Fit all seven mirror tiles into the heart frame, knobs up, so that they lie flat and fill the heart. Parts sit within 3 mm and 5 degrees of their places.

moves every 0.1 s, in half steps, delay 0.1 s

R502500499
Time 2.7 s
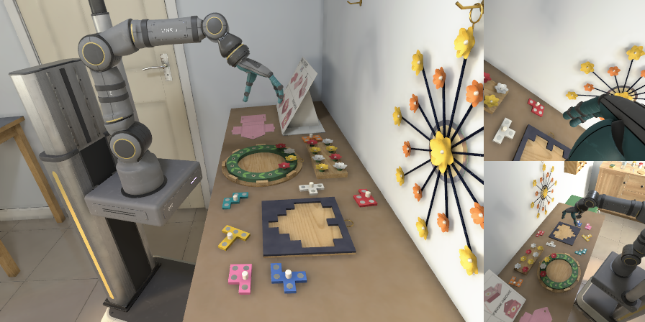C528 R509558452500600500595500468080t513490603i520589604m505590605e405518458

hold
Ri501500500
Rm501500500
Ri502500500m502500500
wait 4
Ri500499500
R503506497500502500500t500506501i500491501m500494500
R510516497500506500500t500511501i500486501m500488500
R521536497500514500500t500512501i500487500m500488500
R531554497500520500500t500512500i500488500m500488500
R543574498500528500500t500511500i500488500m500488500
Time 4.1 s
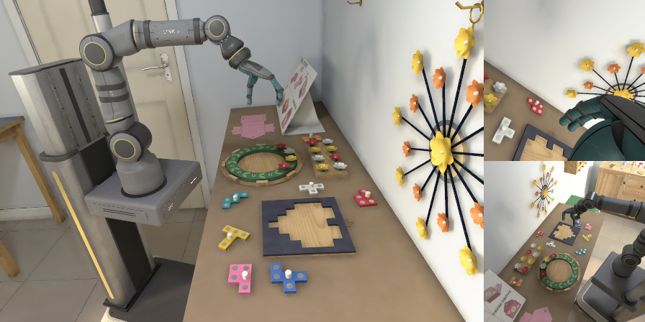C528 R511561452500600500593500464065t513500605i520575605m505579605e407518458

R551588495500534500500t500512500i500488500m500488500
R557604496500536500500t500512500i500488500m500488500
R559616494500536500500t500511500i500495500m500488500
R557624496500538500500t500509500i500495500m500495500
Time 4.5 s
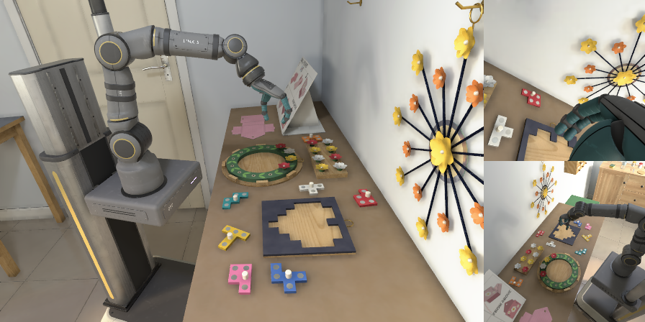C528 R519575451500600500585500447036t513513605i520561605m505564605e417519458

R557628496500538497500t500503500m500495500
R557628496500538497500t500501500i500499500m500499500
R558624497499538498500t500506498i500496499m500495498
R557616496500538500500t500502500i500499500m500499500
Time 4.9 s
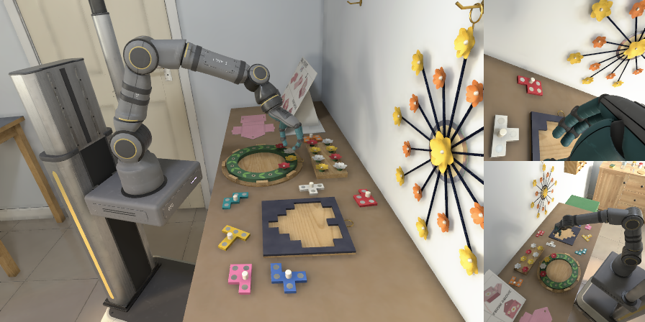C528 R529597451500600500571500430024t513520605i520556605m505557605e435524459

R557608496499536498500t500505499i500497499m500497499
R550592494499532498500t501510498i499495499m500495499
R543576495499528498500t500499500i500501500m500501500
R530554495499522498500
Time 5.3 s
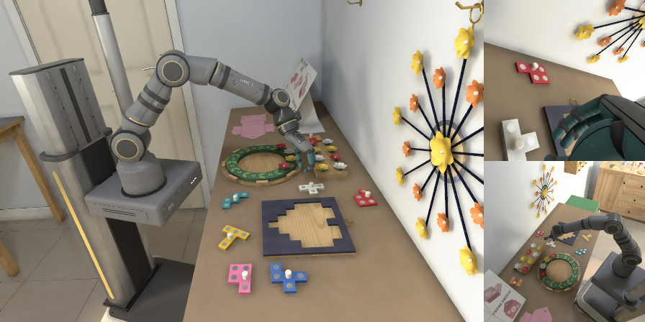C528 R539616450499600500554500416013t513527604i520553604m505553604e452536462

R520536499500514497500
R510518499
hold
hold
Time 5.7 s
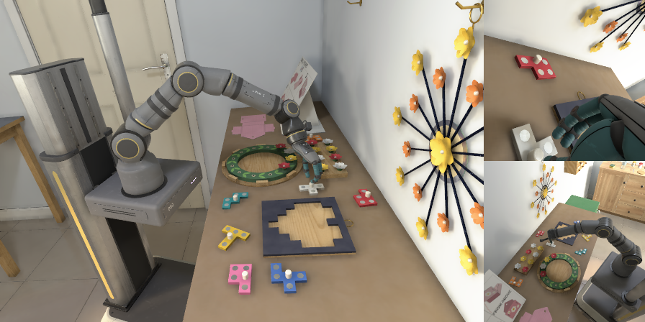C528 R543624450500600500545500411019t513523604i520555605m505556605e458543464

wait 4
R500498497
hold
hold
R500498500501494502500
R500498503501488502500
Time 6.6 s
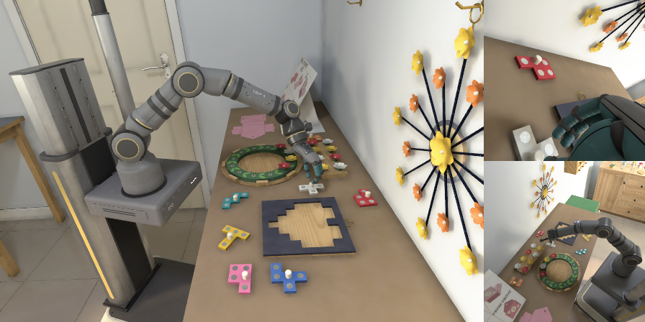C528 R543624450500600500545500411020t513523604i520555605m505556605e459543464

R501502507500474500500
R501506510500466500500
R502508509500466500500
R500510506500474500500
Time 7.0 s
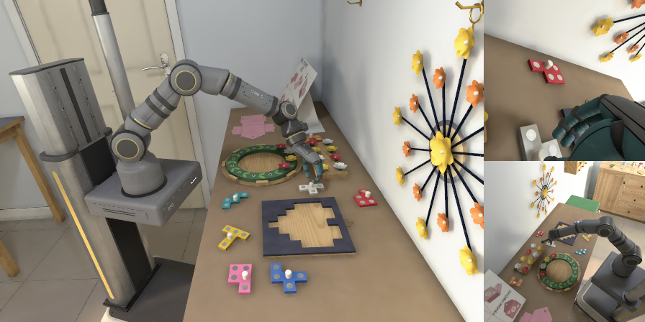C528 R543625451500600500558500419020t513523604i520555605m505556605e457541463

R500518503500484500500
R500526500t500502500i500499500m500498500
R502526499t500504500i500496500m500496500
R500520497
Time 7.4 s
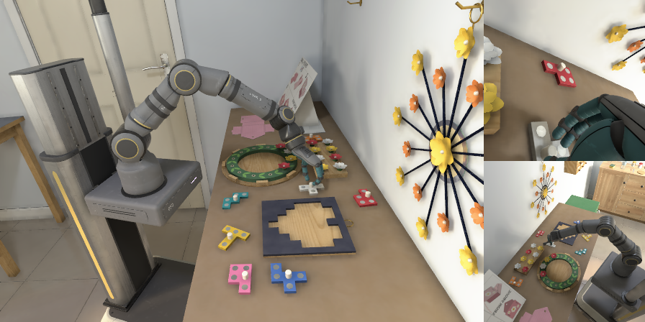C528 R544628452500600500566500425018t513524604i520555605m505555605e457541462

R499510498t500503500i500496500m500496500
Rt500503500i500496500m500496500
Rt500503500i500496500m500496500
Rt500503500i500496500m500496500
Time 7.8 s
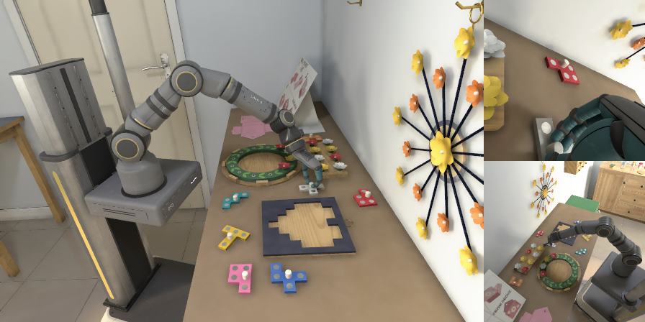C528 R544630452500600500566500425009t513528604i520550605m505550605e458542463

Rt500499500i499500500m501500500
Rt500501500i500501500
hold
Rm499500500
R500488500
R502474499i500498500m499498500
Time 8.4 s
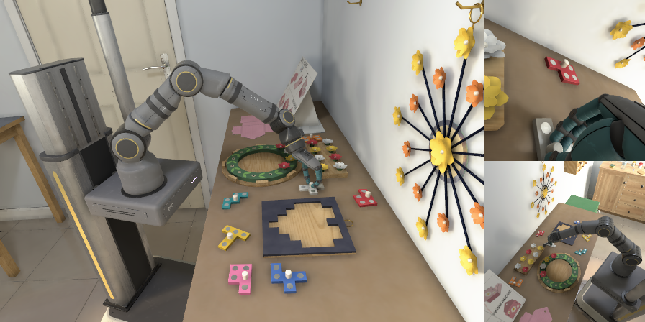C528 R544630452500600500566500425009t513528605i520550605m506550605e458542463

R500456494500496500500
R498446489500492500500t500502499
R495448473500478500500
R492458457500464500500
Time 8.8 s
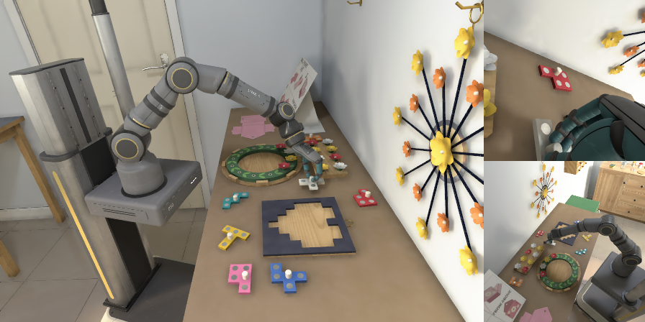C528 R544623451500600500568500427008t513528604i520549606m505549606e456539462

R489476433501444502500
R486490417501428502500t500502500
R483498404501418502500
R482500399502412499500
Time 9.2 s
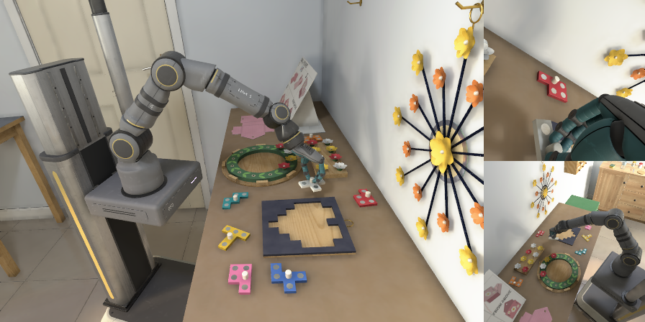C528 R542619439499600500589501454008t513528604i520549606m505549606e450534452

R482500397502410499500
R485496394503410497500
R487492393503408497500
R487490390505410496500
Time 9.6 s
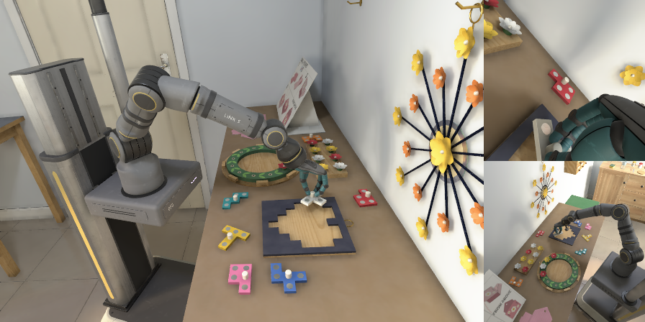C528 R538620422498600499600502505008t513528605i520549606m505549606e443538426

R486494398505416496500e484630395
R485502410503426497500
R488518434502444499500
R491530455502462499500
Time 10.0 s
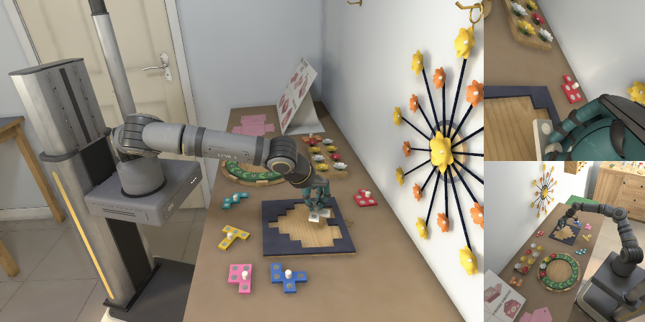C528 R536619405500600500586500552008t513528605i520549606m505549606e439559406

R495536478500478500500
R497532490500490500500
R500520497
hold
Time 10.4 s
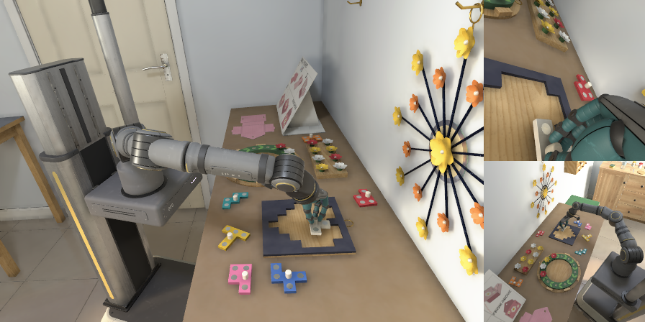C528 R535625401500600500578500563008t513528605i520549606m505549606e442568404

R500502500
hold
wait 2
R500500500502498496500
R500502500503494492500
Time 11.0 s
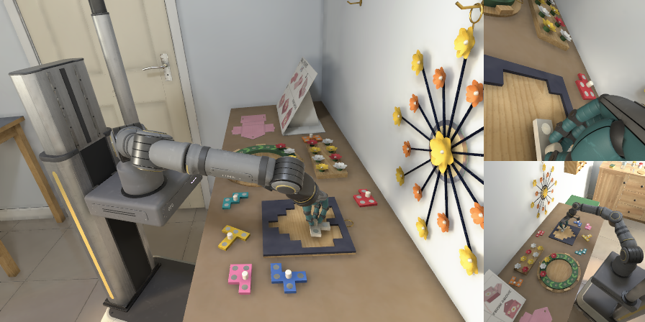C528 R535626401500600500578500563008t513528605i520549606m505549606e442568404

R499502498504490486500
R499504498504490486500
R499506498502492490500
R500510500
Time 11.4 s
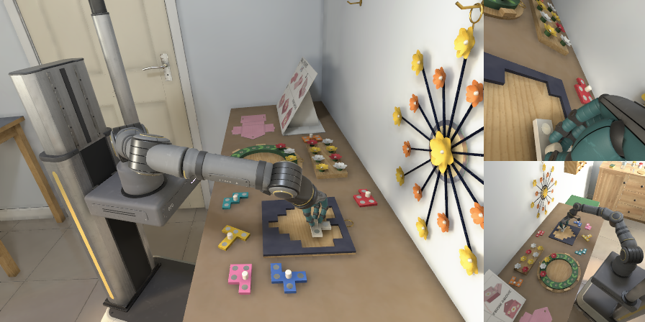C528 R535626401506600502575494566008t513528605i520549606m505549606e441570403

R500512500
R500512500
R500510500
R500508500
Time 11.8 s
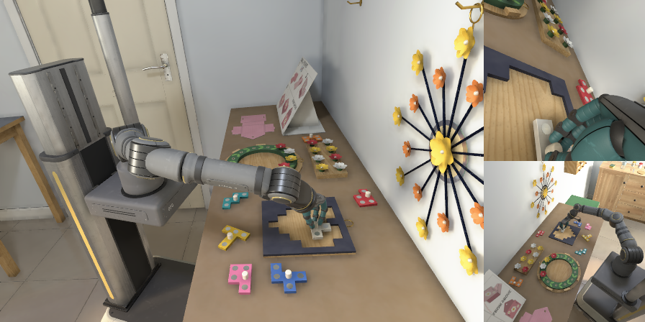C528 R535628401508600503574492567008t513528605i520549606m505549606e440572402

hold
hold
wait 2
R500496500
R500492500
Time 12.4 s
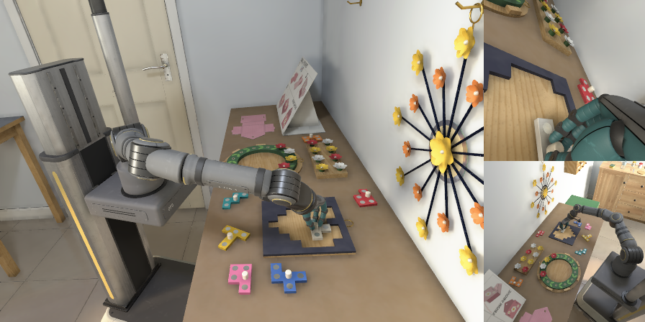C528 R535629401508600503574492567008t513528605i520549606m505549606e440572402

R500488500
R497486500
R495488497
R492492497500498497500
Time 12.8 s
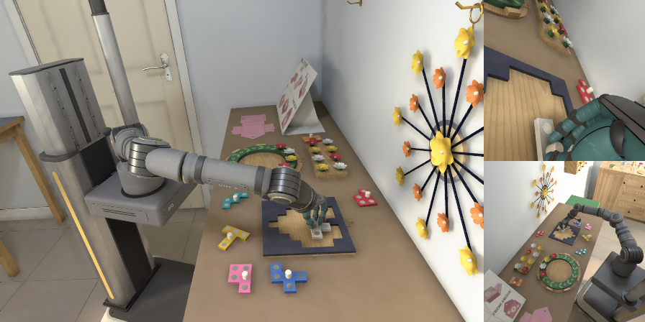C528 R535628401508600503574492567008t513528605i520549606m505549606e440571402

R495500497
R497506500
R500510500
R500512500
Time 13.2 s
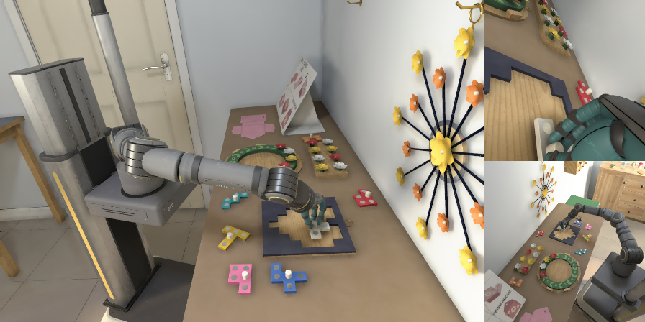C528 R534627401509600503573491568008t513528605i520549606m505549606e439571401

R500510500
R500508500
hold
hold
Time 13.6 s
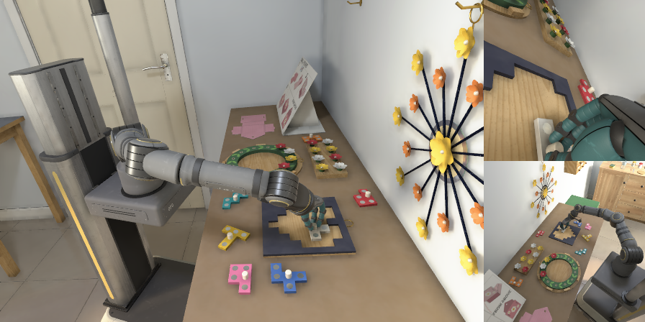C528 R534629401510600503573491568008t513528605i520549606m505549606e439572401

Rt500501500
R500500500t500501500i500499500m500499500
Rt500499500i500501500m500501500
Rt500498500i500502500m500502500
Rt500497500i500503500m500503500
R500496500t500496500i500503500m500503500
R500486500
R500474500i500502500
R495460497500502503500t500501500
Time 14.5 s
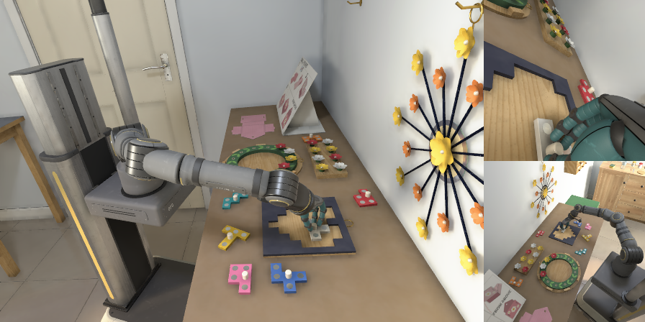C528 R534629401509600503573491568015t513525605i520552606m505553606e439572401

R485452489t500499500i500503500m500502500
R468456475498506504500i500503500m500503500
R449468459498510504500
R425482441500514506500
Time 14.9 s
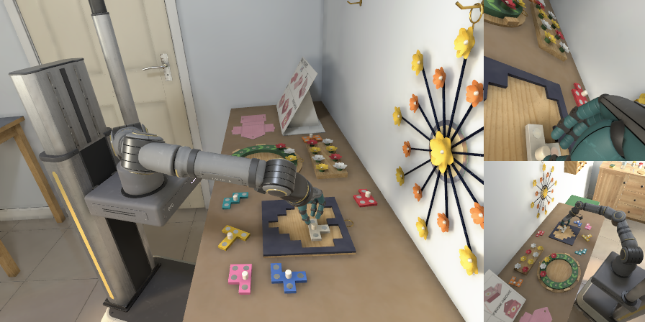C528 R532621399508600502574493567018t513524605i520555606m505555606e437567401

R408492426500518506500
R395498418501520507500e408482479
R391500417499520508500
R390500415499520508500
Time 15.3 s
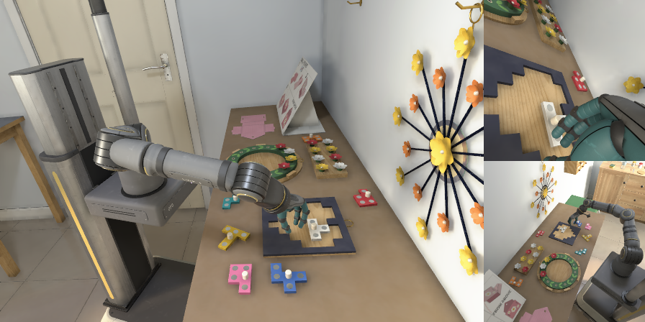C528 R517619387505600501580495559020t513523605i520556606m505556606e424562398

R391502417500520506500
R402512426500518506500
R417522437501516504500
R440526454500512503500
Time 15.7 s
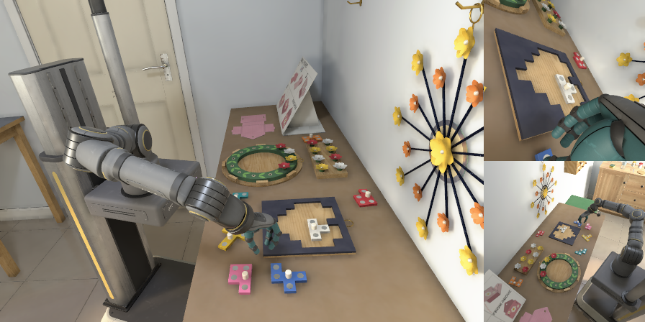C528 R498620373502600500587498549020t513523605i520556606m505556606e410560396

R460526469500508503500
R480516483
hold
hold
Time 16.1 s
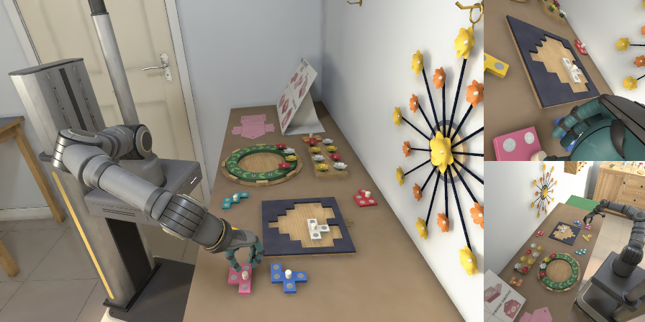C528 R490624367500600500590500544020t513523605i520556606m505556606e405561396

R500500500
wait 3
R501500502
hold
R501500502
R501500502
hold
hold
R500508500
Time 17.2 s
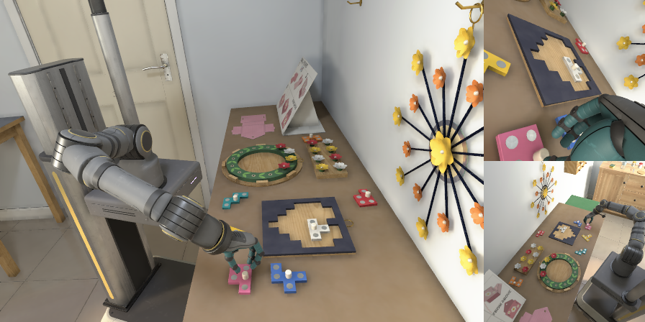C528 R490624367500600500590500544020t513523605i520556606m505556606e405561396

R498516501
R500526503
R500530503t500504500i500496500m500496500
R501526502t500506500i500493500m500494500
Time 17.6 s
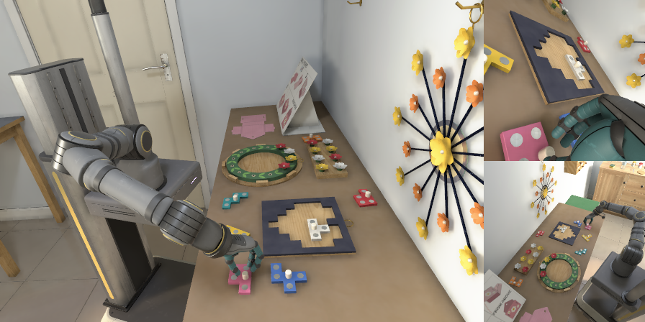C528 R489628367500600500590500544020t513523605i520556606m505556606e405562396

R500518500t500506500m500494500
R500510500t500505500i499493499m500493499
Rt500505499i500493499m500493499
Rt500502499i500498499m500498499
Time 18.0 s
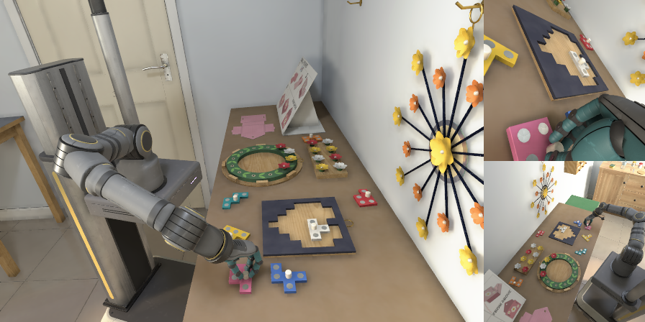C528 R489631367500600500590500544007t513528605i520548606m505549606e405564395

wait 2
Ri499500500
hold
R500498500
R500488500
R501476502
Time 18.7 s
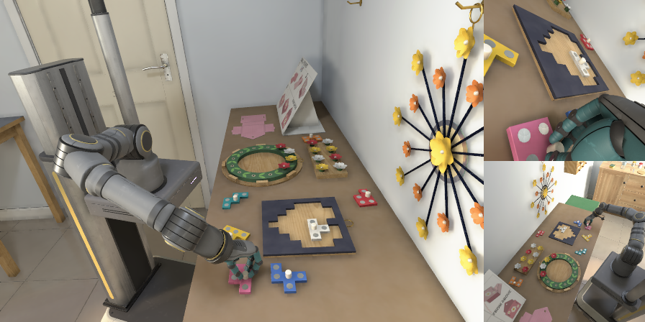C528 R489631367500600500590500544008t513528604i520548605m505549606e405564395

R505456503
R513446510e502482506
R532446522
R553460537
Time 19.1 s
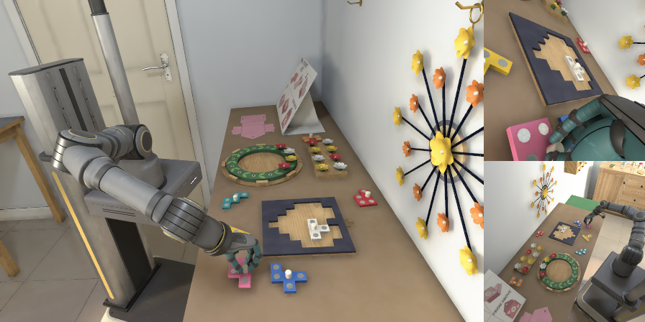C528 R490625367500600500590500544008t513528604i520548605m505549606e405561396

R581476557500498500500
R601490574
R616496585500496500500
R620498587
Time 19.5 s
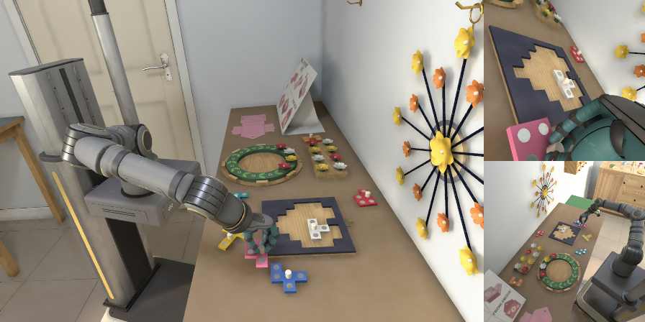C528 R502619376500600500589500545008t513528604i520548605m505549606e412559397

R613500582
R598506571499498498500
R573518554
R550530536
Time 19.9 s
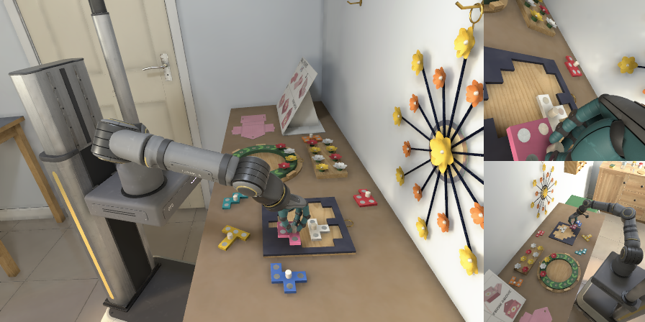C528 R522620390499600500589500546008t513528604i520548605m505549606e427559400

R527534519502498499500
R511530509
R501518502
hold
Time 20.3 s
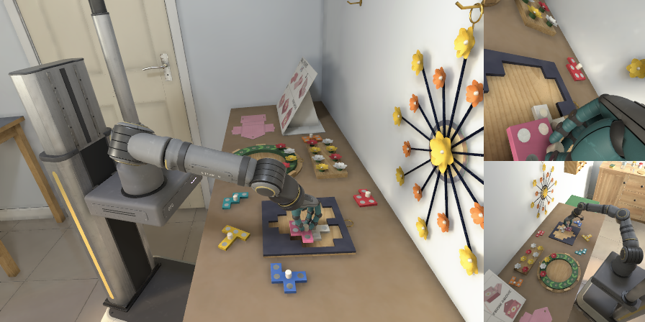C528 R528625395500600500588500547008t513528604i520548605m505549606e433562401

hold
R500500500
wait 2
R499502498
R499504498502500499500
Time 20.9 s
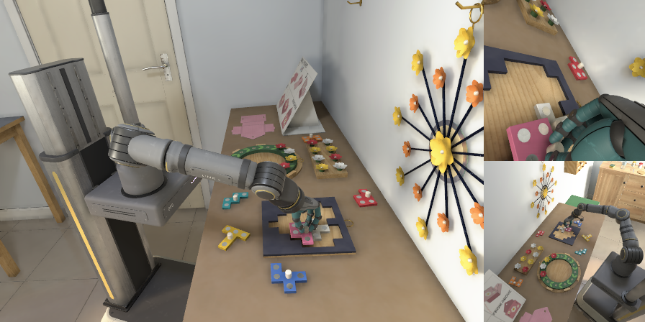C528 R528626395500600500588500547008t513528604i520548605m505549606e433563401

R499506498
R499508498
R500510500
R500512500
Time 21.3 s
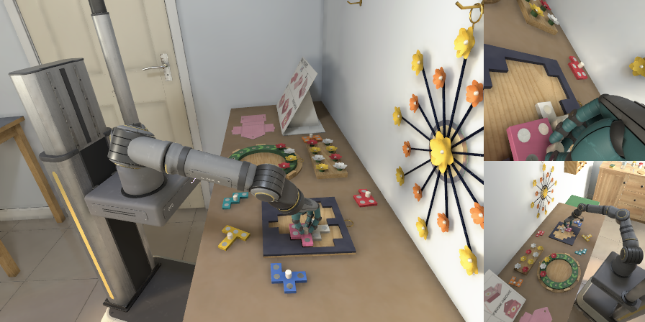C528 R528627395501600501588499547008t513528604i520548605m505549606e433563401

R500512500
R500510500
hold
hold
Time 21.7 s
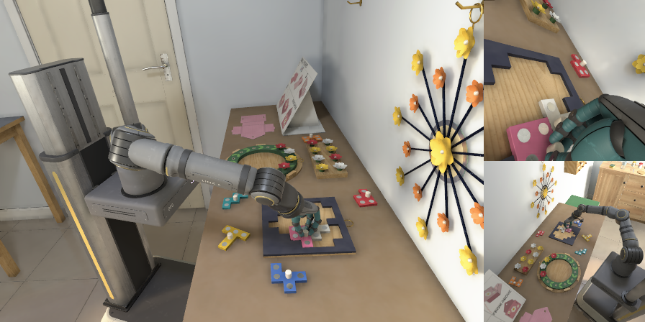C528 R528629395501600501588499547008t513528604i520548605m505549606e433564400

hold
R500500500t500501500m500499500
R500498500t501500500i500499500m500500501
Rt500499500i500501500m500501500
Rt500498500i500502500m500502500
Rt500498500i500503500m500503499
R500496500t500498500i500503500
R500486500t500499500i500503500m500502500
R498474501
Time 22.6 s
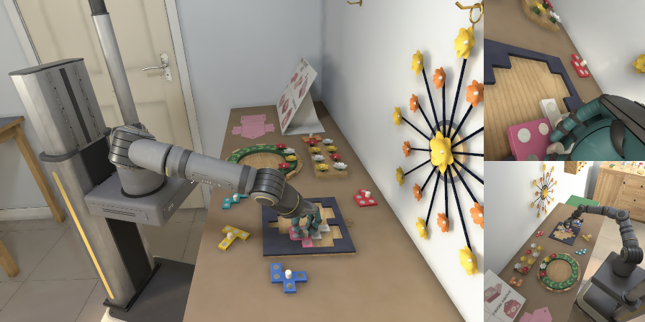C528 R528629395501600501588499547013t513526605i520551606m505552605e433564400

R491460502500504500500e486482499
R480452501500508500500t500498500i500502500m500502500e470470499
R454456502500516500500i500503500m500503500
R429468506500524500500t500498500
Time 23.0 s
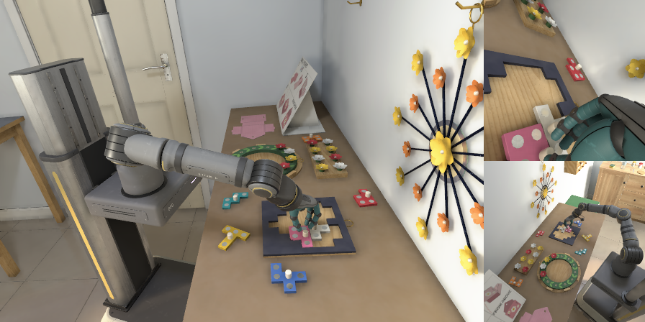C528 R527623395501600501589499546016t513525605i520553605m505553606e431561401

R396484508500534500500
R373494512500542503500
R357500512500548503500
R354504515500548503500
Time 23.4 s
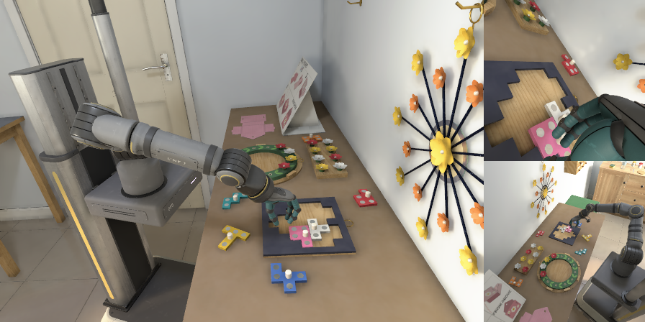C528 R511619396501600500596499528020t513523605i520556606m505556606e414548403

R364514514501544502500
R384524513501538502500
R417528508501528502500
R446526504501520502500
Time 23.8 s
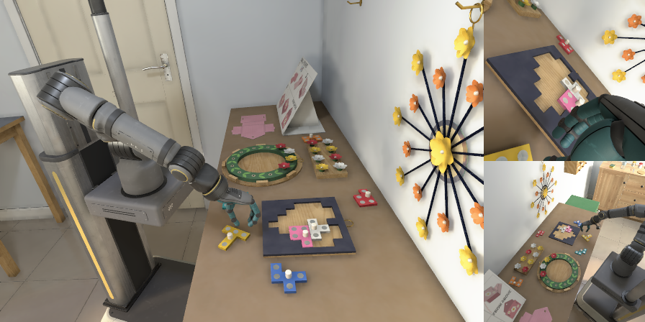C528 R487621399501600500600499502020t513523605i520556606m505556606e397534416

R473518502
R487508500
hold
hold
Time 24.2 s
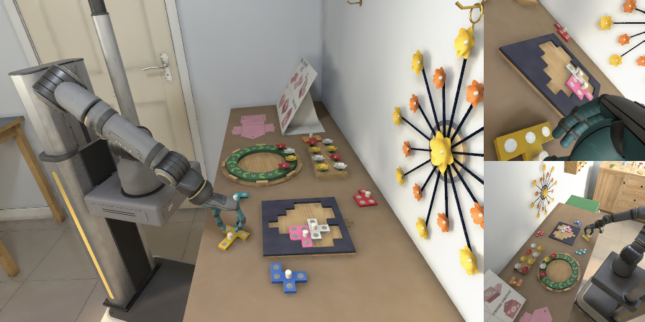C528 R480625399501600500600499493020t513523605i520556606m505556606e394532420

hold
R501508502
R500516503
R498526501
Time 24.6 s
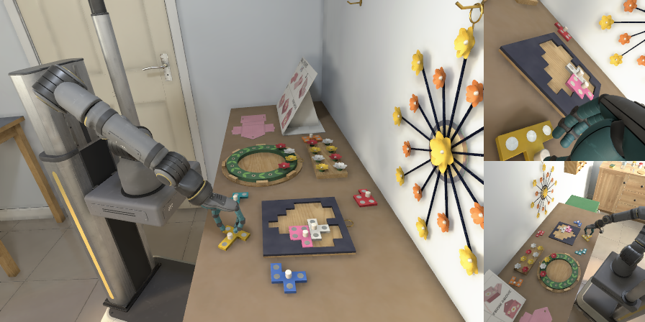C528 R480625399500600500600500493020t513523605i520556606m505556606e394532420

R500528500t500504500i500497500m500496500
R500526500t500506500i500494500m500494500
R500520500t500506500m500494500
Rt500505500i500494500m500494500
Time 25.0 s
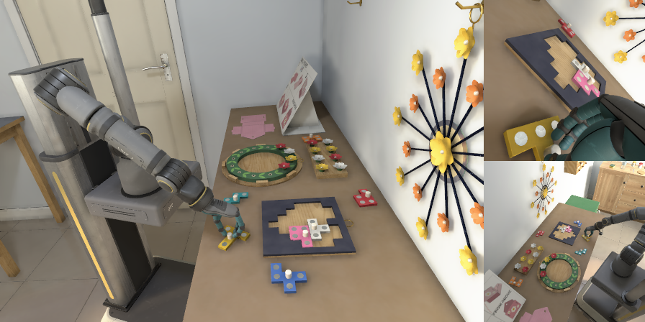C528 R480630400500600500600500493012t513527605i520552606m505552606e396533417

Ri500494500
Rt500500499i500494499m500500499
Rt500503499i500499499m500498499
hold
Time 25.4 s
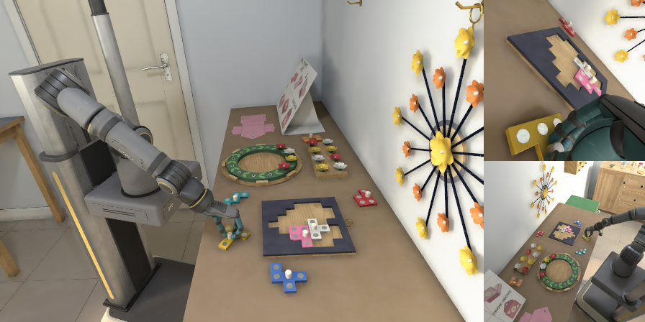C528 R480631400500600500600500493008t513528605i521547606m505549606e396534417

Rm500498499
hold
hold
R502490499
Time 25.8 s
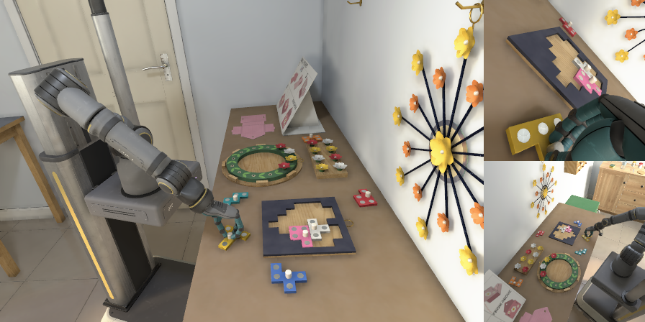C528 R480631400500600500600500493008t513528605i521548605m505549606e396534417

R503476500498500501500
R507456502498498501500
R515446505500496500500
R535448512501490502500
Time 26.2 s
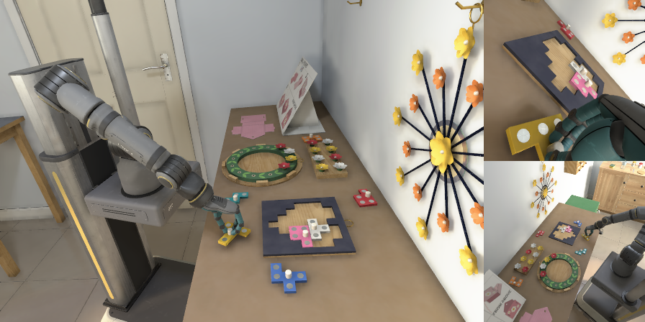C528 R480626400500600499600500494007t513529605i521548605m505549605e395532419

R558460521501484502500
R590476534500476500500
R613490542500470500500
R631498548500464500500
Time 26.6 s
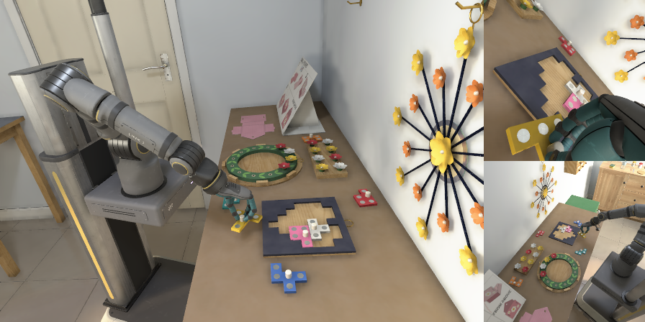C528 R491619404499600500600501504007t513529605i521548605m505549605e399532419

R639500551500462500500
R642500555502460499500
R639500554500462497500
R627504549499464498500
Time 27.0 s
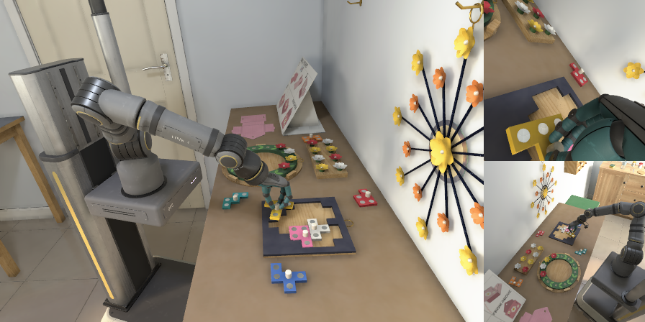C528 R515619413499600500596501527007t513529605i521548605m505549605e418539411

R610508542499470498500
R581520530499478498500
R555530521500484497500e553552494
R529534509e530540492
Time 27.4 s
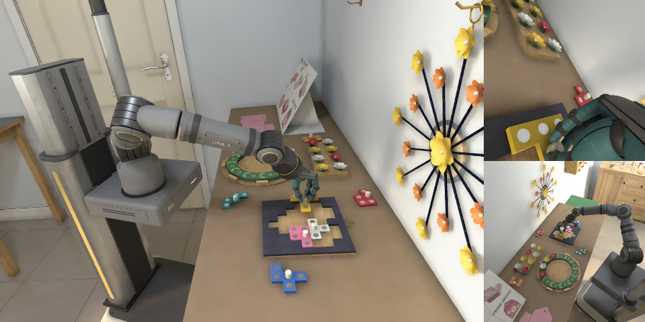C528 R533621420499600500590501543007t513529605i521548605m505549605e435550409

R513530502e515526493
R503520500e506510498
Re502504499
hold
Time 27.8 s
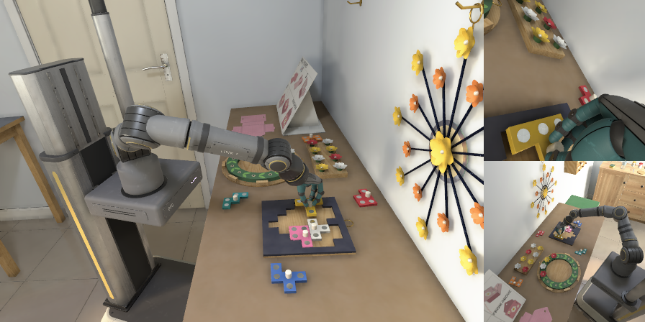C528 R536626421500600500589500545007t513529605i521548605m505549605e439555408

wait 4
R499498498
hold
hold
hold
R500500497501500502500
R499500496504498505500
R499504496507496505500
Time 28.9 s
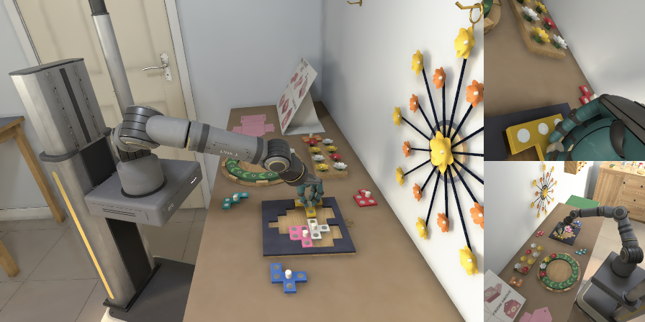C528 R536626421500600500589500545007t513529605i521548605m505549605e439555408

R500508497
R502510499
R500512500
R500512500
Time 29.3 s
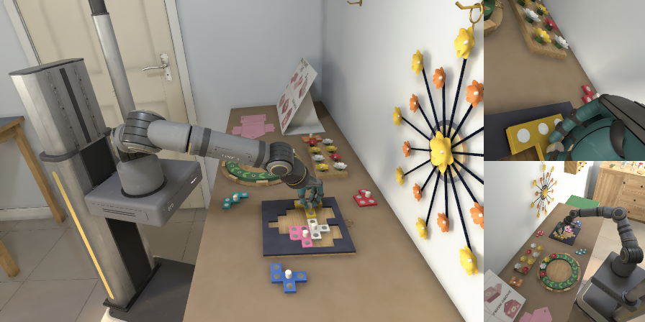C528 R536627420498600503588500547007t513529605i521548605m505549605e440558407

R500510500
R500508500
hold
hold
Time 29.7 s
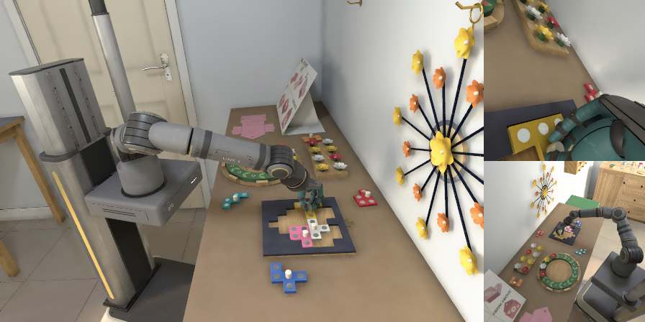C528 R536629420498600503588500547007t513529605i521548605m505549605e440558407

hold
R500500500t500502500m500499500
R500498500t500501500
Rt500499500i500501500m500501500
Rt500499500i500502500m500502500
Rt500498500i500503500m500502500
R500496500t500497500i500503500m500503500
R500486500i500503500
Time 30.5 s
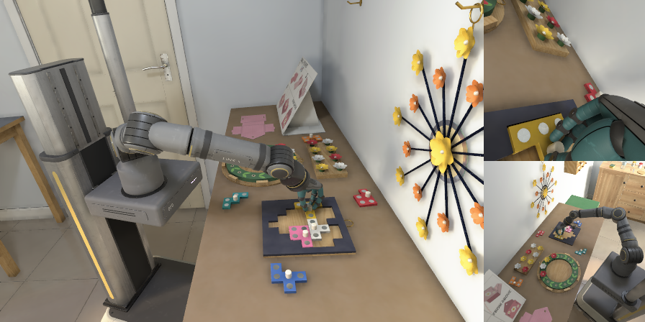C528 R536629420498600503588500547012t512527605i521551605m505551605e440558407

R498472501t500499500
R491452502497500500500
R483436504496500498500t500499499i500502500m500502500
R467432510t500498499i499503500m500503500
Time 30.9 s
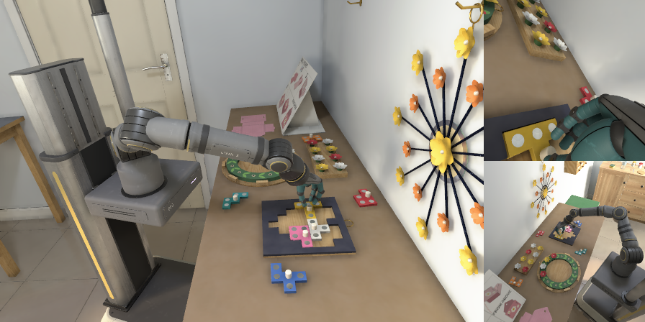C528 R535624420498600502588501547015t512525605i521553605m505553605e439556407

R453440516497500497500
R453462516
R462482514497500500500
R480494507
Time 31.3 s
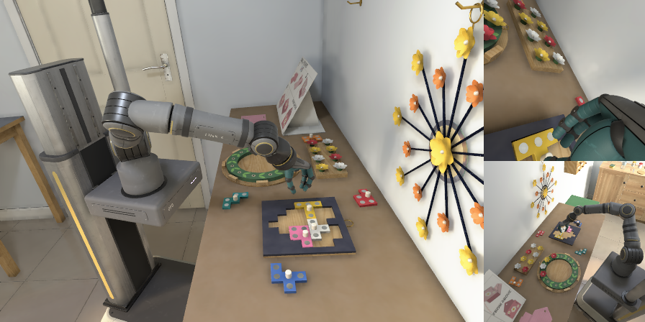C528 R528615423500600500588500547020t512523604i520556605m505556605e432547409

hold
R497500500
hold
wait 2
R500490500e498496494
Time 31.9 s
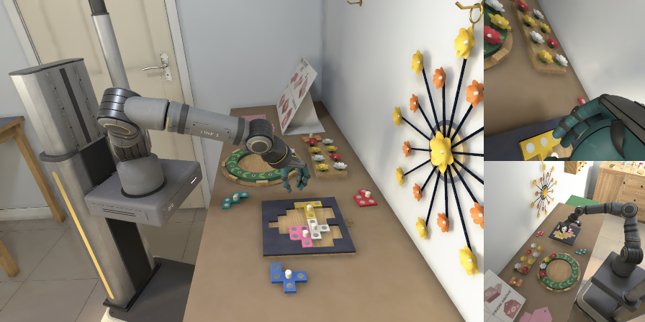C528 R526614424499600500588501547020t512523604i520556605m505556605e429545410

R500476500e498482494
R500458500e497462497
R500444500e498448501
R500436500e497442503
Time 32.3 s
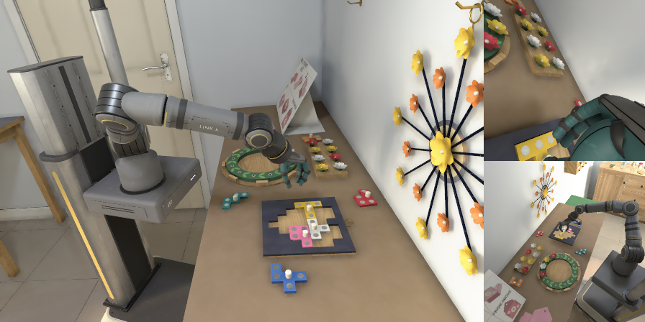C528 R526610424499600500588501547020t512523604i520556605m505556605e429542409

R502440499e498444501
R502444499e498446501
R500446500e500448500
R500448500e499448498
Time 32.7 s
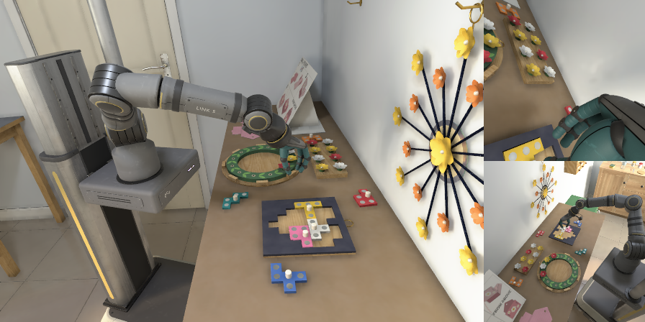C528 R526599424499600500588501547020t512523604i520556605m505556605e429532409

R499446498e499446498
R500450500e500446500
R500462500e502452499
R500478500
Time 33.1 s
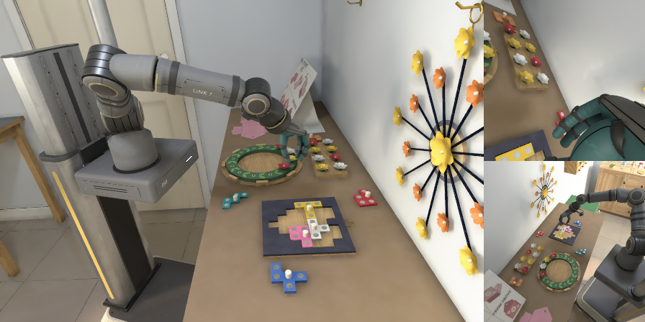C528 R526590424499600500588501547020t512523604i520556605m505556605e429523409

hold
hold
hold
B502502503
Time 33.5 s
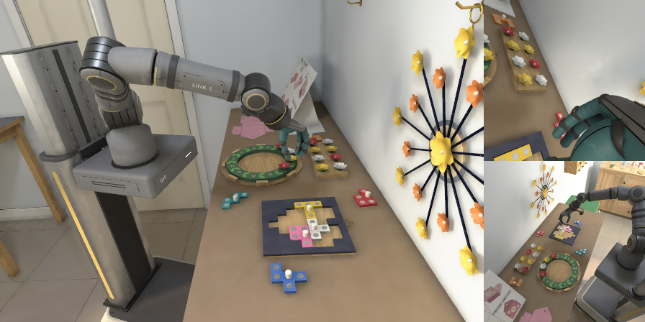C528 R526588424499600500588501547020t512523604i520556605m505556605e429519409

B510509511
B520518521
B530527532
B537535541
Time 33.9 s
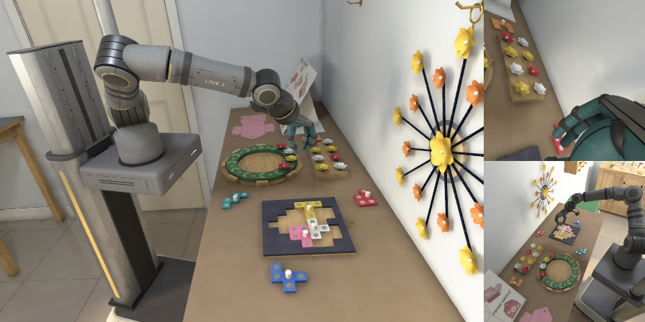C528 R534588432500600500586500551020t512523604i520556605m505556605e436520412

B541540546
B544542549
B544541549
B541538546
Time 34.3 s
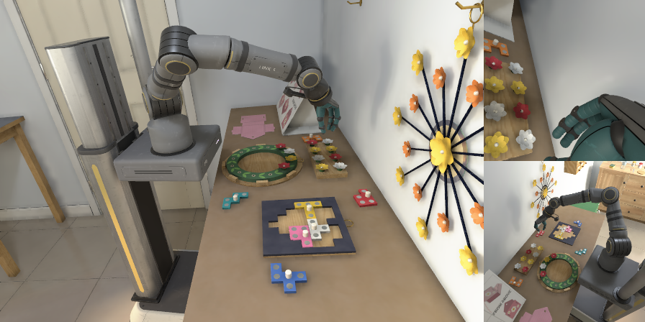C528 R560588463500600500578501562020t512523604i520556605m505556605e463519429

B535533539
B527526531
B518517520
B508507509
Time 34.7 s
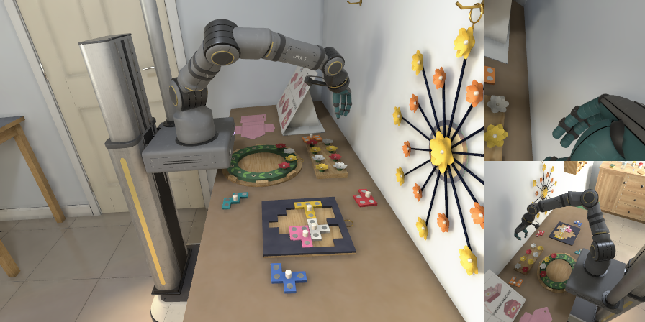C528 R576589490499600499571501570020t512523604i520556605m505556605e486519446

hold
hold
hold
hold
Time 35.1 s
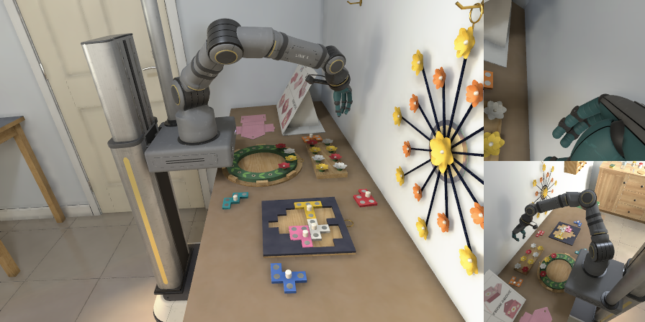C528 R577588491500600499571501571020t512523604i520556605m505556605e489519449

hold
hold
R497504508
R494512520500498500500
R488524542500496500500
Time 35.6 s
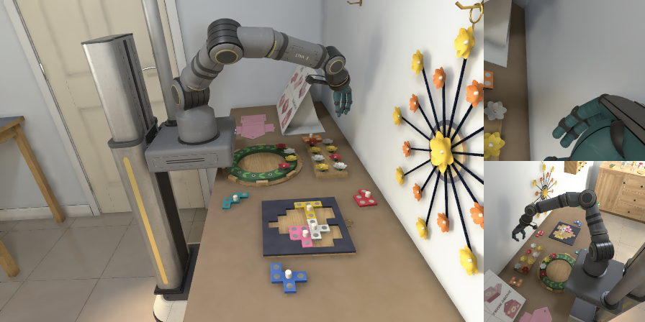C528 R576589492500600499571501571020t512523604i520556605m505556605e489519449

R484536564500494500500
R477548587500490500500
R473560603500490500500
R469568614500488500500
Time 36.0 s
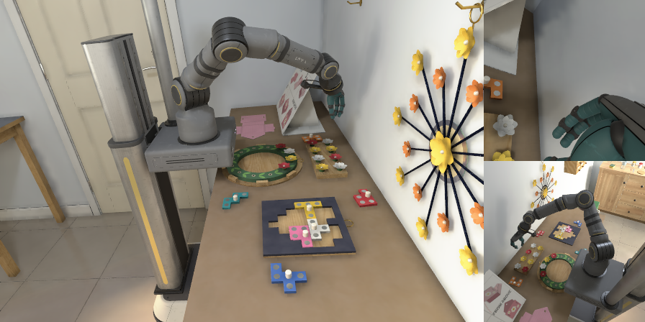C528 R573595504499600499568501574020t512523604i520556605m505556605e491519452

R468574617502488499500
R469576618502488499500
R468576617502488499500
R469574614500488500500
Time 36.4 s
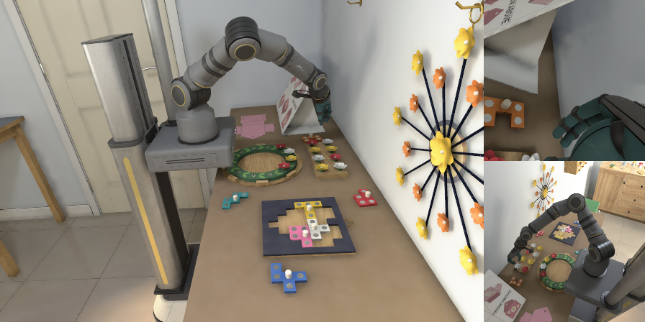C528 R568609524500600500562500578020t512523604i520556605m505556605e499520461

R470568607499490498500
R476560589499492498500
R481548567501494497500
R488536542
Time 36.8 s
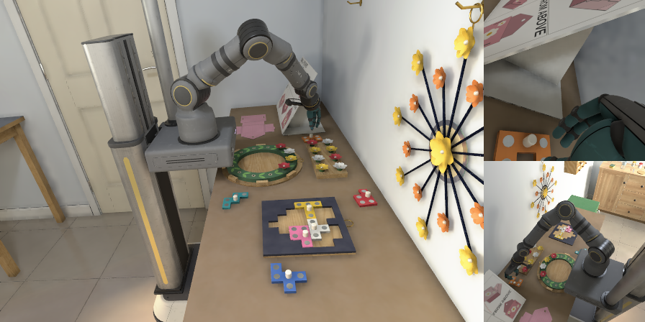C528 R564620542500600499557501582020t512523604i520556605m505556605e507523475

R493524523500496500500
R498512510500498500500
hold
R499500498
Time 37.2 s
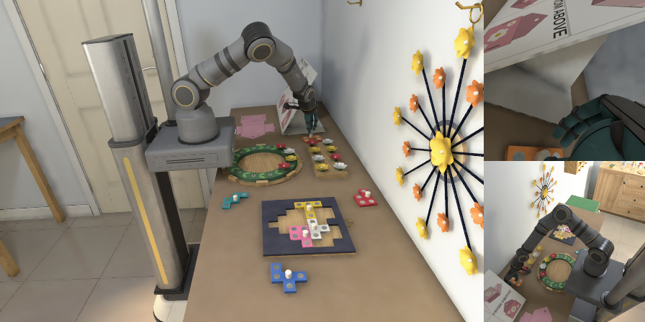C528 R562625546500600500556500583020t512523604i520556605m505556605e510525480

hold
hold
R501506497
R502516495
R502524495
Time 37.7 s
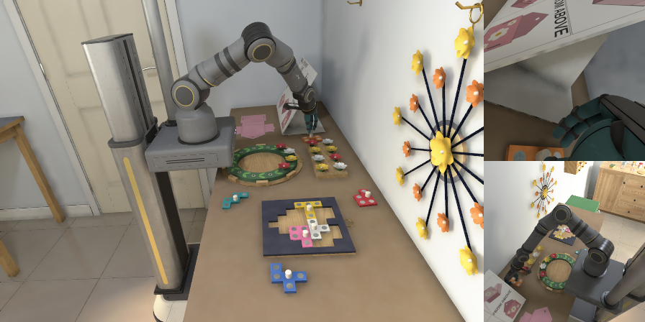C528 R562625546500600500556500583020t512523604i520556605m505556605e510525480

R501528497t500502500i500497500m500497500
R502524499t500504500i500495500m500495500
R500518500m500495500
R500510500t500504501i500495500m500494500
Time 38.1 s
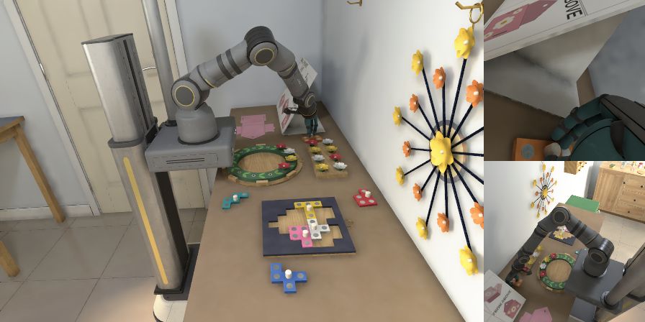C528 R563630546500600500556500583014t512525604i520553605m505552606e512528481

Ri500495500m500495500
Rt500504500i500495500m500494500
Rt500502500i500497500m500499500
Rt500503499i500500499m500499499
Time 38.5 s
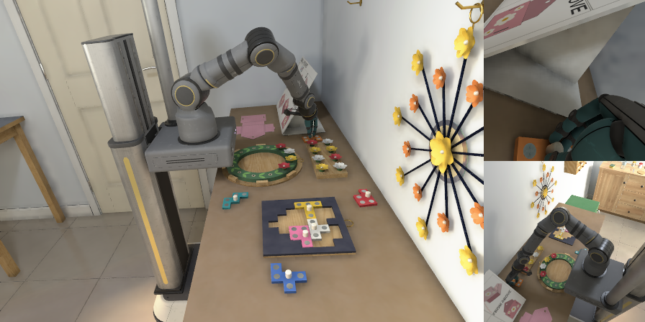C528 R563631546500600500556500583008t512527605i520548606m505547606e512529482

hold
hold
R501486497
R501470497
R501448497
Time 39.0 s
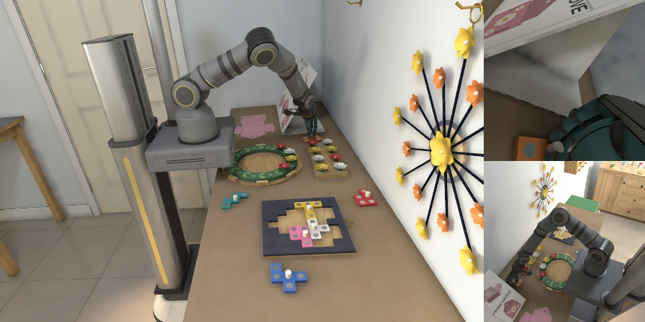C528 R562631546500600500556500583008t512528605i520549605m505548606e512529481

R499432498
R497426488500504500500
R494432476500508500500
R488450448500518500500
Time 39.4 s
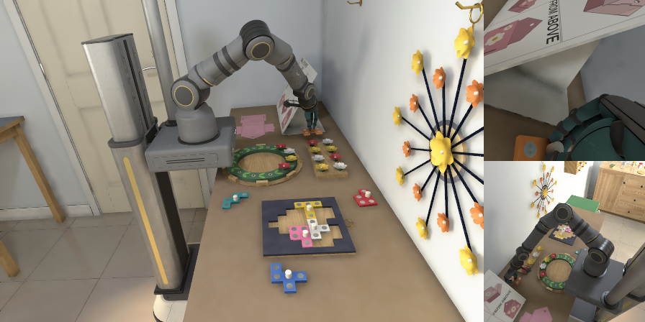C528 R562620545500600500556500583008t512528605i520549605m505548606e508523479

R485470421500528500500
R478488390501540502500
R473496368501548502500
R468500352501554502500
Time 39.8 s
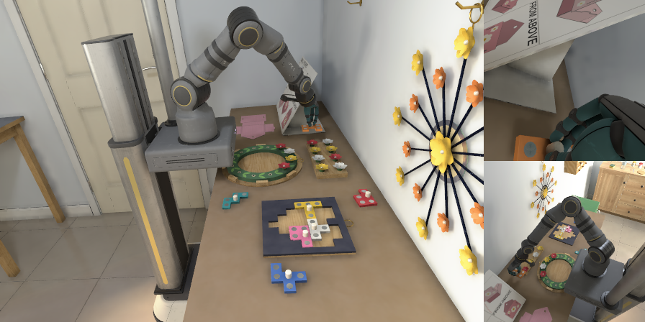C528 R560614534500600500568500573008t512528605i520549605m505548606e500513476

R468500348500554500500
R466500347498556501500
R466498347498556501500
R464498348498556501500
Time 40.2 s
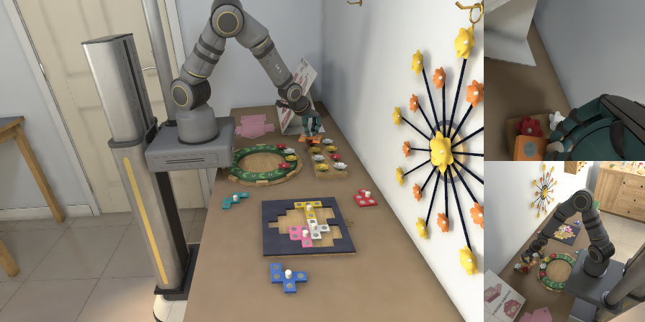C528 R554614508500600500588500548008t512528605i520549605m505548606e489505472

R464498348500554500500
R464500348500556500500
R461500347498556501500
R461500347498556501500
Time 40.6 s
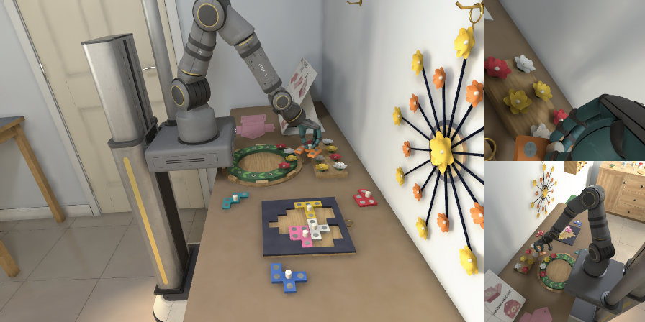C528 R548614481500600501599499516008t512528605i520549605m505548606e480501469

R460498347498556501500
R460500347500556500500
R458500348500554500500
R458500348500554500500
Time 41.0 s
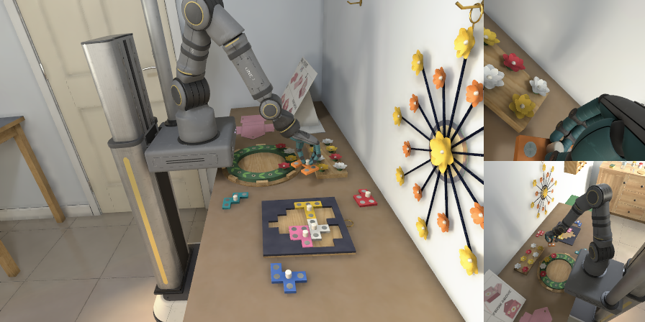C528 R541614455500600500598500482008t512528605i520549605m505548606e475500466

R458500348498554501500
R460510358499552503500
R463524374499546503500
R471542404498536501500
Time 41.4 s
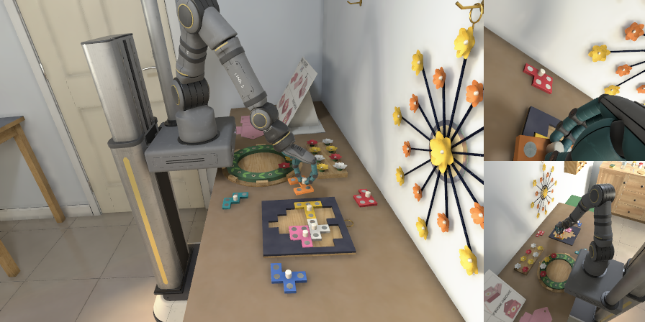C528 R534614429500600501588500452008t512528605i520549605m505548606e473502461

R480556430498526501500
R489554459
R496546482498506501500
R498526496
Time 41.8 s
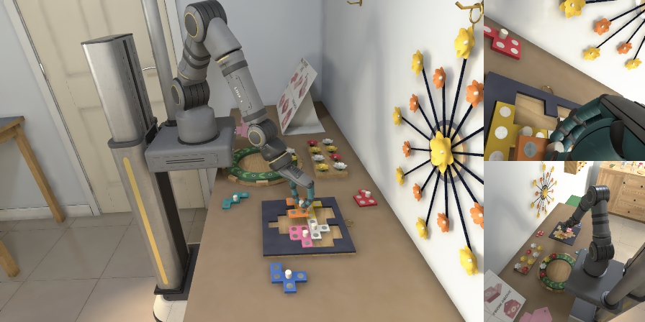C528 R529623415500600501578500437008t512528605i520549605m505548606e478508454

R502512499
hold
hold
hold
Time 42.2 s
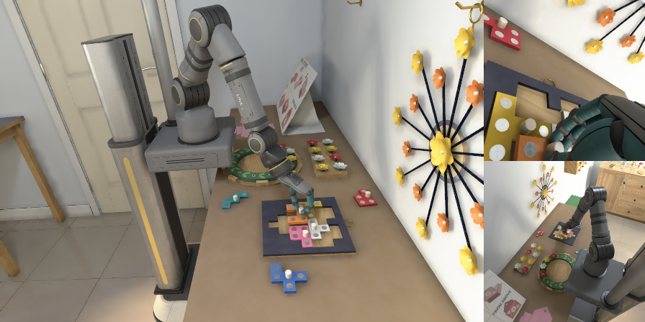C528 R529626414500600500577500436008t512528605i520549605m505548606e480510453

hold
hold
R501500502
R503500503
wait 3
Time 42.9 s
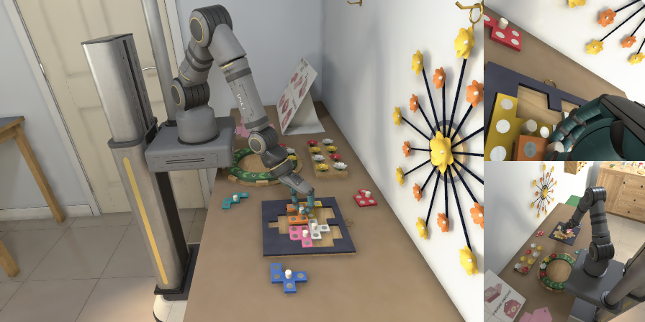C528 R529626414500600500577500436008t512528605i520549605m505548606e480510453

hold
R500502500498500501500
R499504498495500504500
R498508501
R500510500497500503500
R500512500
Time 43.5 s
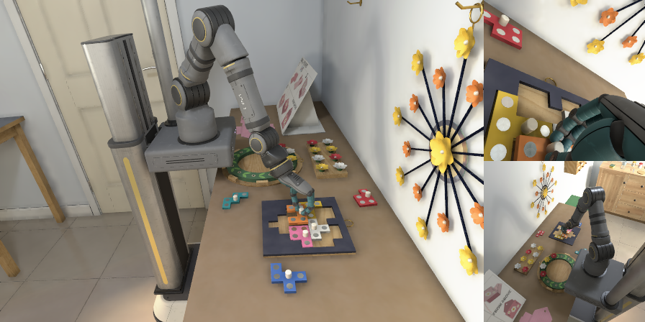C528 R529627414498600498577500436008t512528605i520549605m505548606e482510454

R500512500
R500510500
R500508500
hold
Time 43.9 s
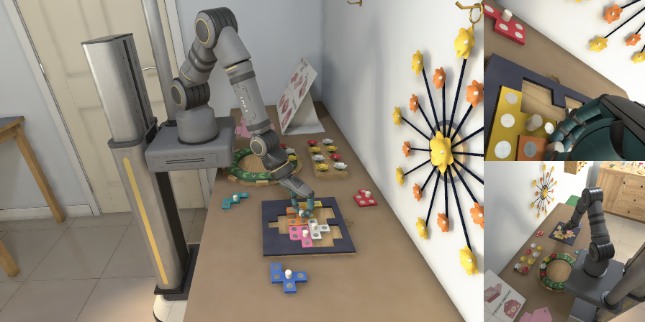C528 R529629414498600498577500436008t512528605i520549605m505548606e484511454

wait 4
R500502500
hold
hold
R500500500t500501500
Rt500499500i500499500m500499500
Ri500501500m500501500
R500498500t500498500i500502500m500502500
Rt500497500i500503500m500503500
R500496500t500497500i500503500m500503500
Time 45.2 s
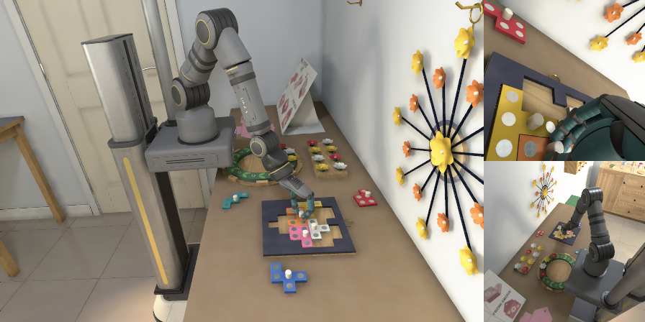C528 R529629414498600498577500436011t512526605i520551605m505550606e484512453

R500488500t500499500i500501500m500503500
R499476498i500501500
R499460492500502500500
R495452478502504499500t500499499i500502500m500502499
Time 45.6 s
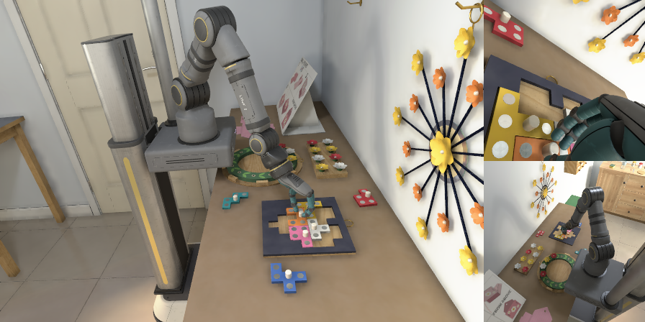C528 R529627414498600498577500436015t512525605i520553605m505553606e483510454

R486456454502512499500t500498499i500503500m500503499
R478470425501518497500t500498500
R469484394501526497500
R461494371501532497500
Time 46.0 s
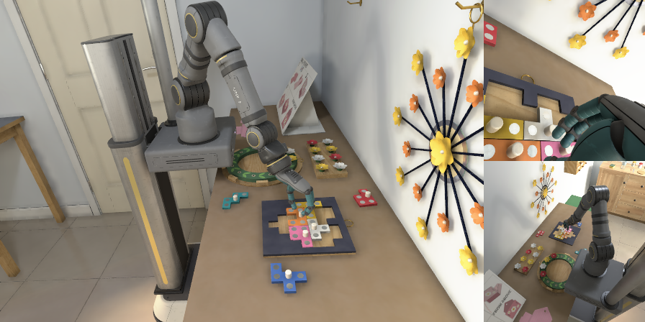C528 R526620405498600498572500431020t512523604i520555605m505556605e478507454

R455500356502538499500
R453502352502538499500
R458512363499534498500
R465520384499530498500
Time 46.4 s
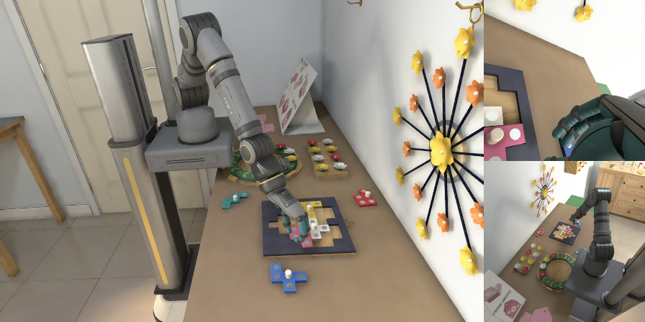C528 R519620381499600500556501417020t512523605i520556605m505556605e474513446

R474526415499522498500
R482524444500516500500
R492516471
R497508488
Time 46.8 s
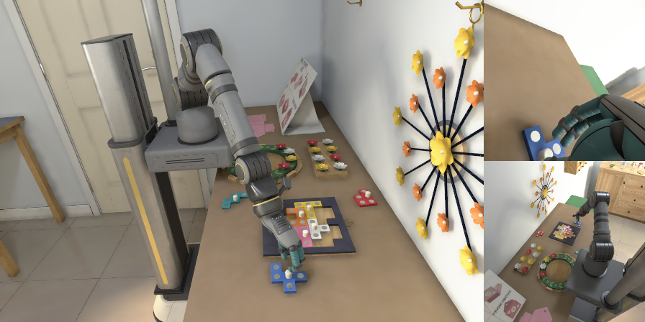C528 R514624366500600501544501410020t512523605i520556605m505556605e474522438

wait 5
R503498501
hold
hold
hold
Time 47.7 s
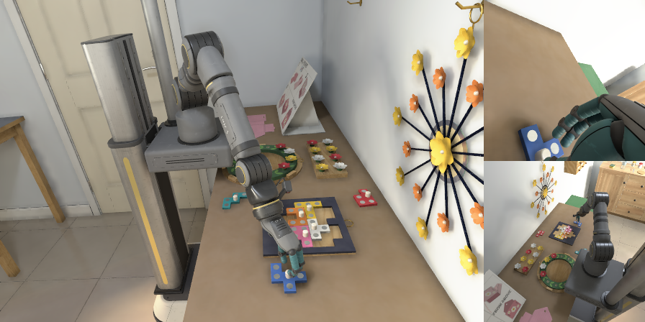C528 R514625366500600501544501410020t512523605i520556605m505556605e475523438

R503506501
R501516502
R501524502
R501528502t500504500i500498500m500498500
R501524502t500506500i500496500m500496500
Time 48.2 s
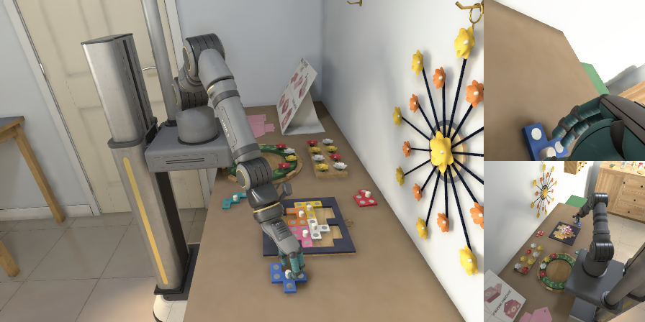C528 R514628366500600501544501410020t512523605i520556605m505556605e476524437

R502518499i500496500m500496500
R502510499t500505500i500495500m500496500
Rt500505500i500495500m500496500
Rt501500500i500495500m500498500
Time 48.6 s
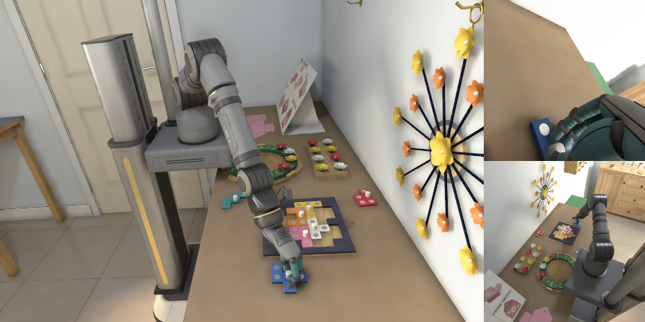C528 R514631366500600501544501410010t512529605i520551605m505552605e477526436

Rt500499500i500495500m500501500
Ri500495500
hold
R500500500t500504499i499500500m500498500
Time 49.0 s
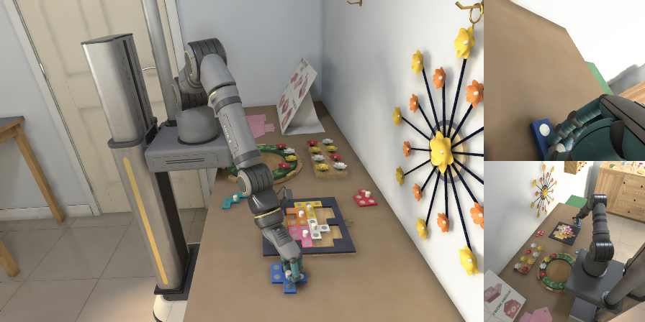C528 R514631366500600501544501410008t513528605i521545606m505552605e477527436

hold
hold
R500488500i500500499
R501474502
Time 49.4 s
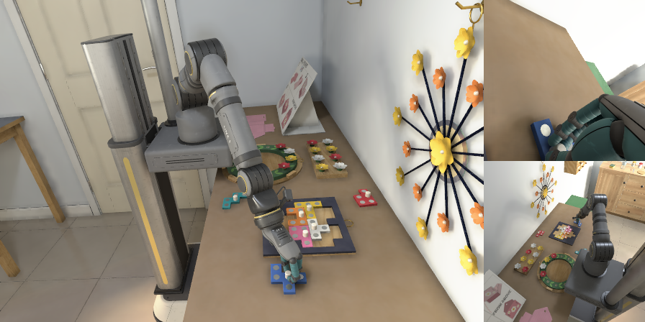C528 R514631366500600500544501410007t513529605i520546606m505552606e477527436

R500456504497504499500
R500446511499508498500m500498499
R501450523500522500500
R503462536501538502500
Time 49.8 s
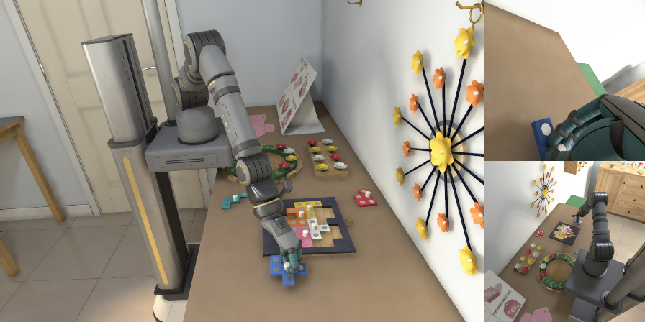C528 R514623366501600500541499409006t513529605i520545605m505552606e476522439

R504478555501556502500
R505486566500572500500
R503492577498584501500
R505492581498592501500
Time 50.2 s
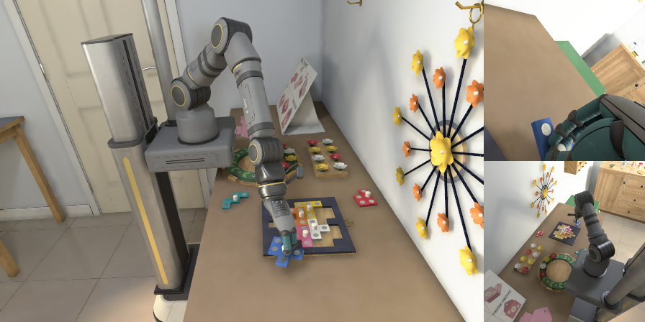C528 R514621376500600502508502400006t513529605i520545605m505551606e492518454

R508490584496594502500
R509492586496596502500e575572627
R508494588497596503500
R505498587499594503500
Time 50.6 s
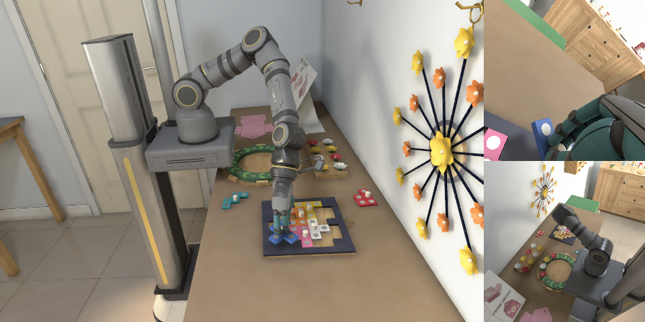C528 R515619391501600501454501411006t513529605i520545605m505551606e511528478

R505500581499586503500
R504506570501576502500
R502518554501558502500
R501530537501540502500
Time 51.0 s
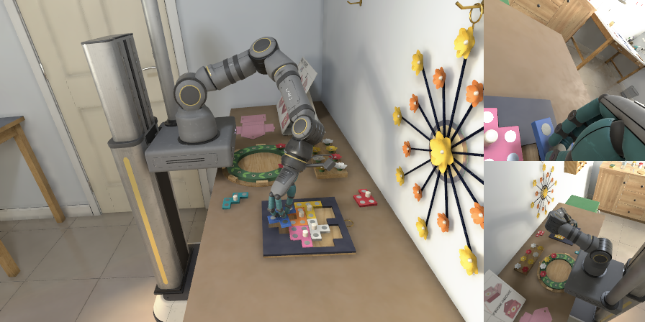C528 R516620404501600500417501444006t513529605i520545605m505551606e516536488

R500534520501522502500
R500532509
R499522503
hold
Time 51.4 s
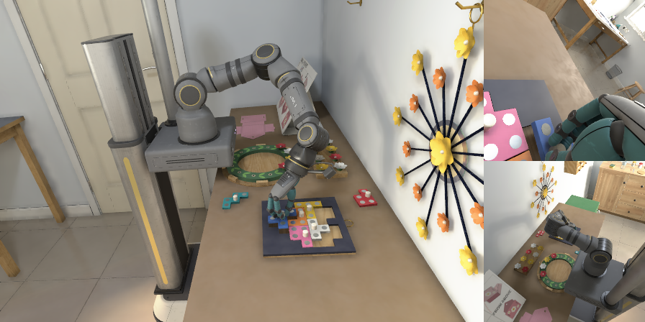C528 R516625408500600500410500456006t513529605i520545605m505551606e517541489

hold
hold
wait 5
R501500497505498502500
R504504494512496508500
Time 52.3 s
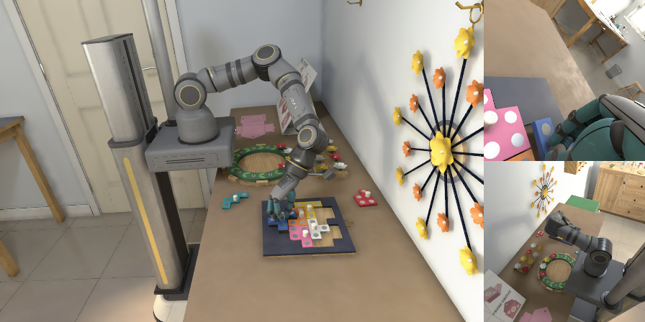C528 R516626408500600500410500456006t513529605i520545605m505551606e517542488

R505506491517494510500
R504510494
R501512497506498504500
R500512500
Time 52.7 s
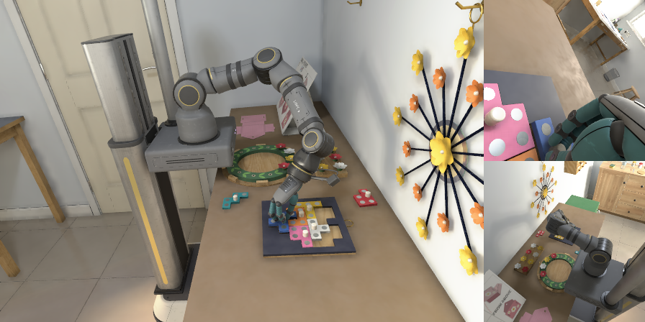C528 R516627407496600508412500453006t513529605i520545605m505551606e517543484

R502510499
R502508499
R500506500
hold
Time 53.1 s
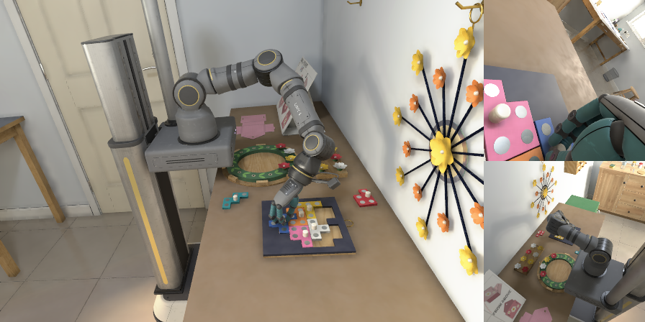C528 R516629407495600508412499453006t513529605i520545605m505551606e518545483

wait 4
R500498500t500501500m500499500
Rt500499500m500501500
Ri500502500
R500498500t500498500i500503500m500502500
R500496500t500497500i500503500m500503500
R500486500i500503500
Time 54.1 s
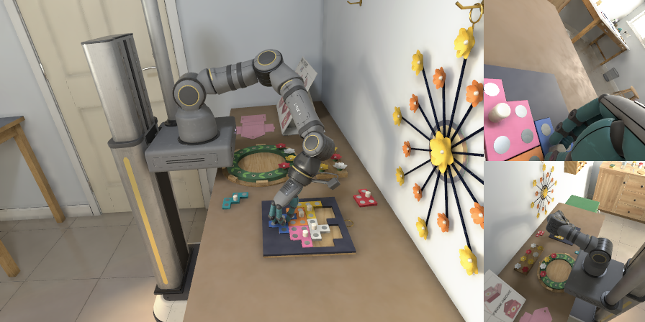C528 R516629407495600508412499453010t513528605i520547605m505553606e518545483

R498476501i500504501m500500499
R493462505499502498500i500504501m500499500
R486452513497504497500t500498500i500505501m500501500
R468456531495508498500t500497500i500505500
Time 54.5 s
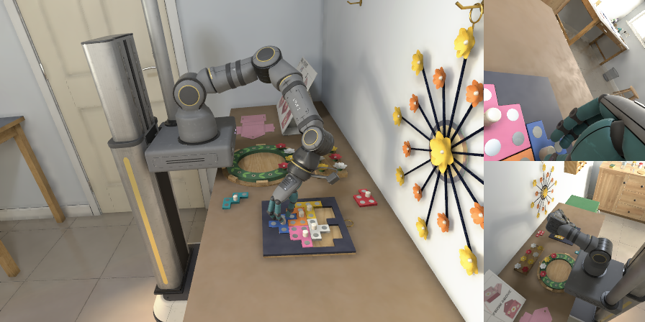C528 R516625408496600508411500454015t513525605i520552605m505554605e517542484

R449470553495512498500
R425484574495518498500
R411494591495522498500
R398498601495526498500
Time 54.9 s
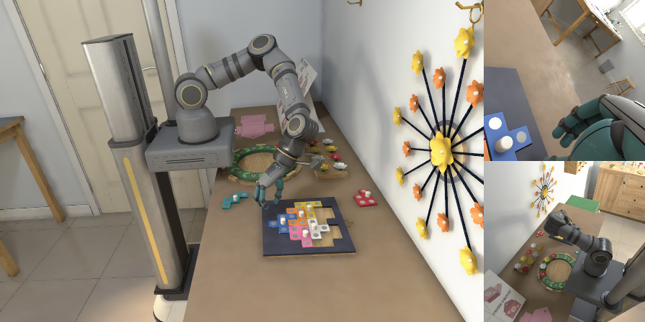C528 R506620417498600504408500461020t512523605i520556605m505556605e515535493

R395502605495526498500
R404512594496524500500
R418522582496522502500
R441526561498516501500
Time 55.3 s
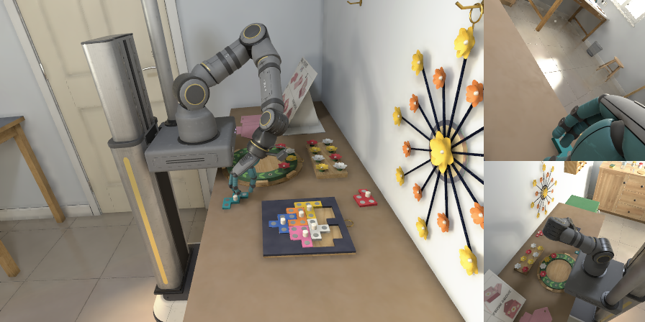C528 R489621434500600501403501475020t512523605i520556605m505556605e509527505

R460524539498510501500
R480516520500506500500
R491508508
hold
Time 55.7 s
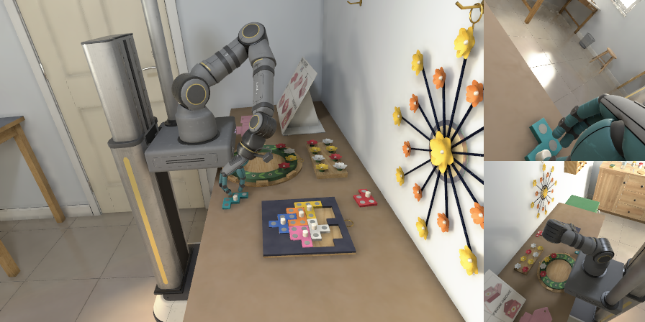C528 R483625441500600500402500481020t512523605i520556605m505556605e508527509

hold
hold
R502508499
R503516501
R503526501
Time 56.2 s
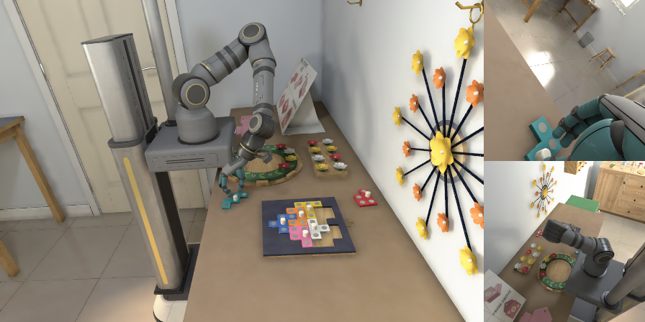C528 R482625442500600500402500481020t512523605i520556605m505556605e508527509

R502528499t500504500i500497500m500497500
R500524500t500507500i500495500m500495500
R499518498i500495500m500494500
R500510500t500506500i500495500m500494500
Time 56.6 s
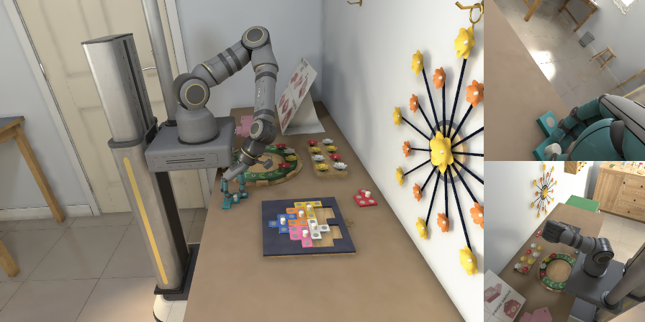C528 R483630442500600500402500481013t513527605i520553605m505552606e510530507

Ri500495500m500494500
R502502499t500500499i500495500m500500499
Rt500503499i500499500m500497499
Rt500505499
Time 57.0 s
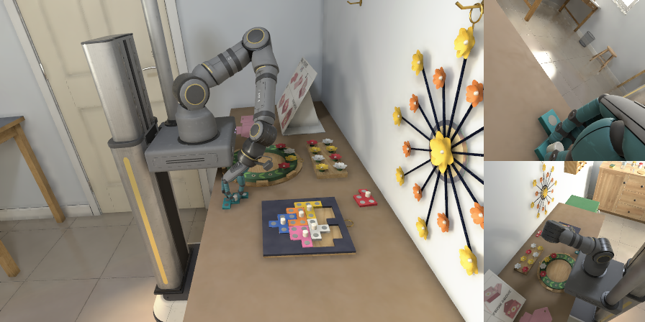C528 R483631442500600500402500481008t513528605i520548606m506550606e511531507

hold
hold
R499488498
R499474498
R503456497500496500500
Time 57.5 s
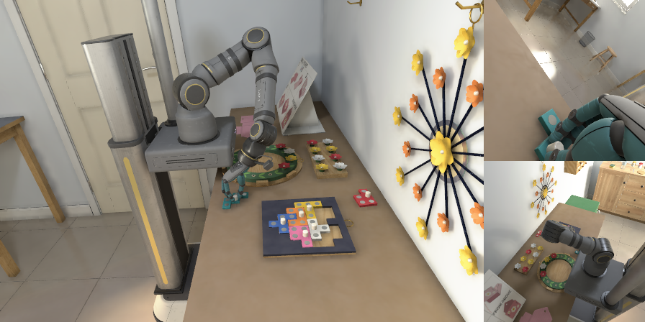C528 R483630442500600500402500481008t513529605i520549606m506550607e510530507

R507446495500490500500
R517448488500476500500
R531460480500460500500
R547478468500440500500
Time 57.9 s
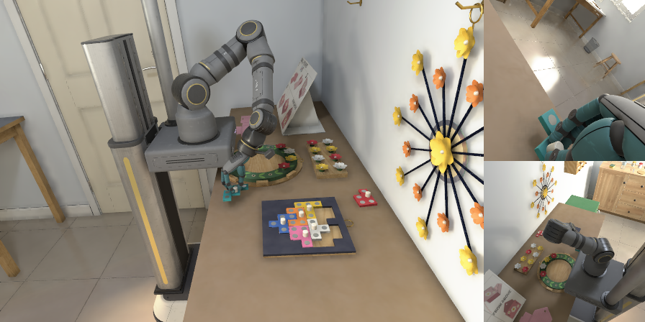C528 R484621440501600500404501472008t513529605i520549606m506550607e506525510

R559490459500422500500
R566496451498410501500
R572498449498404501500
R573500448498400501500
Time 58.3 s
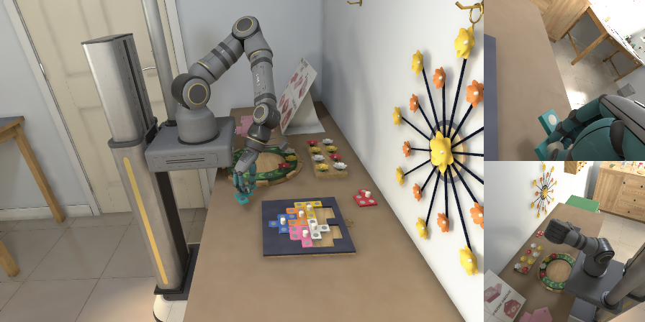C528 R494619433500600500426500432008t513529605i520549606m506550607e504522513

R572500449500400500500
R571500447500400500500
R569500448499400498500
R568500446499400498500
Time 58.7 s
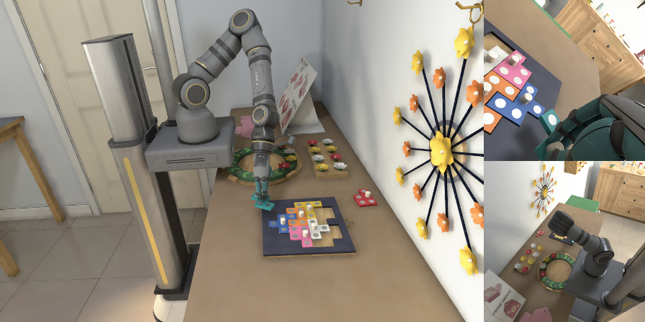C528 R506619424499600501477500403008t513529605i520549606m506550607e502517506

R566500447501398497500
R566500447501398497500
R566498447501398497500
R565496448500400496500e434486359
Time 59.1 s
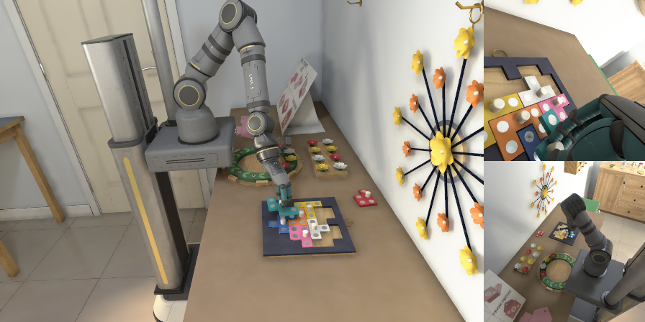C528 R518620416498600501537501407008t513529605i520549606m506550607e497509485

R564494446500400496500e433500366
R560494448500400496500e441516380
R557494447500402496500e462532399
R556496447501402497500
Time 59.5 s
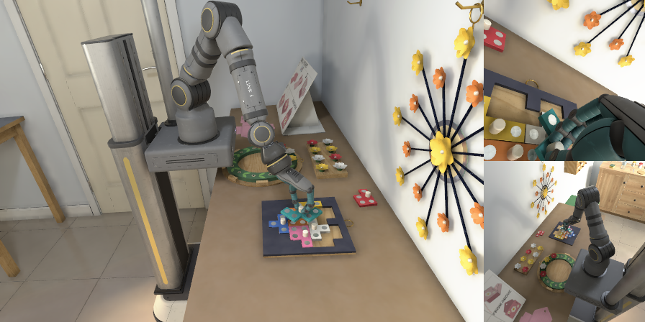C528 R529619407500600499583500444008t513529605i520549606m506550607e487508462

R552500449502404499500
R545504454503410501500
R537508460501422502500
R527518471501440502500
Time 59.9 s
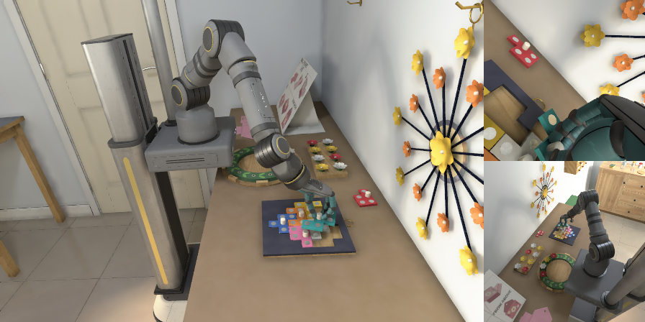C528 R538619398500600500600500497008t513529605i520549606m506550607e487518449

R520530480500460500500
R511534491500478500500
R507532495
R502520499
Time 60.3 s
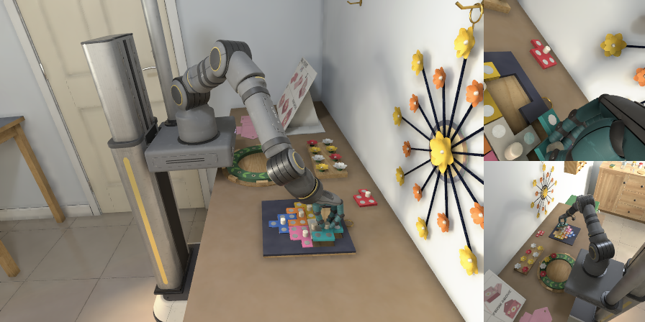C528 R541624394499600500598501521008t513529605i520549606m506550607e491529443

R502510499499500498500
hold
hold
hold
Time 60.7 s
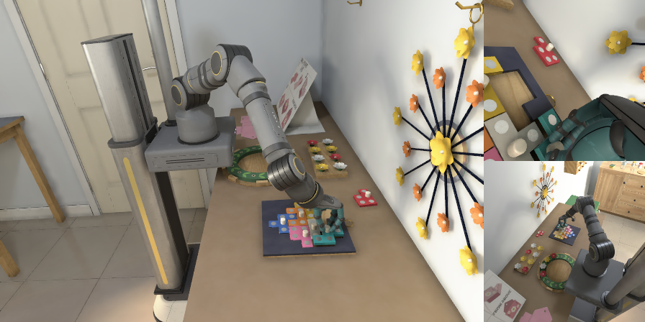C528 R541626394500600500598500521008t513529605i520549606m506550607e491531442

R500500500497500499500
R498500501494502496500
R496504502491502495500
R496508502
R498510501
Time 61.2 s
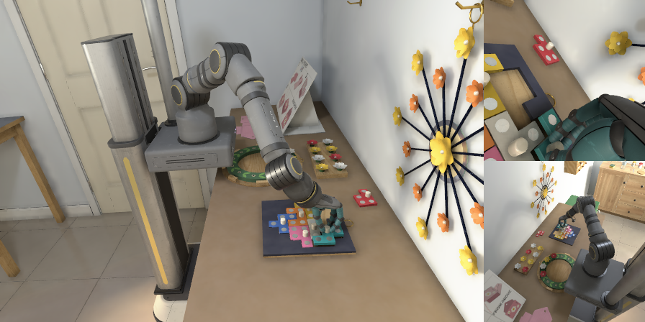C528 R541627394502600497598499521008t513529605i520549606m506550607e490530442

R500512500
R500512500
R500512500
hold
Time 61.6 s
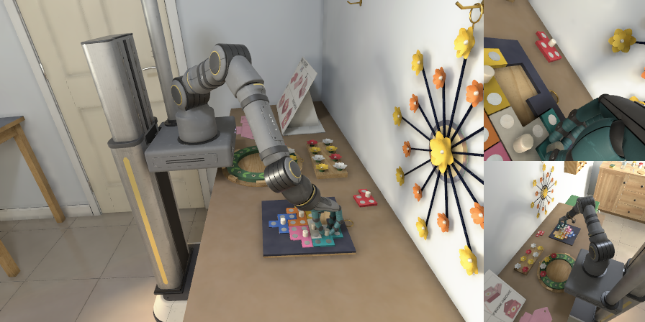C528 R541629394502600496598498521008t513529605i520549606m506550607e490531442

hold
R501502502
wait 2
Rt500502499m500498499
R500500500t500501500m500499500
Rt500499500i500501500m500501500
Rt500498500i500502500m500502500
R501498502t500497500i500503500m500503500
R501496502t500497500i500503500m500503500
R501486502t500496500i500503500m500503499
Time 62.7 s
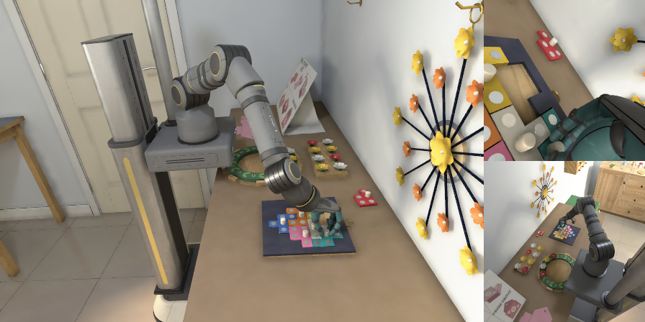C528 R541629394502600496598499521011t513527605i520551606m506552607e490531442

R503476501t500498500m500501499
R506460504t500500499
R514452511501496502500t500500499
R529456527503490501500t500498500i500502500m500502500
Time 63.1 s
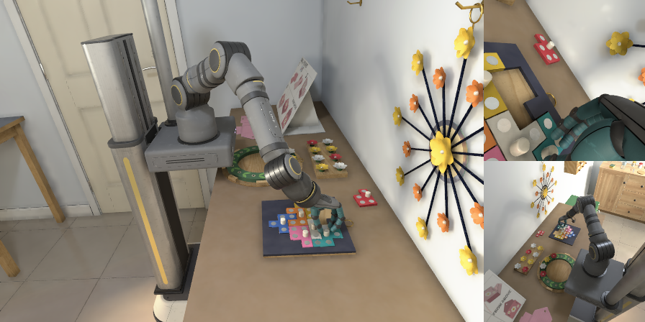C528 R541626395502600496598498521017t512525605i520554606m506554606e490529443

R548470545503482501500t500498500
R568484566503474501500
R586492582503470501500
R595498592503466503500
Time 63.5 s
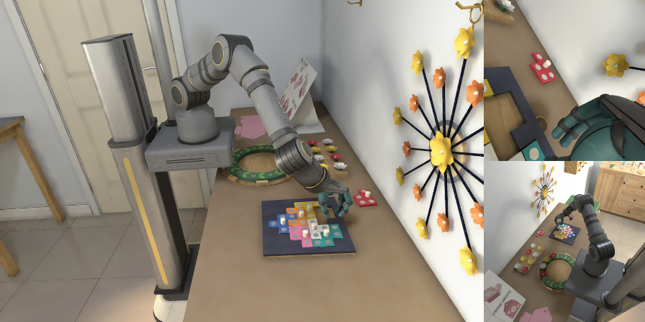C528 R548620401502600497596499529020t512523605i520555606m506556606e493526447

R599500596503464503500e540526526
R599500596501464502500
R597502593501464502500
R588510586501468502500
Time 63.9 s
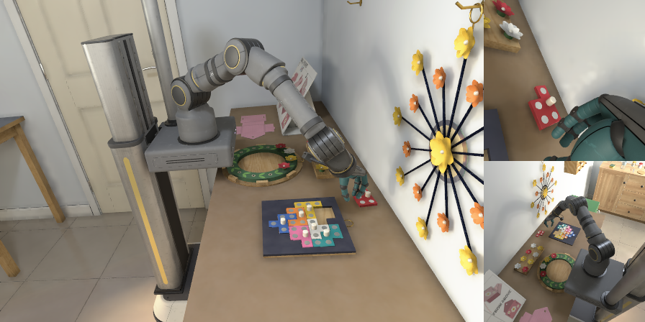C528 R565620417501600499587500549020t512523605i520556606m506556606e500530452

R575522572503472501500
R554526553502480499500
R537524534502486499500
R520516520
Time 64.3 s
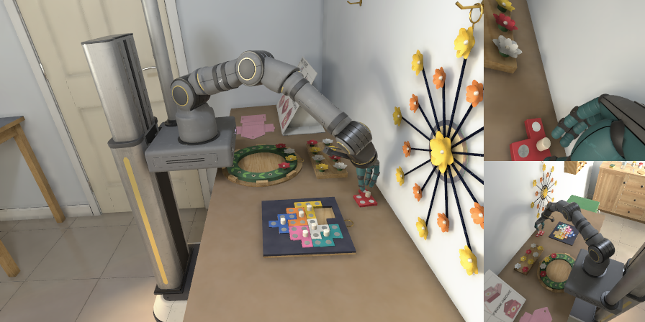C528 R579622430500600500577500563020t512523605i520556606m506556606e507539456

hold
hold
hold
R499508498
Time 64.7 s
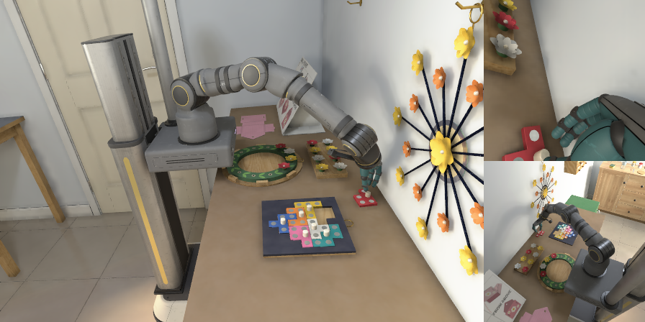C528 R581625433500600500575500566020t512523605i520556606m506556606e508543456

R499516498
R499526498
R500528500t500503500i500495499m500496499
R500524500t500506500i500493499m500494499
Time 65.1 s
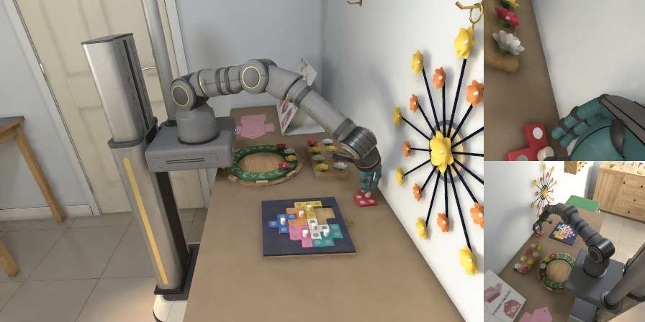C528 R581627433500600500575500566020t512523605i520556606m506556606e508544456

R500518500i500494500m500494500
R500510500t500505500i500495500m500495500
Rt500505500i500495500m500495500
Rt500499500m499500500
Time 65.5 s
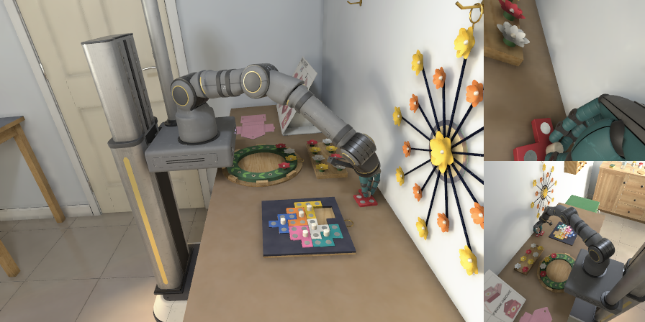C528 R581631433500600500575500566009t512528605i520549606m506550606e509547455

Rt500502499i499500499m499499499
hold
Ri499501500
hold
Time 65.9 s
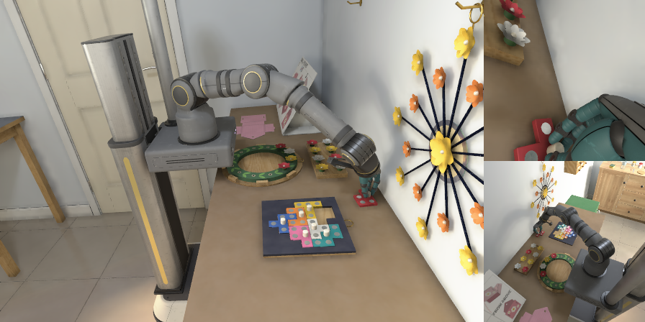C528 R581631433500600500575500566008t512528605i520548605m505549605e509547455

R500498500
R500488500
R500474500
R499456498500504500500
R497446497500508500500
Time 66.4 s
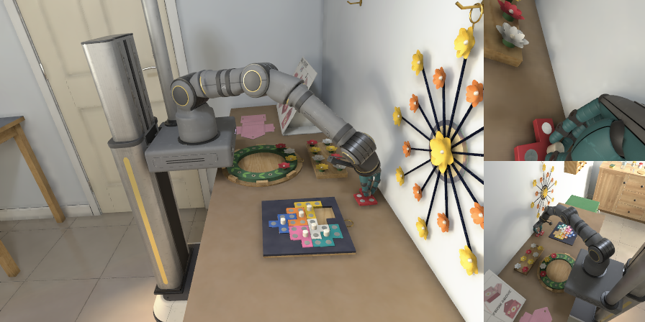C528 R581629433500600500575500566008t512528605i520549606m505550605e509546456

R491448495500522500500
R484458494500538500500
R476474489500558500500e475420518
R469488485500572500500e471422519
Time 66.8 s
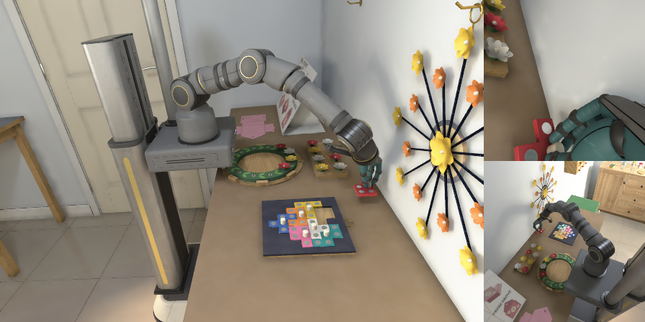C528 R580621432500600500582500557008t512528605i520549606m505550605e507536458

R463496481498584501500e468426523
R462498482499588503500
R460500483501592502500
R459500481500592500500
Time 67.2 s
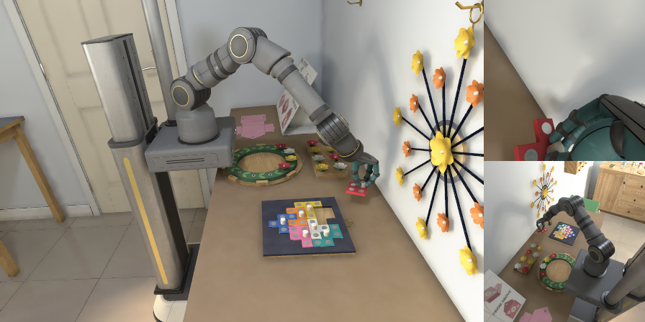C528 R574619429500600500599500513008t512528605i520549606m505550605e502523462

R461500480500592500500
R459500481499592503500e495472539
R459500481499594503500
R459500481498594501500e526496580
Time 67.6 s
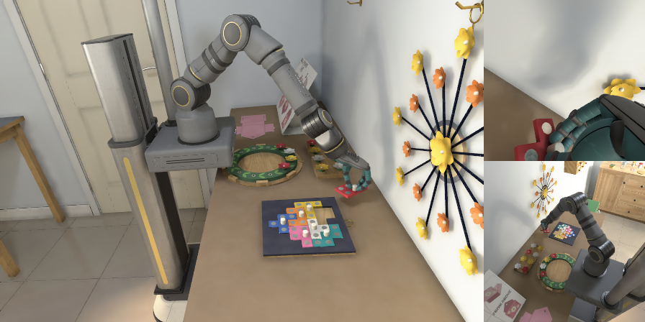C528 R568619426501600500591500458008t512528605i520549606m505550605e499516466

R462500482498592501500e524502570
R462500482498592501500e520506550
R463498479500592500500e514508527
R463498479498594501500e515512513
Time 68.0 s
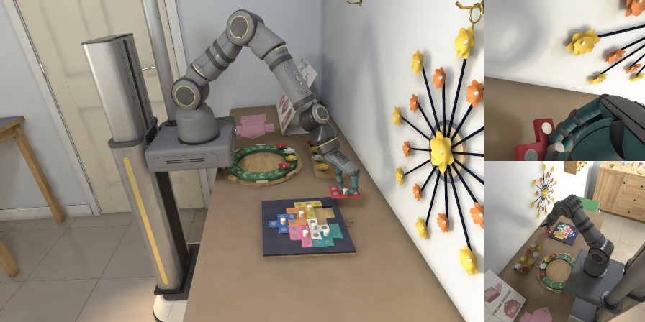C528 R560619423500600500554500416008t512528605i520549606m505550605e502515477

R465498480498592501500
R463500481498592501500
R465500480498592501500
R464500478500594500500
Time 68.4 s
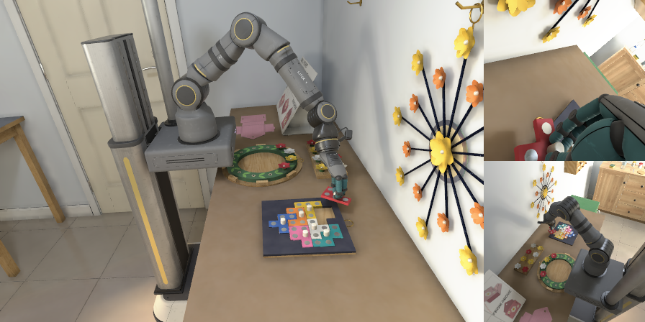C528 R553619419500600500501500400008t512528605i520549606m505550605e505518479

R465498480500592500500
R463500481500590500500
R467502484499582503500
R469506485501572502500
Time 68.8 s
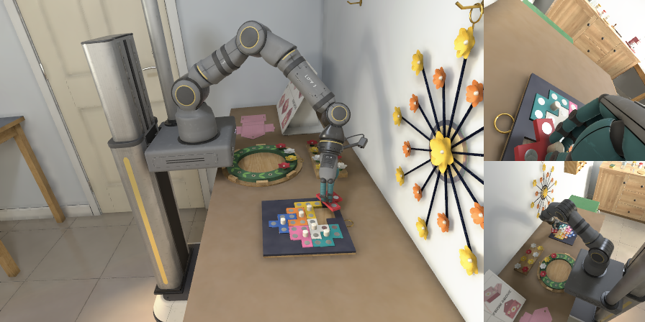C528 R547619416501600500448500415008t512528605i520549606m505550605e508524476

R477518488500554500500
R485528491500536500500
R491534495500518500500
R497530497
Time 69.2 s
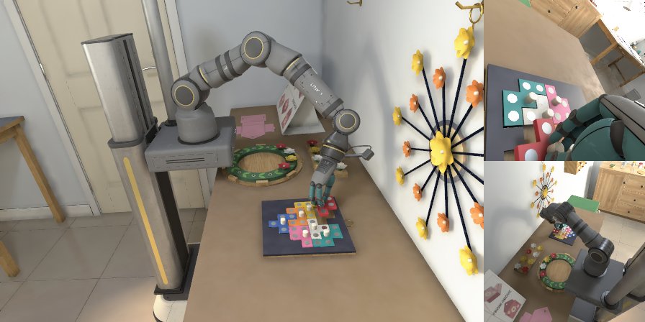C528 R542622414500600500421500439008t512528605i520549606m505550605e511530472

R499520498500502500500
hold
hold
hold
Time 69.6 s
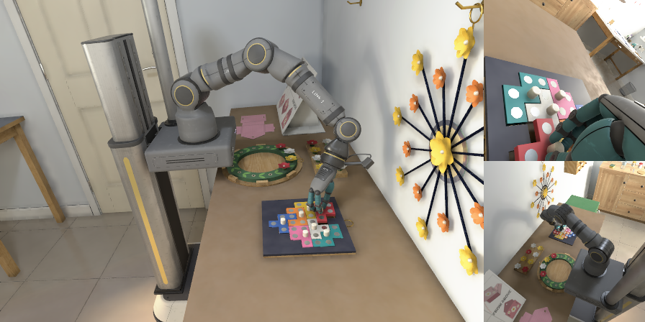C528 R542626413500600500419500442008t512528605i520549606m505550605e512534471

R500498500500498500500
R501500502498492501500
R501504502496488500500
R501508502496490500500
R502510499
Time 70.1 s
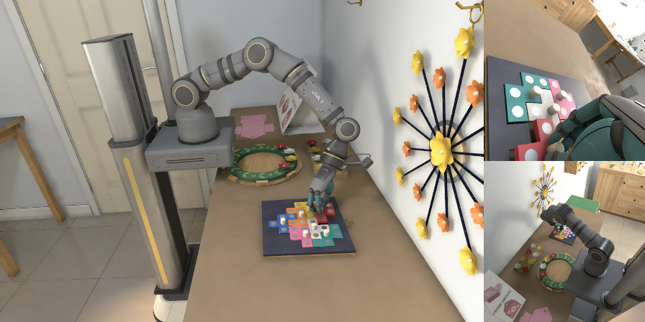C528 R542626414500600499421499439008t512528605i520549606m505550605e512533471

R500512500
R502510499
R500510500
R500508500
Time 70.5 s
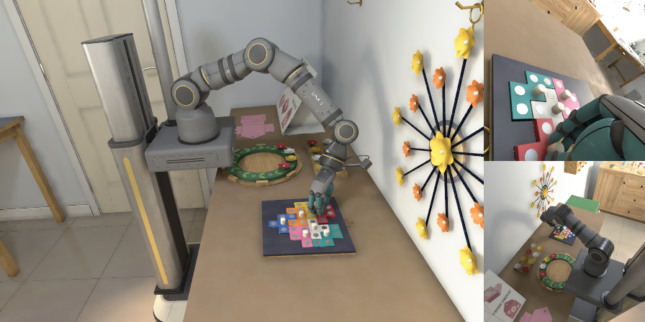C528 R542628414500600498422499437008t512528605i520549606m505550605e512534472

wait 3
Rt500501500
R500498500t500499500i500499500m500499500
Ri500501500m500501500
Rt500498500i500502500m500502500
Rt500498500i500503500m500503500
R500496500t500498500i500503500m500503500
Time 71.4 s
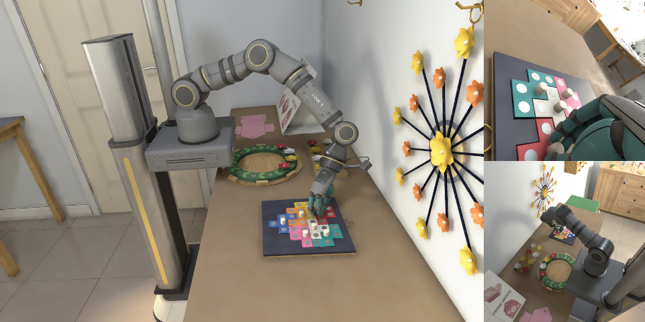C528 R542629414500600498422499437011t512526605i520550606m505551605e513535472

R499486498t500499500i500503500
R498472501500498500500
R496448502500494500500t501500500
R493426505500486500500t501499500i500502500m500502500e472438510
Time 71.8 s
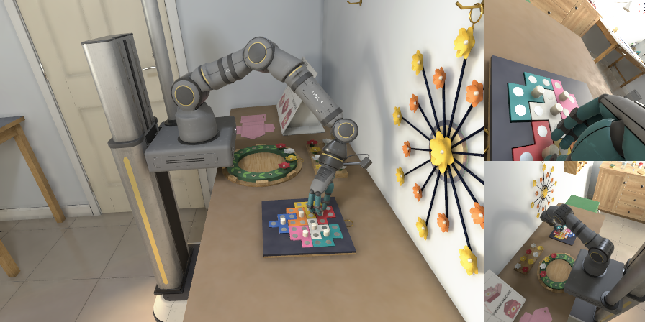C528 R542626414500600498423499437015t512525605i520553606m505553605e512533472

R482404510503472501500t500498500i500503500m500503500
R470392515503456501500t500498500
R458386523503436501500
R447392530501420502500
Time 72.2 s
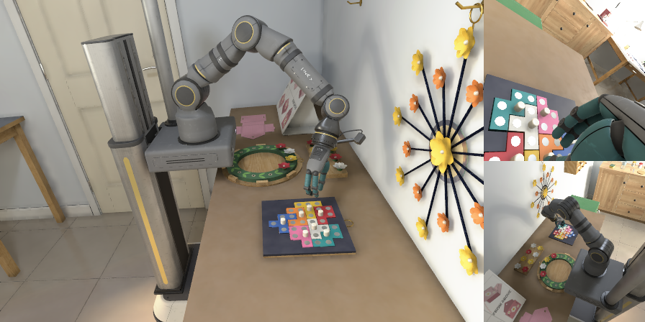C528 R539610415501600499436499423020t512523605i520556606m505556605e505519476

R442410532501410502500
R441432535501410502500
R446458530501418502500
R453480527501428502500
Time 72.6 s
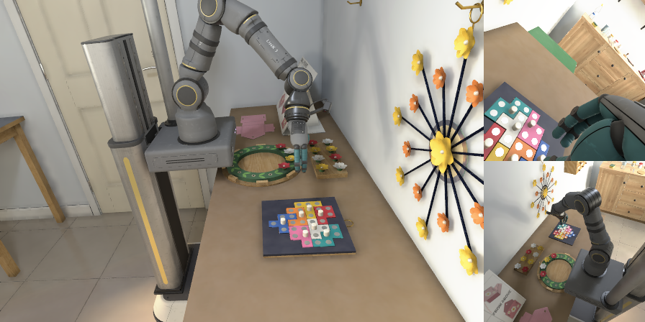C528 R529595421501600499483499401020t512523605i520556606m505556605e484500483

R468494521503448501500
R478500514503466501500
R490500507501482502500
hold
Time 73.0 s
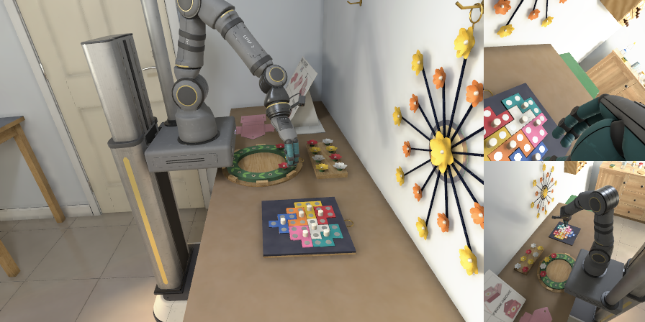C528 R523593424500600500514500401020t512523605i520556606m505556605e469494484

hold
hold
hold
hold
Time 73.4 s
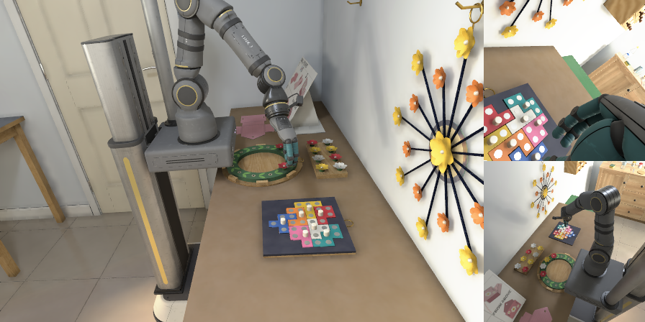C528 R523593425500600500516500401020t512523605i520556606m505556605e468494484

hold
hold
hold
hold
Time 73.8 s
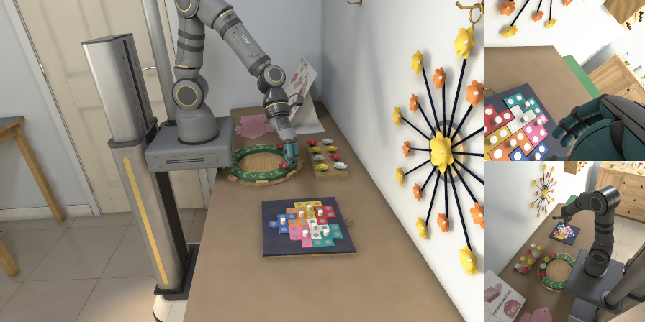C528 R523593425500600500516500401020t512523605i520556606m505556605e468494484

done
